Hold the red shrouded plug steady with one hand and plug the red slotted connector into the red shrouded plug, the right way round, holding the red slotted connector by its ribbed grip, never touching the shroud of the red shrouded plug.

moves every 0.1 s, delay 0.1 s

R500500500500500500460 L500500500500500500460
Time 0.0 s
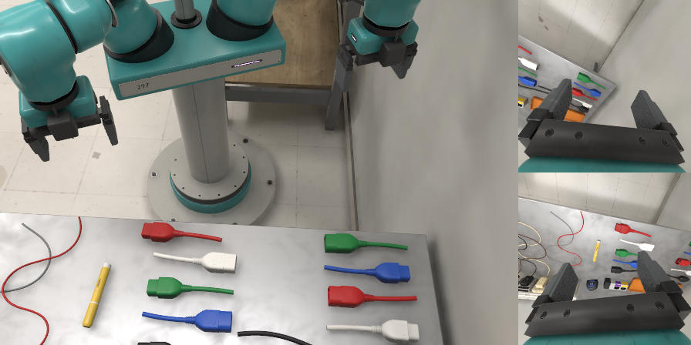C556 R428645363500600500595500531094 L547642398500600500595500531094

R500499500500498500460 L500499500500497500460
R500497500500495500460 L500498499500493500460
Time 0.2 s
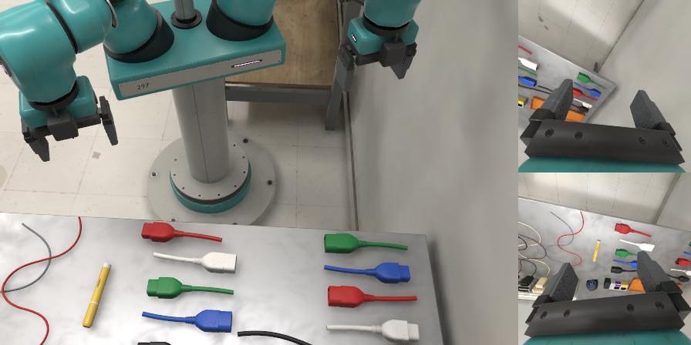C556 R428645363500600500595500531094 L547642398500600500595500531091

R501498500500491500464 L499499495500489500466
R502500499500487500500 L499503489500485500500
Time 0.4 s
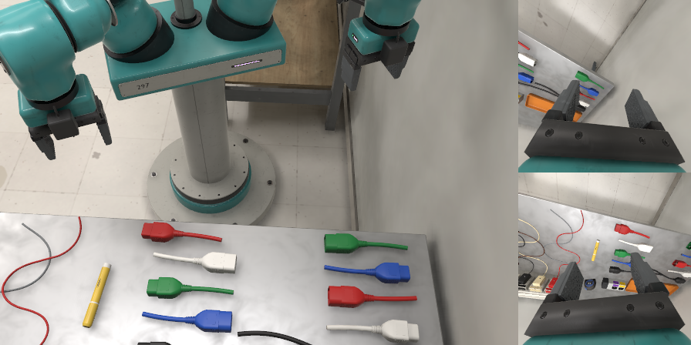C556 R428645363500600500593500536071 L547642398500600500593500538068

R504504499500486500500 L499510481500483500500
R506509499500486500500 L499517472500483500500
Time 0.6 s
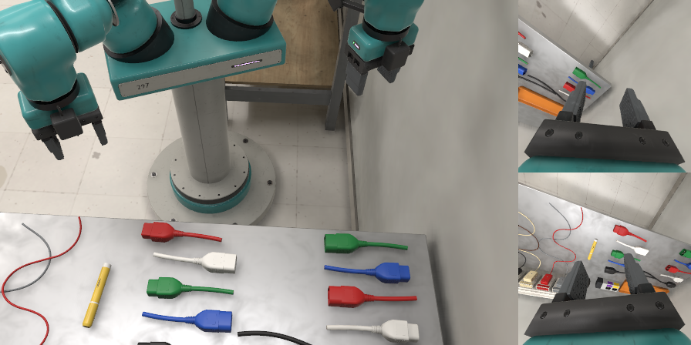C556 R428645363500600500589500546053 L546643395500600500587500549050

R508515498500486500500 L498523464500483500500
R510520498500485500500 L498528460500484500500
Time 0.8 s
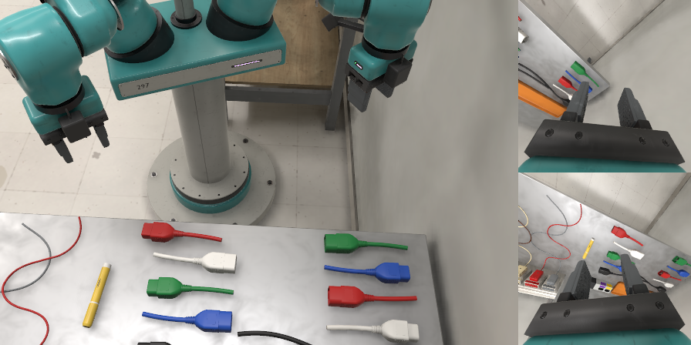C556 R430647363500600500584500555049 L546647388499600501580500560048

R512526498500485500500 L498530458499486500500
R513530497500486500500 L498531459499488500500
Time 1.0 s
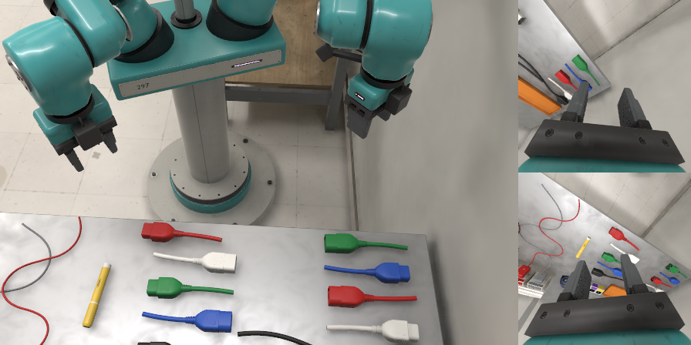C556 R432652362500600500577500564049 L545653379499600501572500569048

R514534497500486500500 L498531459500489500500
R516536497500486500500 L498532459500489500500
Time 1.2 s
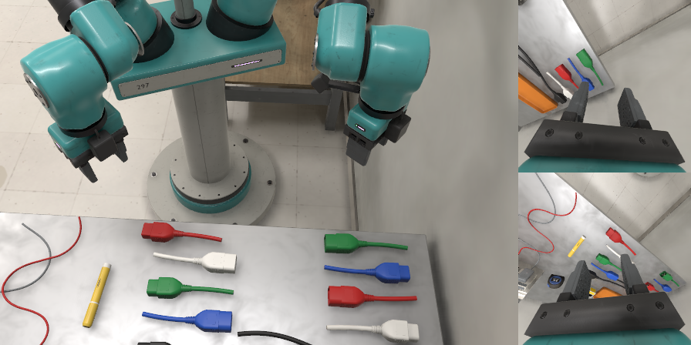C556 R434657362500600500571500570049 L545658372499600500568500574048

R516537497500486500500 L498532460499489499500
R515538497500486499500 L498532460499489499500
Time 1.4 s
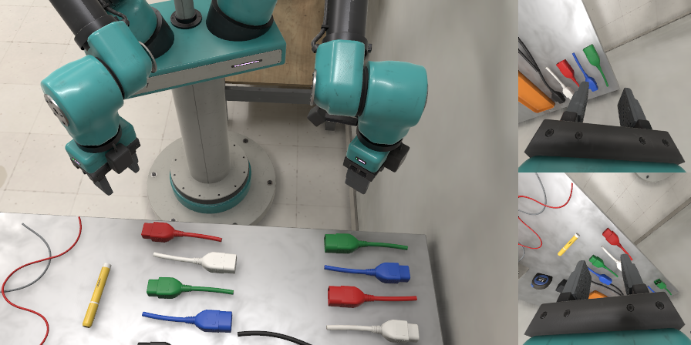C556 R439667361499600500561500579049 L544667361499600501559500581048

R514538497500486499500 L497533460499489500500
R514536497500486500500 L497533461499489500500
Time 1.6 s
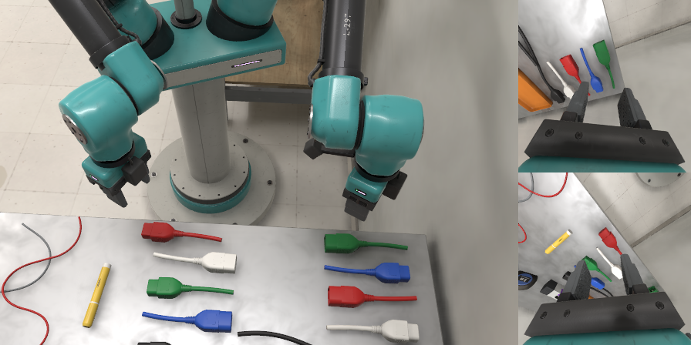C556 R441674360500600500554500584049 L544672354500600500554500584048

R512534497499486500500 L498534462500488500500
R510532498499486500500 L498536462500486500500
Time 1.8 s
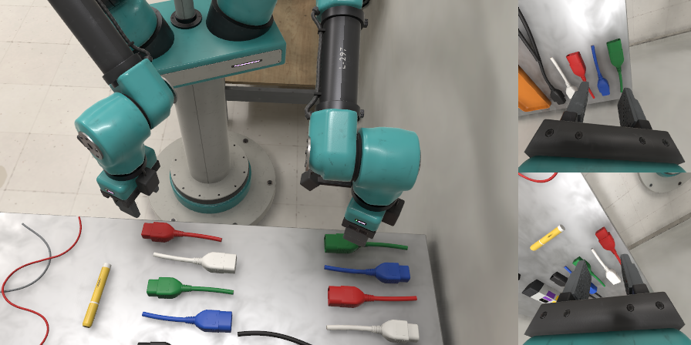C556 R445684359500600500542500591049 L543681343500600500544500590048

R508527499500486500500 L499534466499485500500
R507523499500486499500 L499531471499484499500
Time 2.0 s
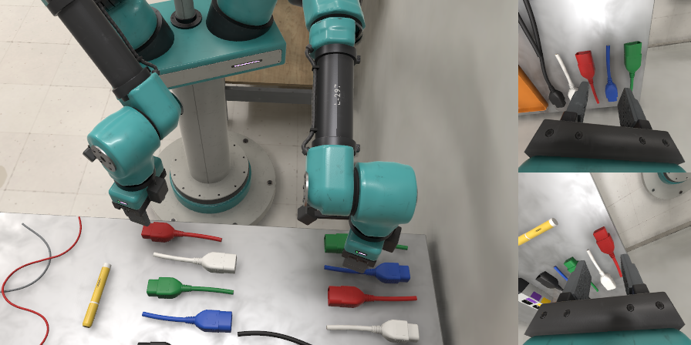C556 R447689359500600500535500594049 L543687337499600501537500593048

R504518499500487499500 L499525479499484499500
R502513499500489500500 L499520487500485500500
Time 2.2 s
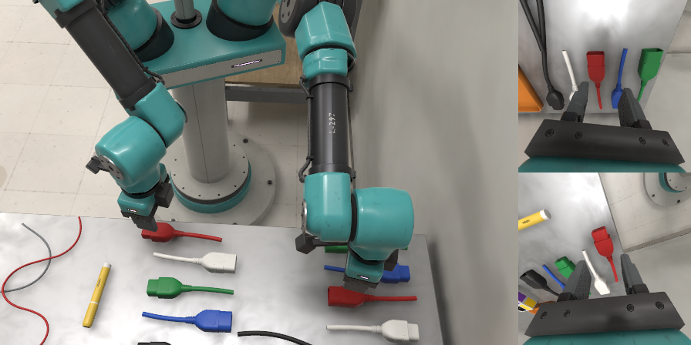C556 R449695358500600500522500598049 L542696329500600500522500598048

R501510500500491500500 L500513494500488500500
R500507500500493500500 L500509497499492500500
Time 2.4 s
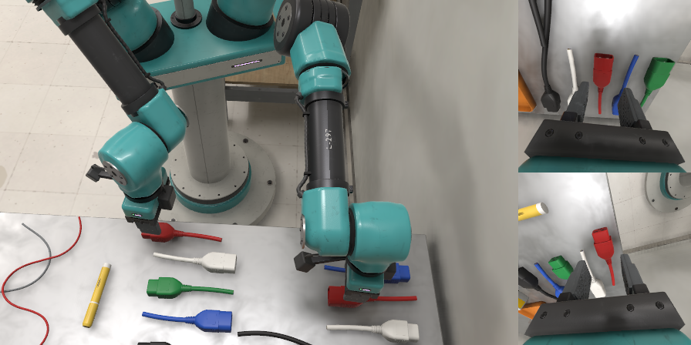C556 R449698358500600500514500599049 L542700327500600501511499599048

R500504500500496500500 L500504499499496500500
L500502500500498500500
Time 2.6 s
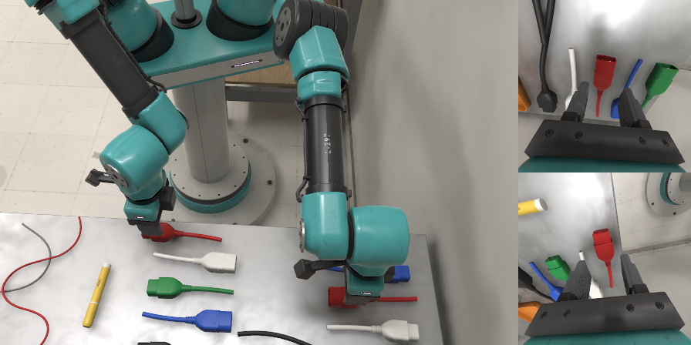C556 R449699358500600500509500600049 L542701327500600500506500600048

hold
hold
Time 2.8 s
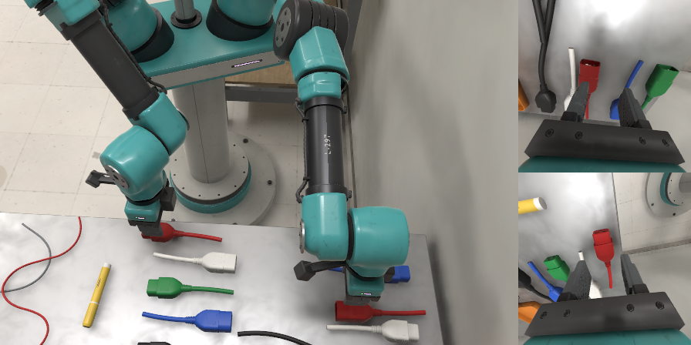C556 R449700358500600500509500600049 L542701327500600500505500600048

R504507500500500500495 L509505491496500500497
R507514501 L516511483492500500500
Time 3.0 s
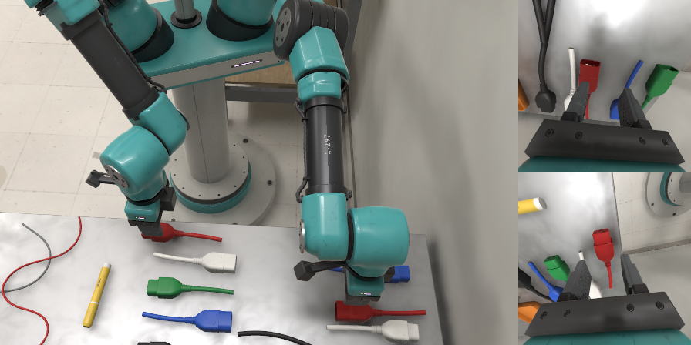C556 R449700358500600500509500600049 L542701327500600500505500600048

R507518501 L515515485490500500500
R505517500 L508513489490500500500
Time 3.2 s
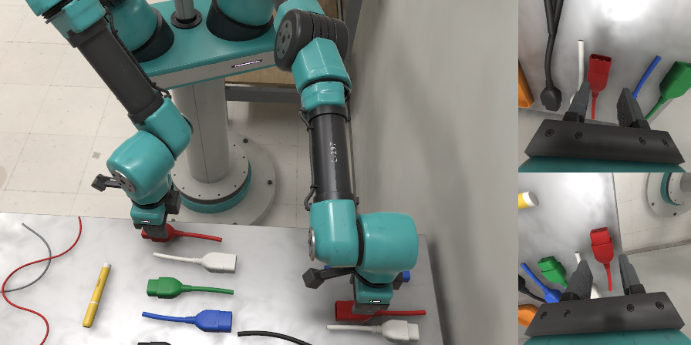C556 R451703358500600500509500600044 L546704323500600494505506600045

R503519500 L504516493493500500500
R500519500 L501518496
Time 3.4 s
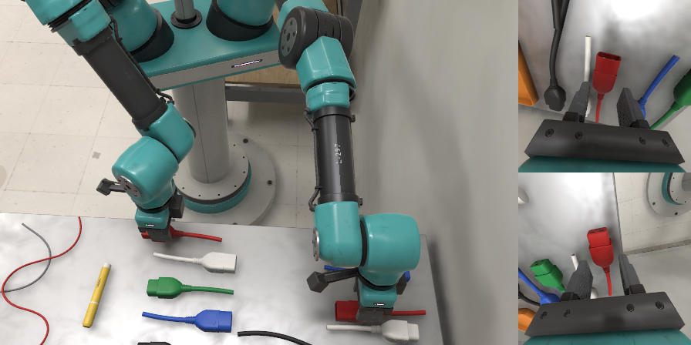C556 R452707358500600500509500600044 L548707320500599487505513599045

R500517500 L500516497
R500513500 L500513498
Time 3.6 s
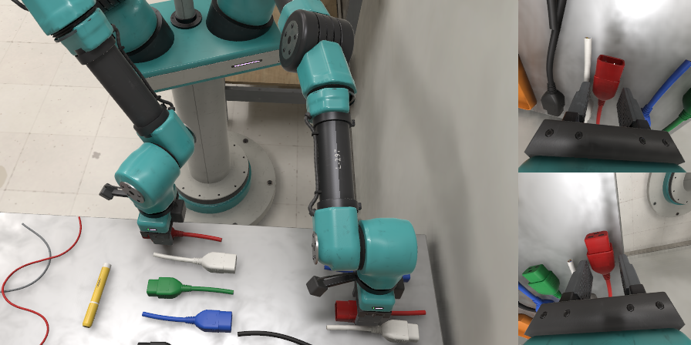C556 R452712358500600500509500600044 L548712319500599484505516599045

R500508500 L500508499
R500504500 L500505499
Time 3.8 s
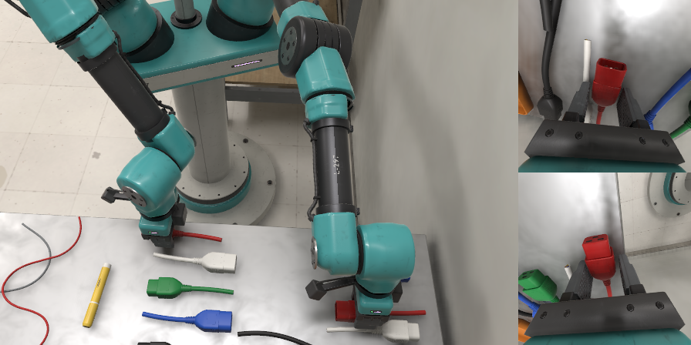C556 R452714358500600500509500600044 L548714319500599484505516599045

R500502500
hold
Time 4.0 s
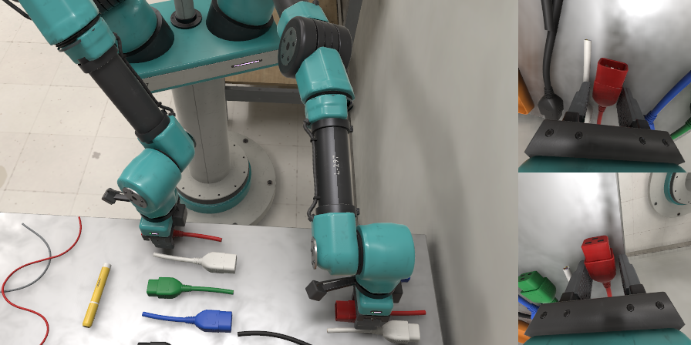C556 R452715358500600500509500600044 L548714319500599484505516599044

hold
R500500500500500500460 L500505501501500501460
R500500500500500500460 L500505501501500501460
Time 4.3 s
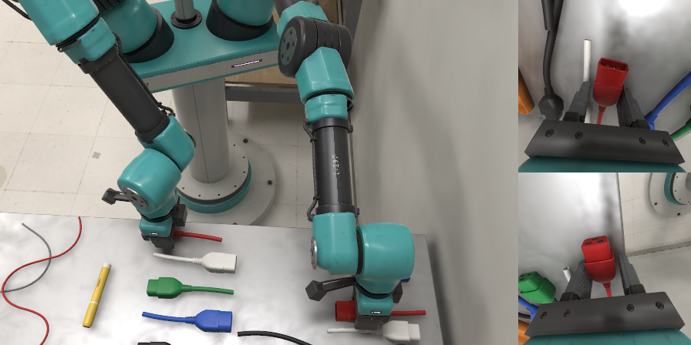C556 R452715358500600500509500600044 L548714319500599483505517599044

R500500500500500500460 L499505501501500500460
L499506502501500500490
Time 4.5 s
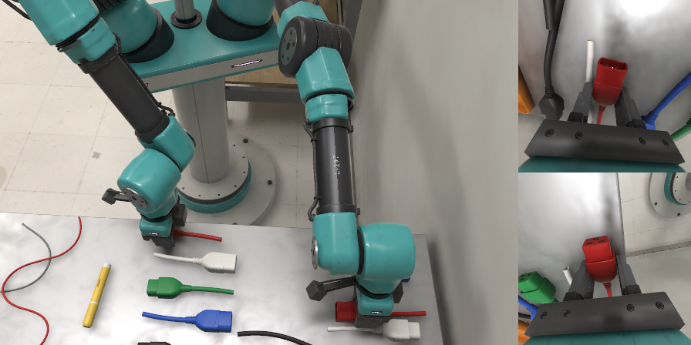C556 R452715358500600500509500600035 L548714318500599483505517598036

L499506502502500501490
L499506502502500501490
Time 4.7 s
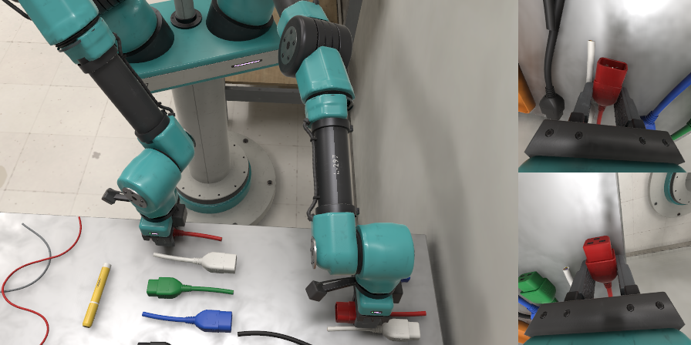C556 R452715358500600500509500600035 L548714318501598483505517598036

hold
hold
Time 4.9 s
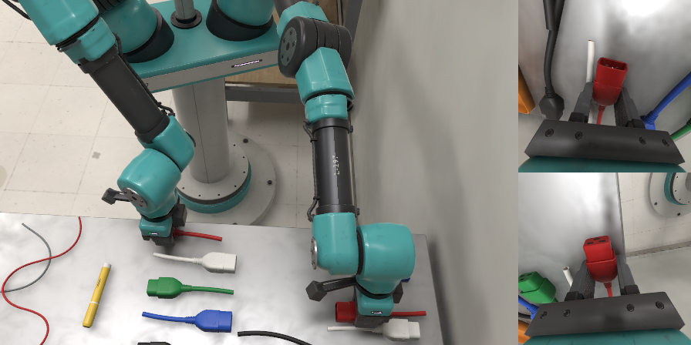C556 R452715358500600500509500600034 L548714318500599483505517598036

hold
hold
R501495499499500496500 L499493502
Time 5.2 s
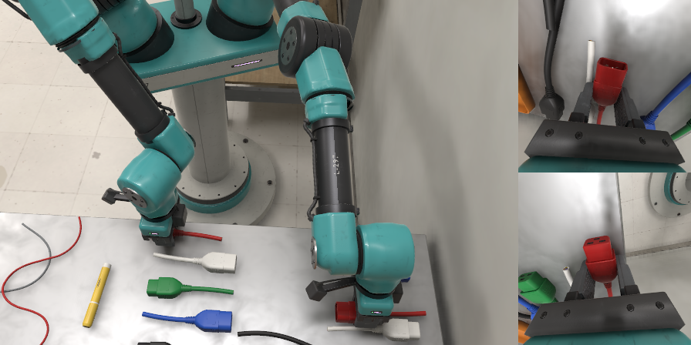C556 R452715358500600500509500600034 L548714318500599483505517598036

R502490499498499493500 L498481505
R503487499497499490500 L494473513500501503500
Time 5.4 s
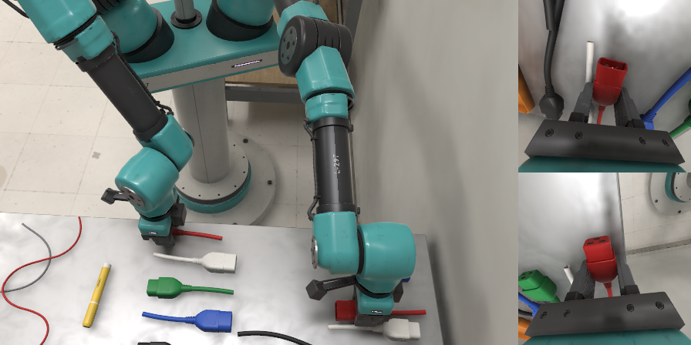C556 R452714358504600499509501600034 L548712319500599484505516599036

R504487500498499489500 L491475523500501505500
R506485500498499488500 L488477532501502508500
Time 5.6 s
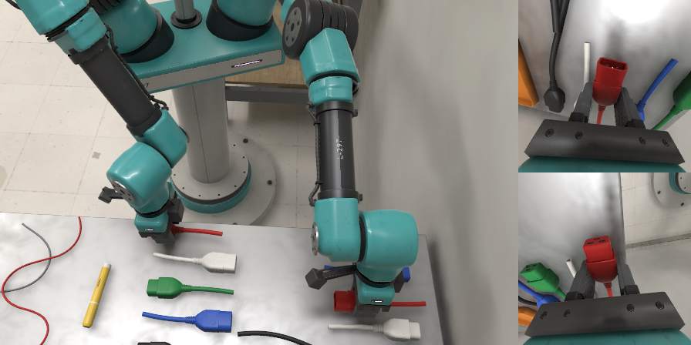C556 R453712358509600497508502600034 L547707321498599484505516599036

R509481498497500486500 L484483540502503512500
R511477498497500485500 L480487544502504516500
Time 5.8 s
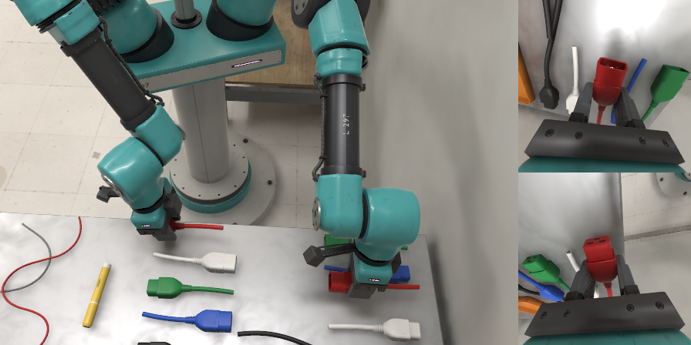C556 R454707358521598495508503600034 L543701330490598485505516599036

R514472498497499485500 L478488544502504518500
R518469498497499485500 L479488538502504519500
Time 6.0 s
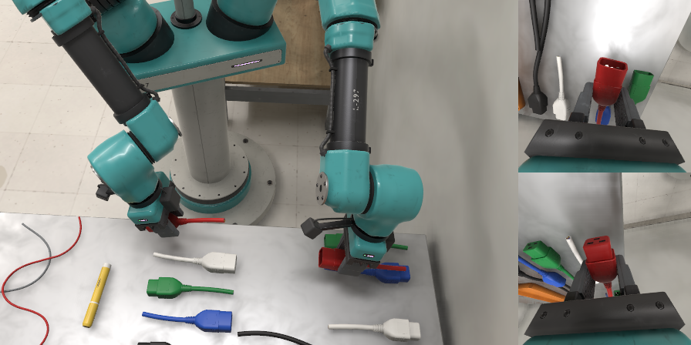C556 R457702358532594493508505600034 L539699340478597486506515599036

R520467498497499484500 L480488531502504519500
R523464497497499484500 L480488525502504519500
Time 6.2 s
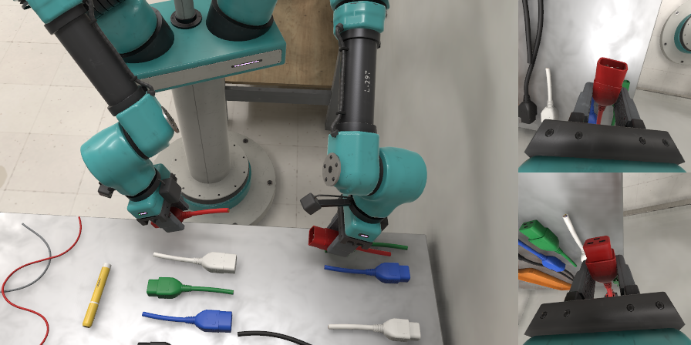C556 R461695357543590490508507599034 L534696348464593488507515599036

R524462496497498485500 L480487519502504519500
R526461497497498484500 L481487515502505519500
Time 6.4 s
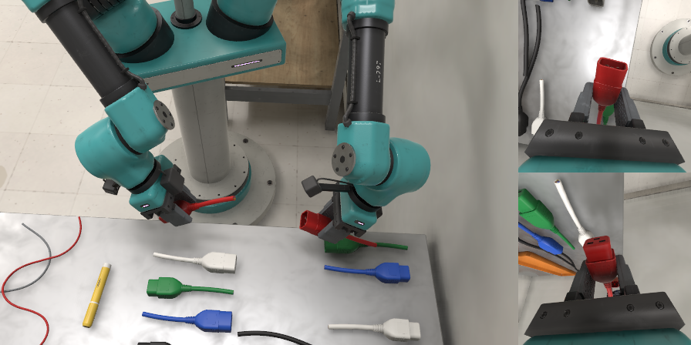C556 R466687356554584488508509599034 L530694353452587491507515599036

R527462497498499484500 L482486512501505519500
R527461496498499484500 L482486510501504519500
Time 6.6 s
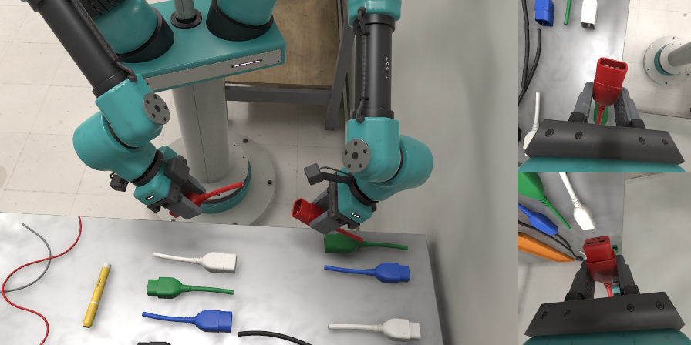C556 R472678356563576487508510599034 L526691356440580494509515599036

R527462496497499484500 L481486508502504519500
R526463497497499484500 L481486505502504519500
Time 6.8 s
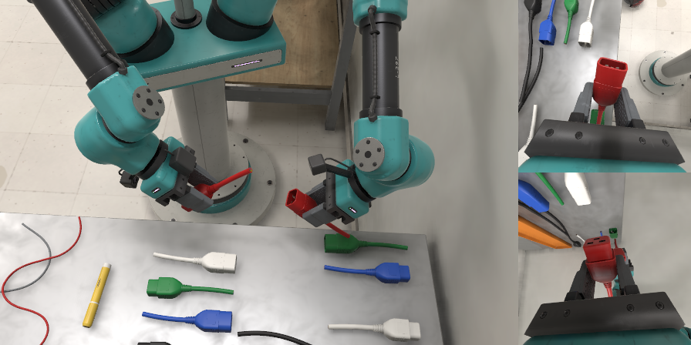C556 R477672355570570486509511599034 L523688358432573495509515598036

R525466497497499484500 L482486502501504518500
R523469497497498484500 L483486498501505519500
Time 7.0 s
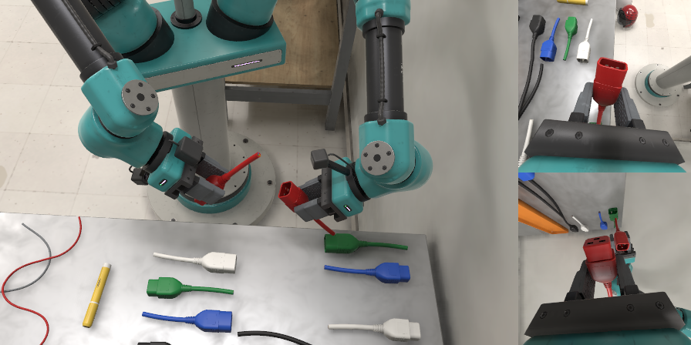C556 R484662354579559484510513599034 L518684360420560499510515598036

R521473498497498484500 L484487492502505519500
R518478498497499484500 L484488486502504519500
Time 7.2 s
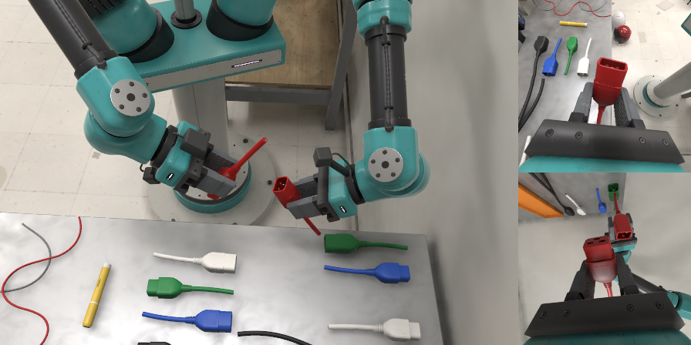C556 R488656353584551484510514598034 L515682359414551502511516598036

R515481498498499484500 L484488480501504519500
R512485498498498484500 L484490475501504519500
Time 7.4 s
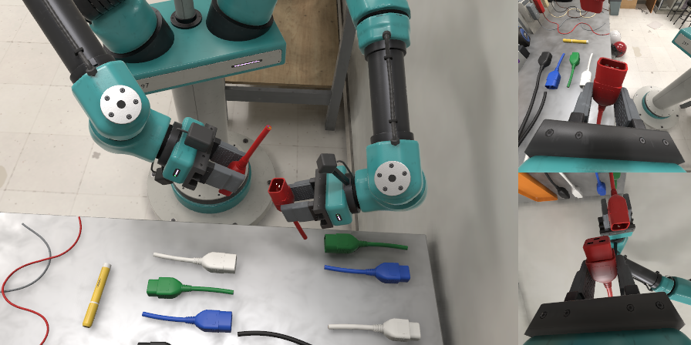C556 R492651353590540483511516598034 L511679357408539505512516598036

R509490498497498484500 L482491472501504519500
R506494499497499484500 L479493476501503518500
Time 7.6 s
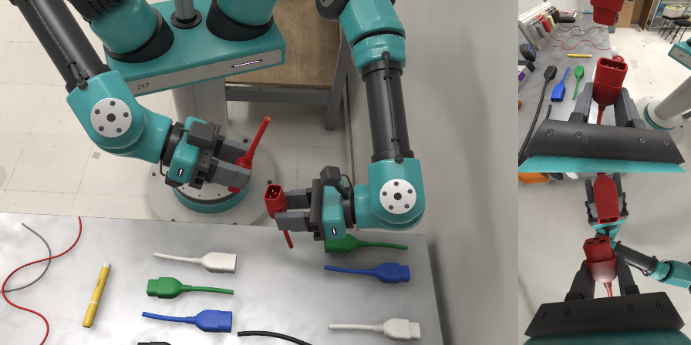C556 R496647352595526483512517598034 L507676350403523509513517598035

R503497499498499486500 L476495489501503516500
R501500499498499489500 L474497500501503514500
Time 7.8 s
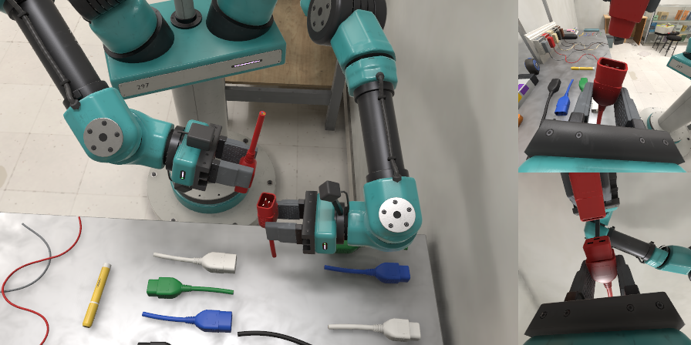C556 R497645352597515483514517597034 L502675345401510512513518598035

R500502499498499492500 L478498505501502509500
R500501500499500494500 L485499506501501505500
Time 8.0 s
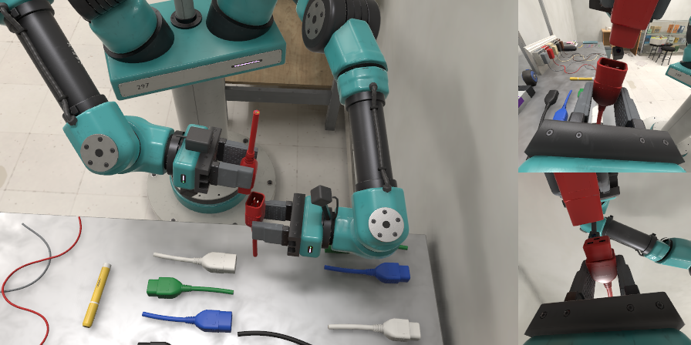C556 R497646352598507484515518597034 L496674346401501514514518597035

R500500500 L493499503
L498500501
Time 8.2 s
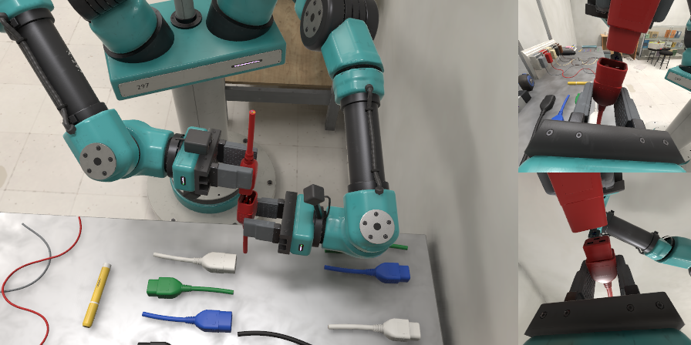C556 R497646352599504484516518597034 L494674347401498514514518597035

hold
L500500500
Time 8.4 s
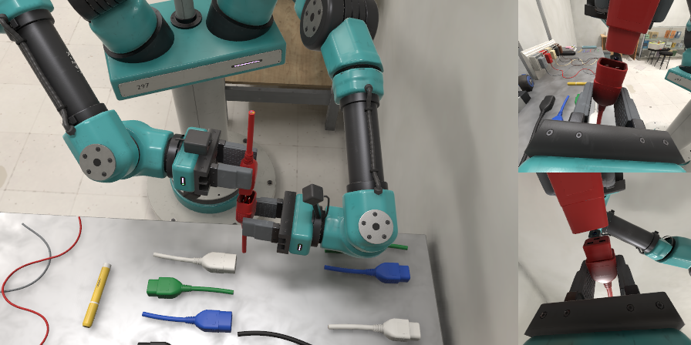C556 R497646352599503484515518597034 L493674347401498514514518597035

hold
R500501500499502499500
R501502499499504499500
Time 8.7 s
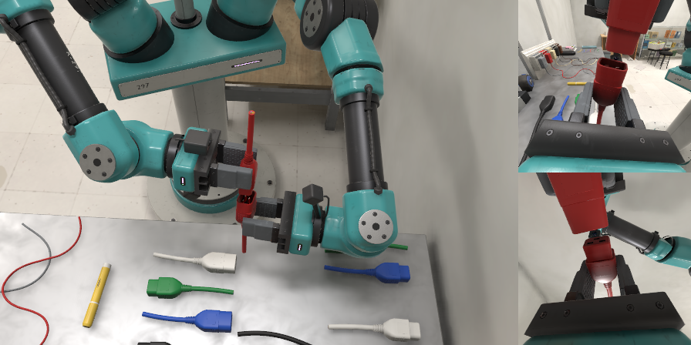C556 R497646352599504484515518597034 L494674347401498514514518597035

R500503498500504499500
R500503498500505499500
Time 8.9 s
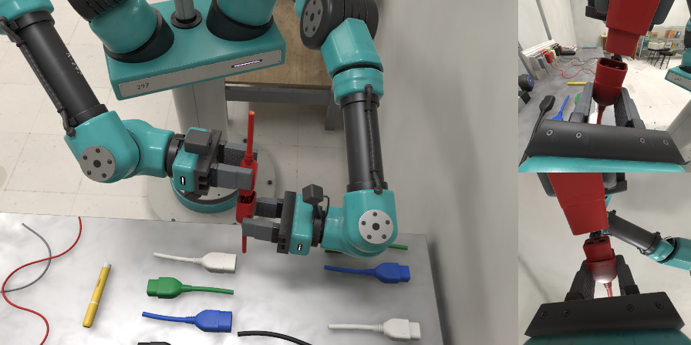C556 R497646352598503482518519597034 L494674347401498514514518597035

R500502498499506499500
R500501499499505499500
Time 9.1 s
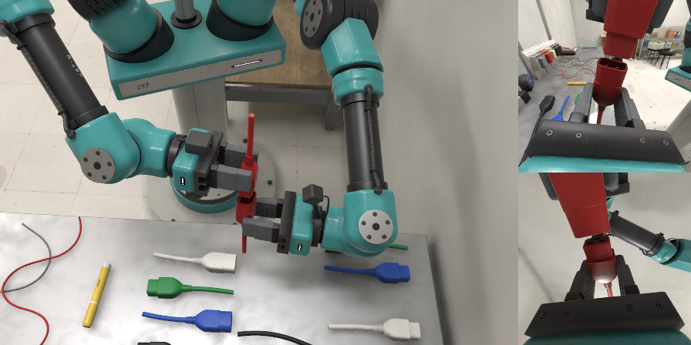C556 R497647351597502477522519596034 L494674347401498514514518597035

R499502499500504499500
R500502499500503499500
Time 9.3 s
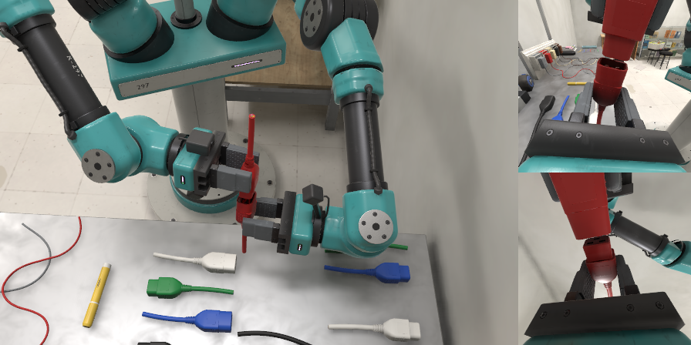C556 R497647351596501473526519595034 L494674347401498514514518597035

R500502500500502499500
R500502500
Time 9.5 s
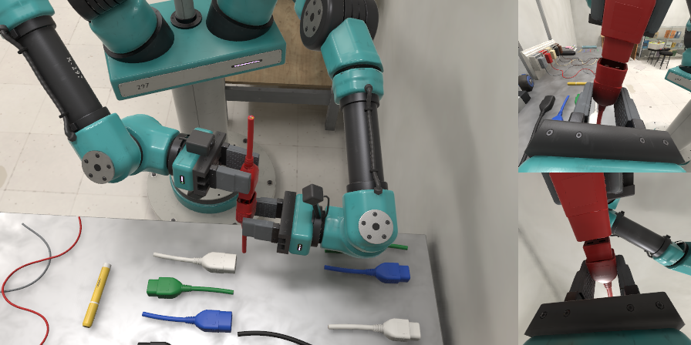C556 R497648350596500471529519594034 L494674347401498514514518597035

hold
hold
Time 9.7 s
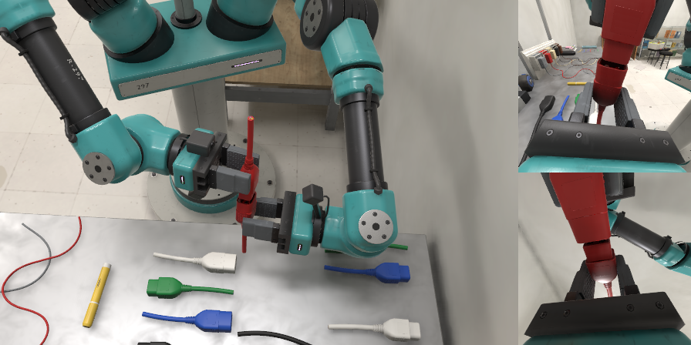C556 R497648350595500470530519594034 L494674347401498514514518597035

R500500500
R500501499500501499500
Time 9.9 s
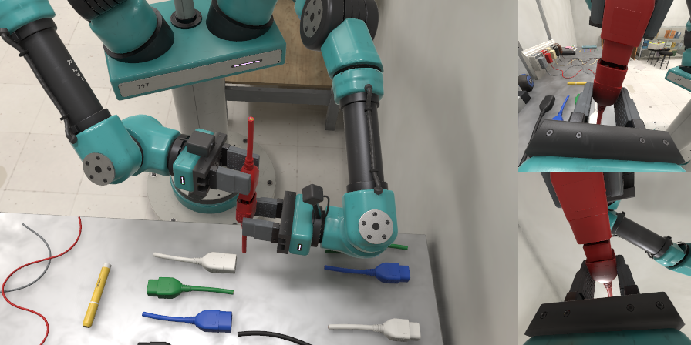C556 R497648350595500470530519594034 L494674347401498514514518597035

R500502499
R500503499
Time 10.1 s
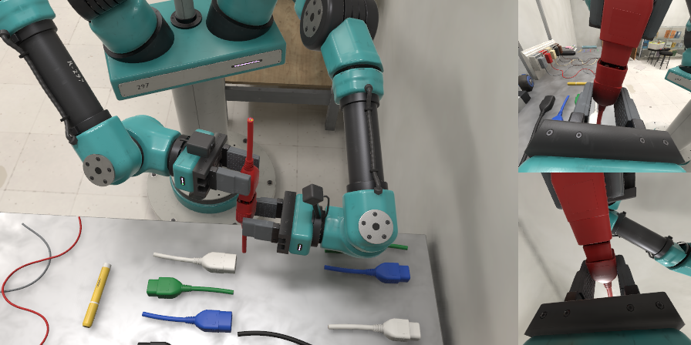C556 R497649350595499469531518593034 L494674347401498514514518597035

R499503499
R499503500
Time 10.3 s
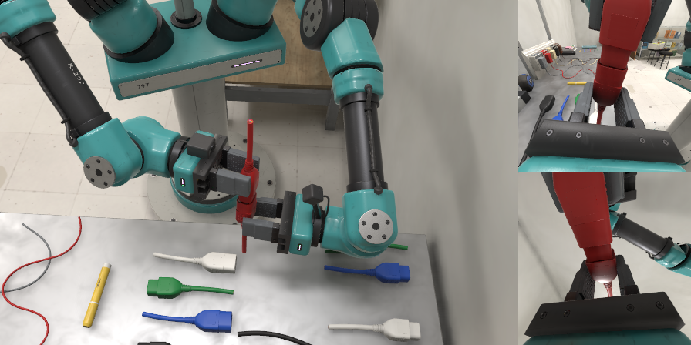C556 R497649350595499469531518593034 L494674347401498514514518597035

R500503500
R500503499
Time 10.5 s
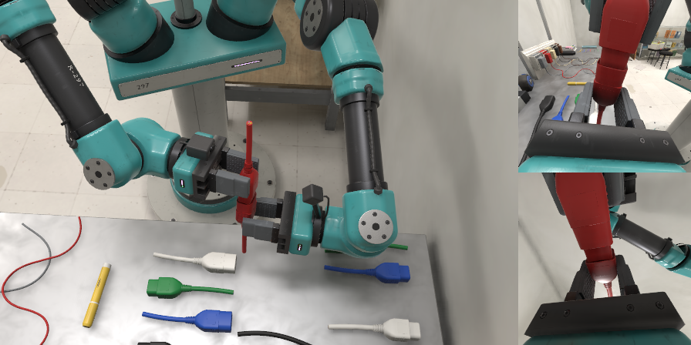C556 R497650350595499469530519593034 L494674347401498514514518597035

R500502499
R500501500
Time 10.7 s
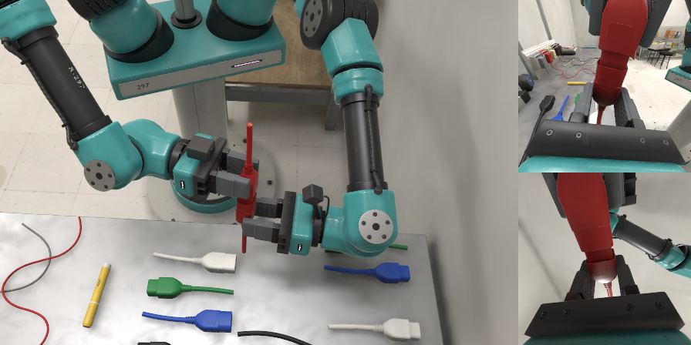C556 R497650350595499469530518593034 L494674347401498514514518597035

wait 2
R500504499
R500508499
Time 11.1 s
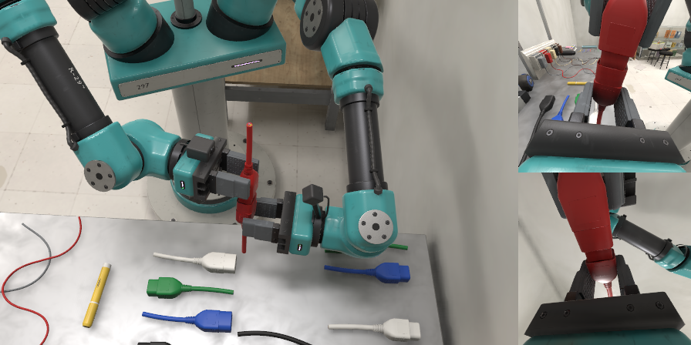C556 R497650350595499469531519593034 L494674347401498514514518597035

R499511498
R499512498
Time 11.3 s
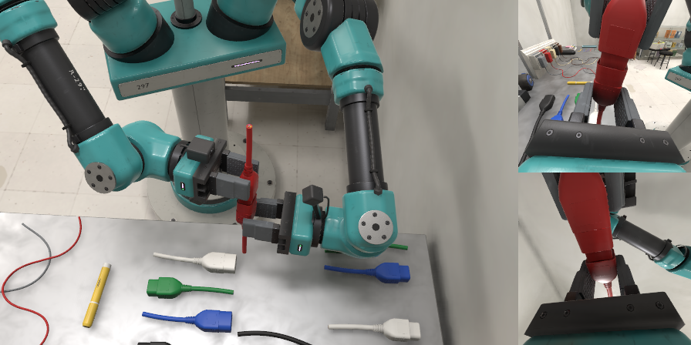C556 R497651350595498469530519593034 L494674347401498514514517598035

R499513498
R499513498
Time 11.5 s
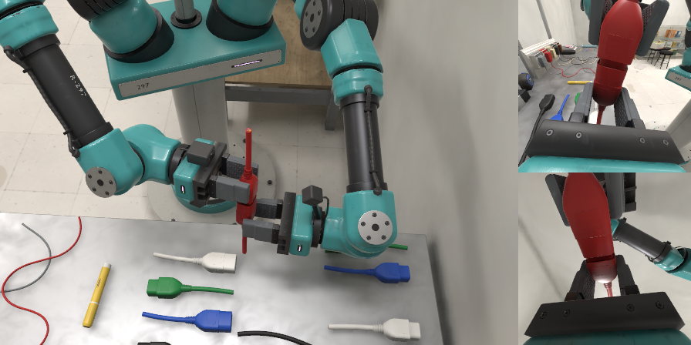C556 R496653349595498469530518593034 L494675347401499514514517598035

R499514497
R500514497
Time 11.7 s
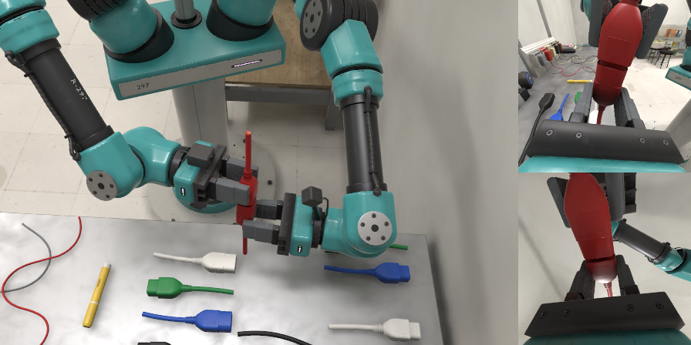C556 R496654349595498469530519593034 L494675347401499514514517598035

R500513498
hold
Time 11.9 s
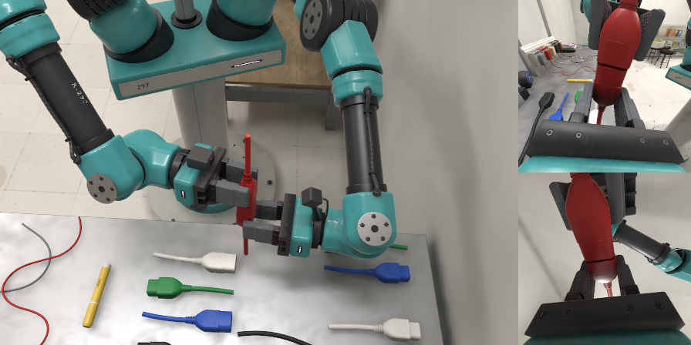C556 R496656349595498470530518594034 L494676347401500514514517598035

R500505499
R500501499
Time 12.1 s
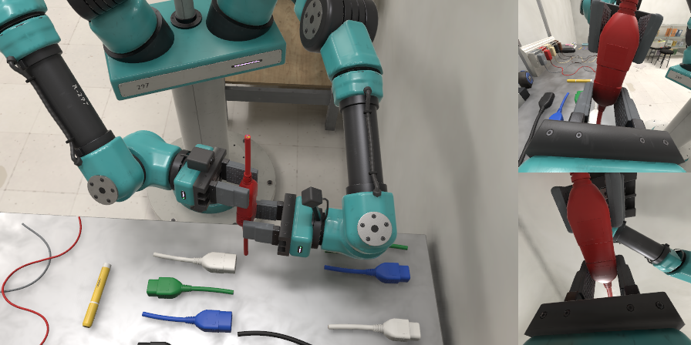C556 R496656349595498470530518594034 L494676347401500514514517598035

R500498500
R501496501
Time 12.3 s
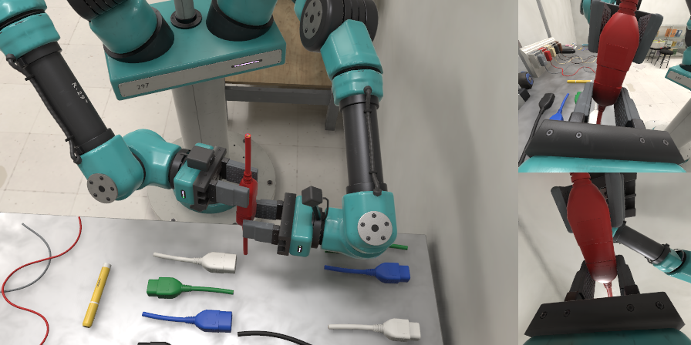C556 R496655349595498470530519594034 L494675347401499514514517598035

R501495501
R500495501
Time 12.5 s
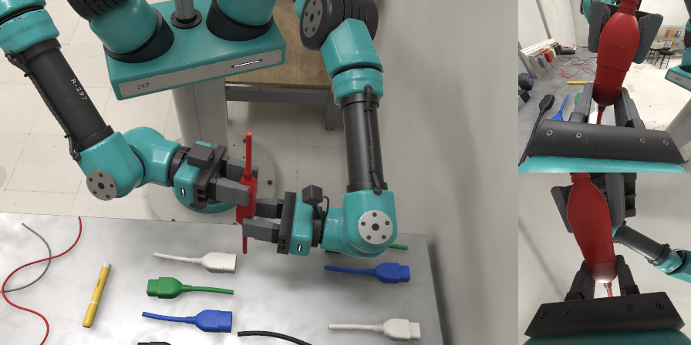C556 R496654349595499469530519593034 L494674347401498515514518597035

R500496500
hold
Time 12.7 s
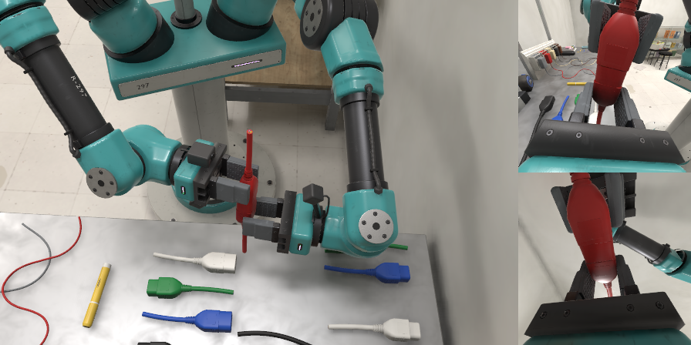C556 R496654349595499469530519593034 L494673347401498515514518597035

hold
R500500500
R500502500500500499522
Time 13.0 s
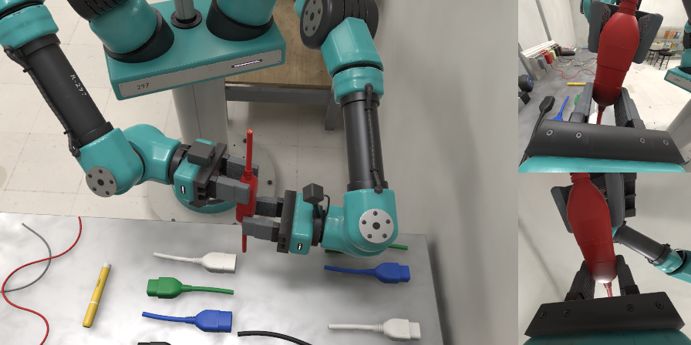C556 R497653349595499469530519593034 L494673347401498515514518597035

hold
R500501500
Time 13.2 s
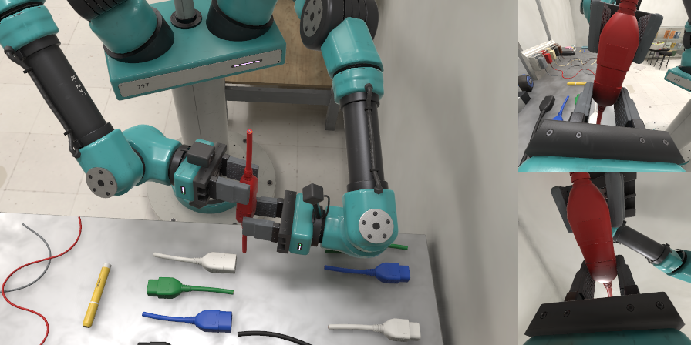C556 R497654349595499469530519593035 L494673347401498515514518597035

hold
hold
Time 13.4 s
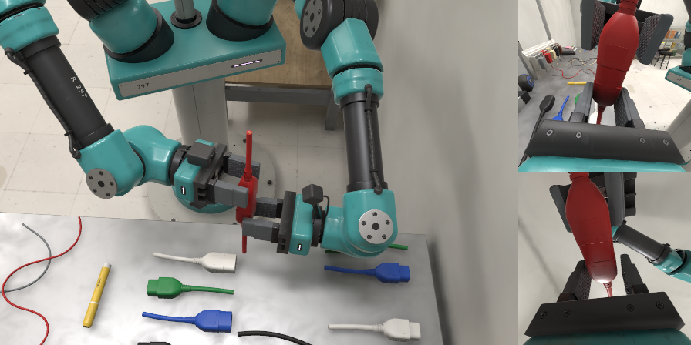C556 R497654349595499469530519593053 L494674347401498514514518597035

hold
R499500500
R493500502
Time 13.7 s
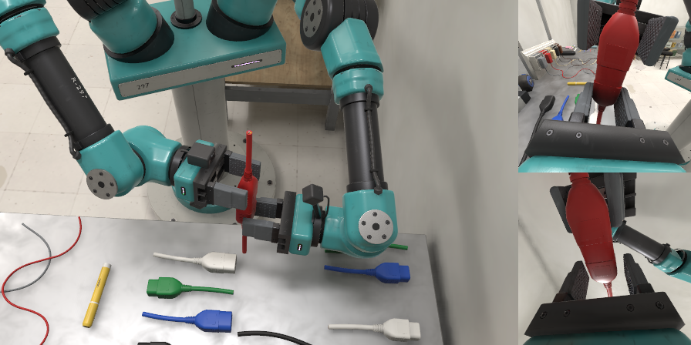C556 R497654349595499469530519593056 L494674347401498514514518597035

R485499504
R477494503 L500499500498500496500
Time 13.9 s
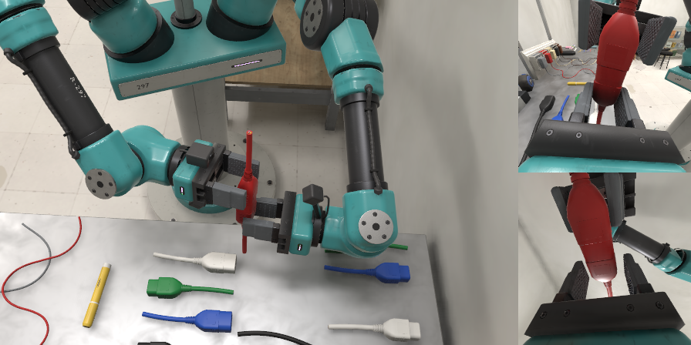C556 R495654350595499469530519593056 L494674347401498514514518597035

R471489502 L500498499497500491500
R466481499 L501498499496500487500
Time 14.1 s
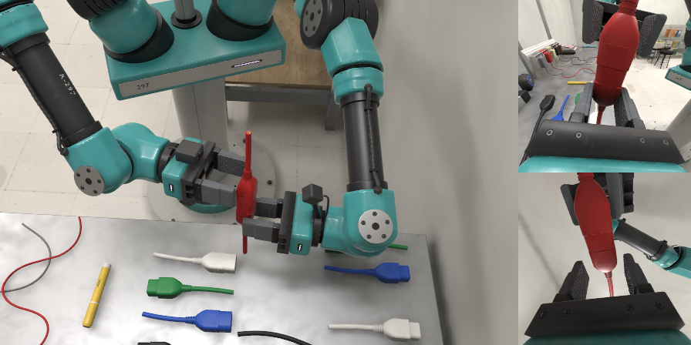C556 R490653350595499469531519593056 L494674347401500514514519597035

R463473494 L503499499495500483500
R466468491 L505500498494500482500
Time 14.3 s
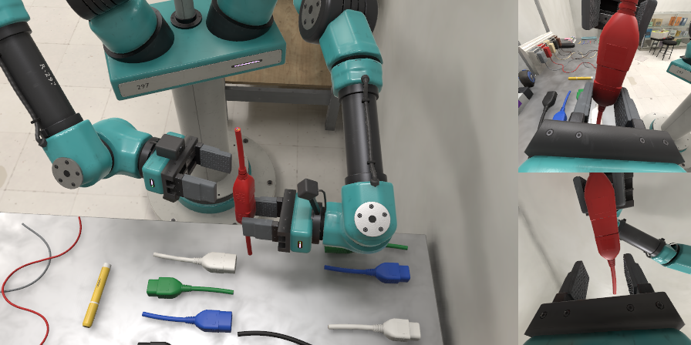C556 R483649350595499469531519593056 L494673347402510514516520597035

R469467490 L506501497494500482500
R476473490 L508503496495500482500
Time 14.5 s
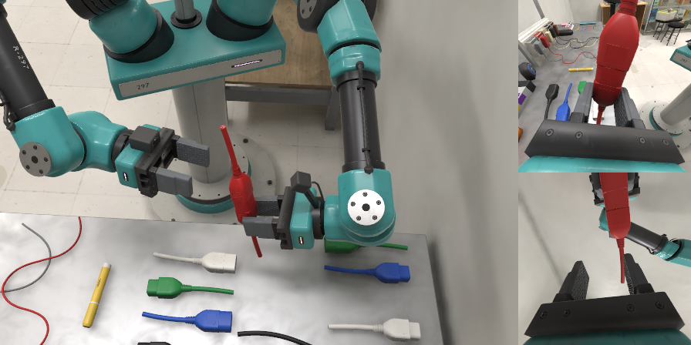C556 R475642349595499469530519593056 L495673347404525513519522596035

R482480493 L511504495494499481500
R491489496 L513507494494499481500
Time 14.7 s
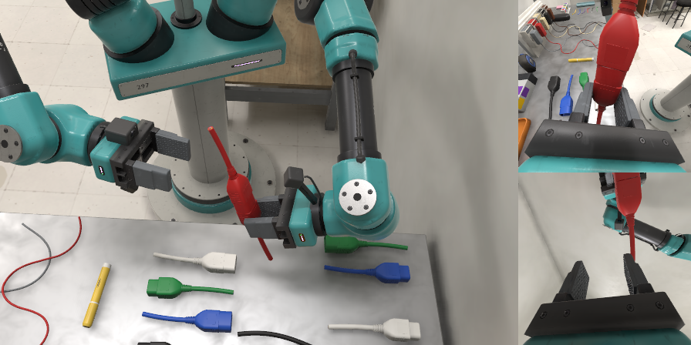C556 R469636347595499469530519593056 L497674346408538512522523595035

L514507494494500482500
L516511493495500482500
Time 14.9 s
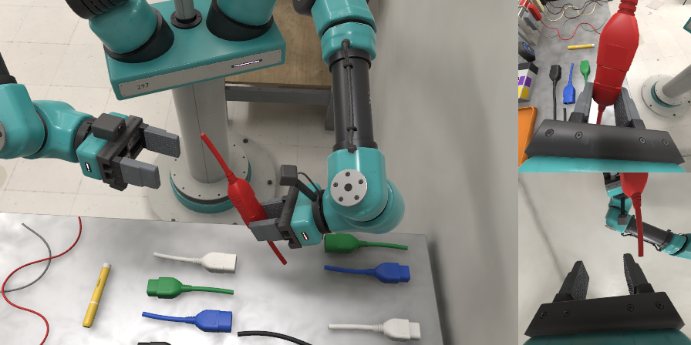C556 R467633346595499469530519593056 L499675345413548510524524594035

L517513492494500481500
L517516492494500482500
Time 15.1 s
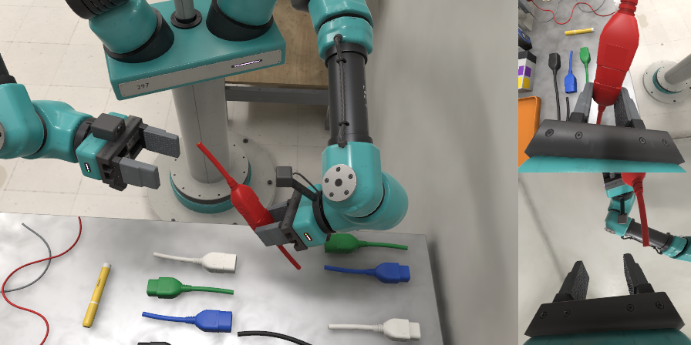C556 R467633346595499469530519593056 L503678343422563507529525593035

L517518493494500482500
L516520493495499482500
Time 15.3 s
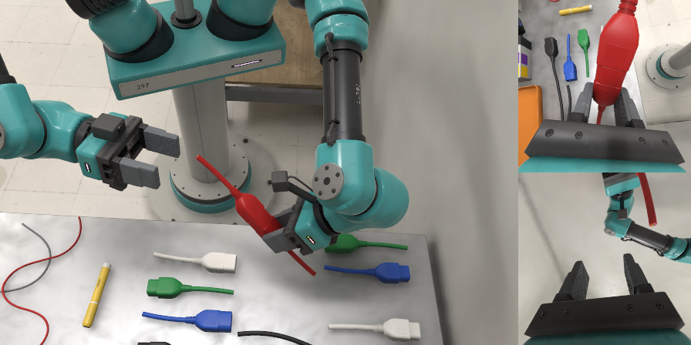C556 R467633346595499469530519593056 L506680342430571505531525592035

L515523493494499481500
L513526494494500481500
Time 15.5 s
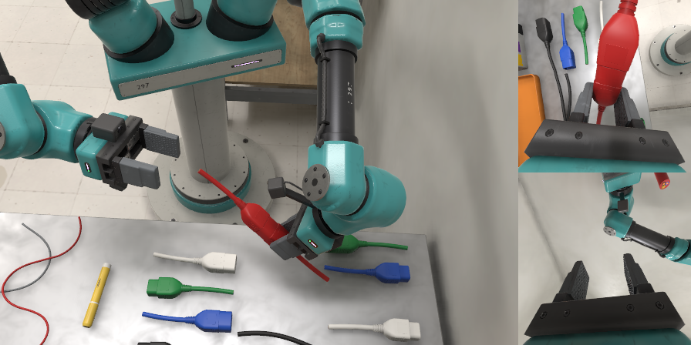C556 R467633346595499469530519593056 L510686340443582501535524591035

L511528495494500482500
L509530496494500482500
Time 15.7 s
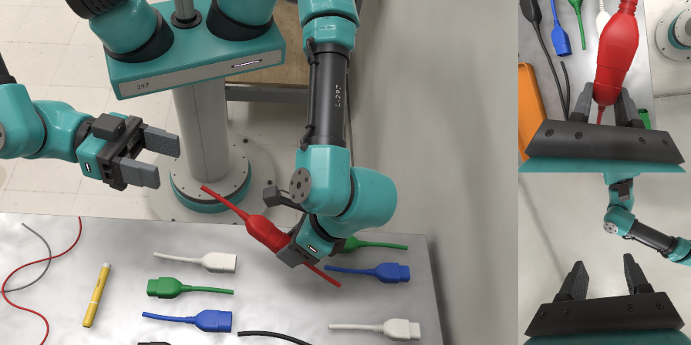C556 R467633346595499469530519593056 L514691338455589497539523589035

L509531497495499482500
L506530498495499484500
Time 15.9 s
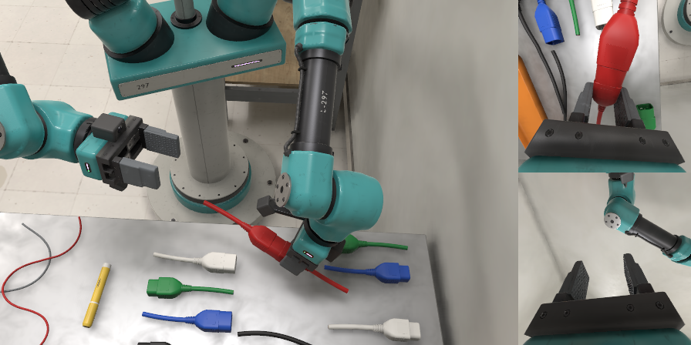C556 R467633346595499469530519593056 L516698337467594493542522588035

L504526499496500487500
L502522500497500489500
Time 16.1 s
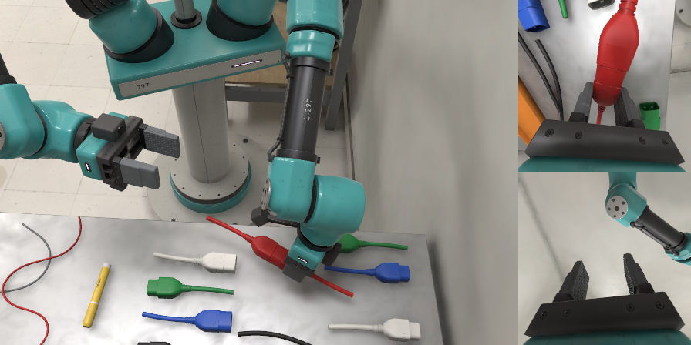C556 R467633346595499469530519593056 L517704337479597489544519588035

L501519500497500492500
L500514500498500495500
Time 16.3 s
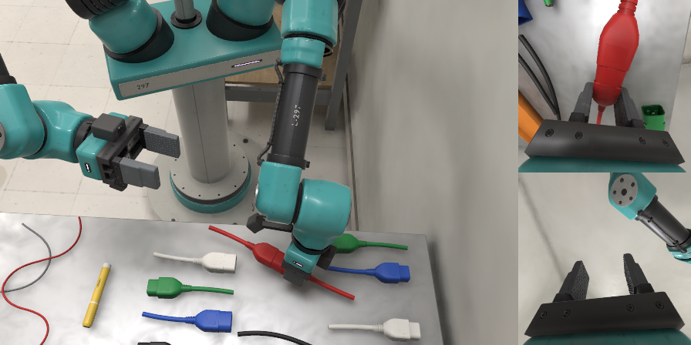C556 R467633346595499469530519593056 L518708337486598487545518587035

L500509500499500497500
L500505500
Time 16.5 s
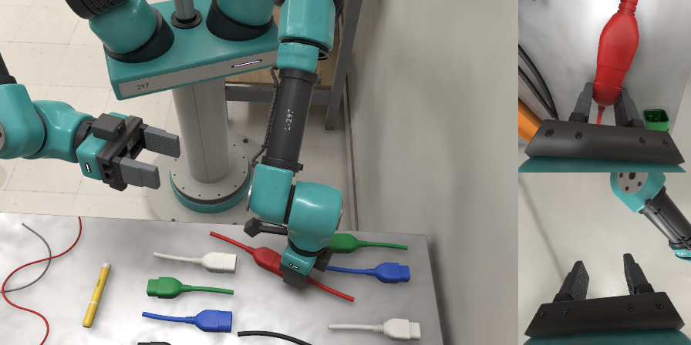C556 R467633346595499469530519593056 L518713337492598485546517587035

hold
hold
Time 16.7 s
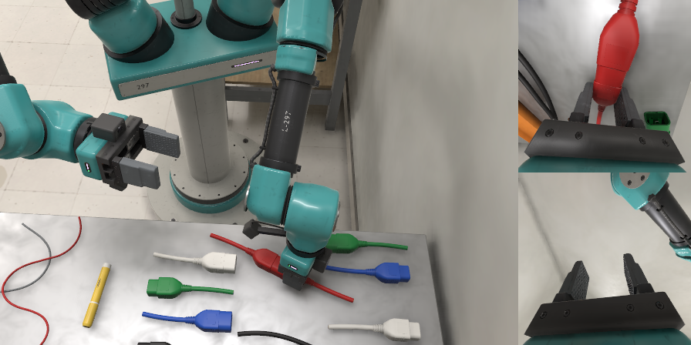C556 R467633346595499469530519593056 L518713337493599484546517587035

L500501500500500500511
L500499501
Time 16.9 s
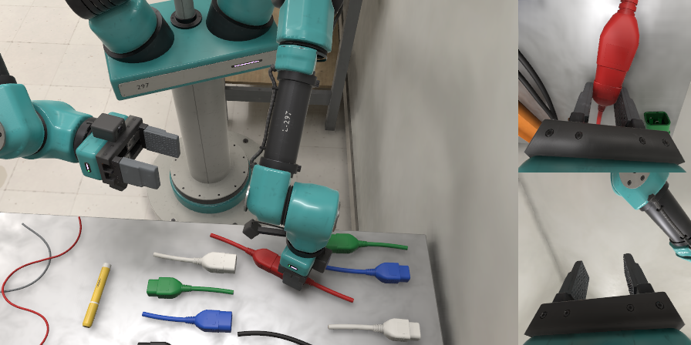C556 R467633346595499469530519593056 L518713337493599484546517587035

L500493501
L500484500
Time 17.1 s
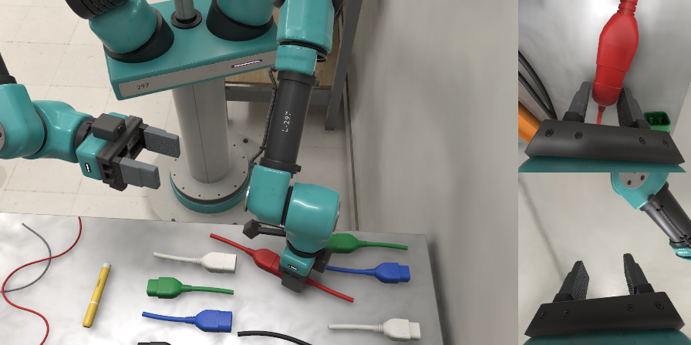C556 R467633346595499469530519593056 L518713337493599485546517587046

L500474502
L501464505
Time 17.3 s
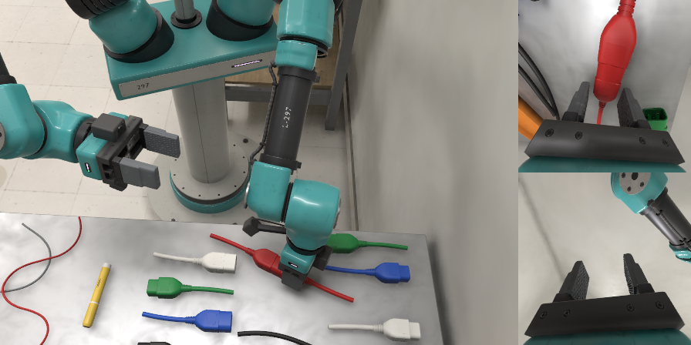C556 R467633346595499469530519593056 L518710337493599484546517587046

L500459510
L500457514
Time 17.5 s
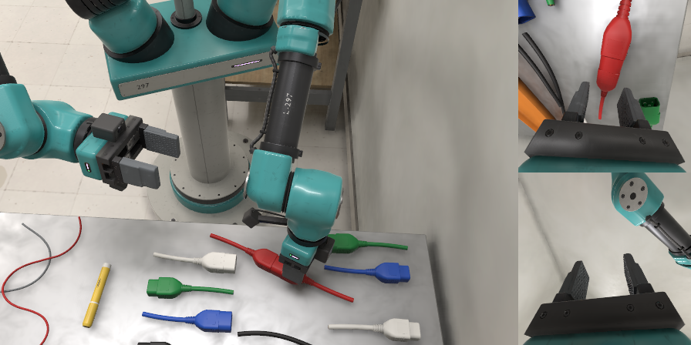C556 R467633346595499469530519593056 L518702338493598484546517587046

L500464514
L500475512
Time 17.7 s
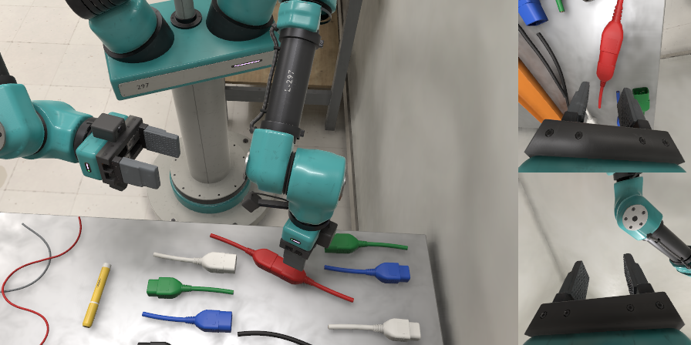C556 R467633346595499469530519593056 L518695340493598484546517587046

L500489506
L500496502
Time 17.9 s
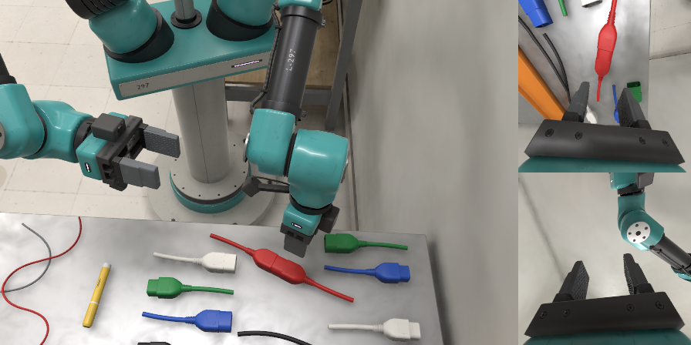C556 R467633346595499469530519593056 L518687344493599484547517587046

hold
hold
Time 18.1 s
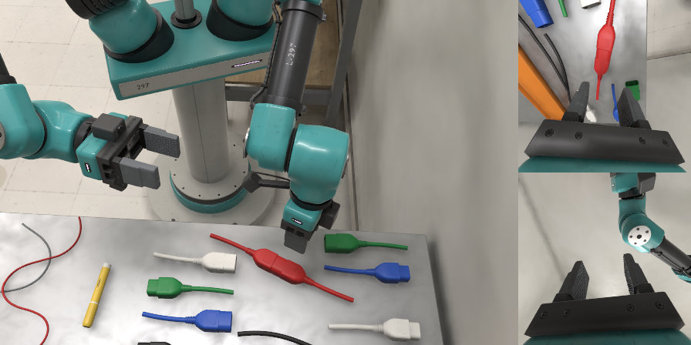C556 R467633346595499469530519593056 L518686344493599484546517587046

hold
hold
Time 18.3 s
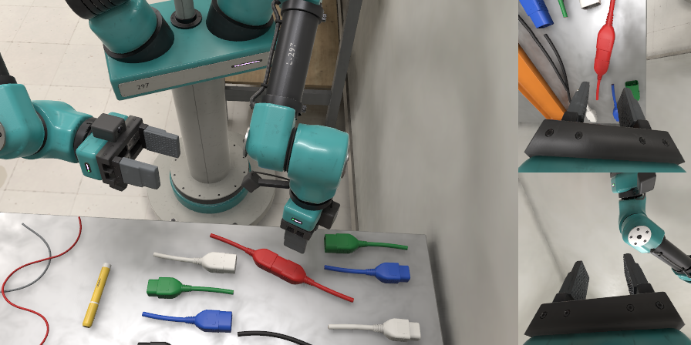C556 R467633346595499469530519593056 L518686344493599484546517587046

hold
hold
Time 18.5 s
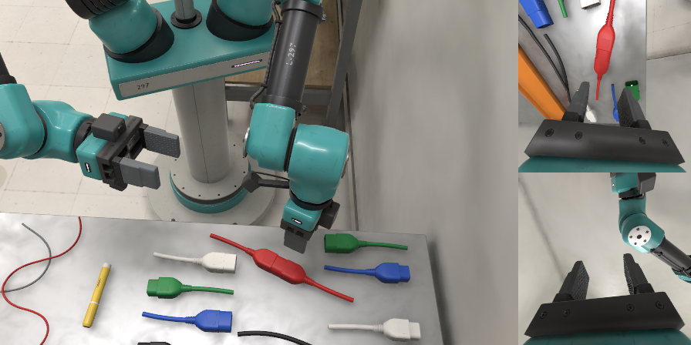C556 R467633346595499469530519593056 L518686344493599484546517587046

hold
hold
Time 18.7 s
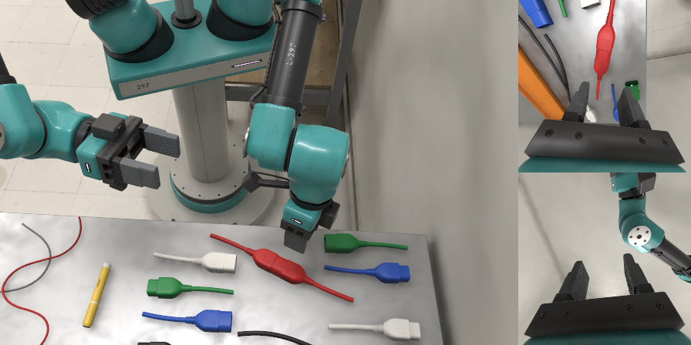C556 R467633346595499469530519593056 L518686344493599484546517587046

done
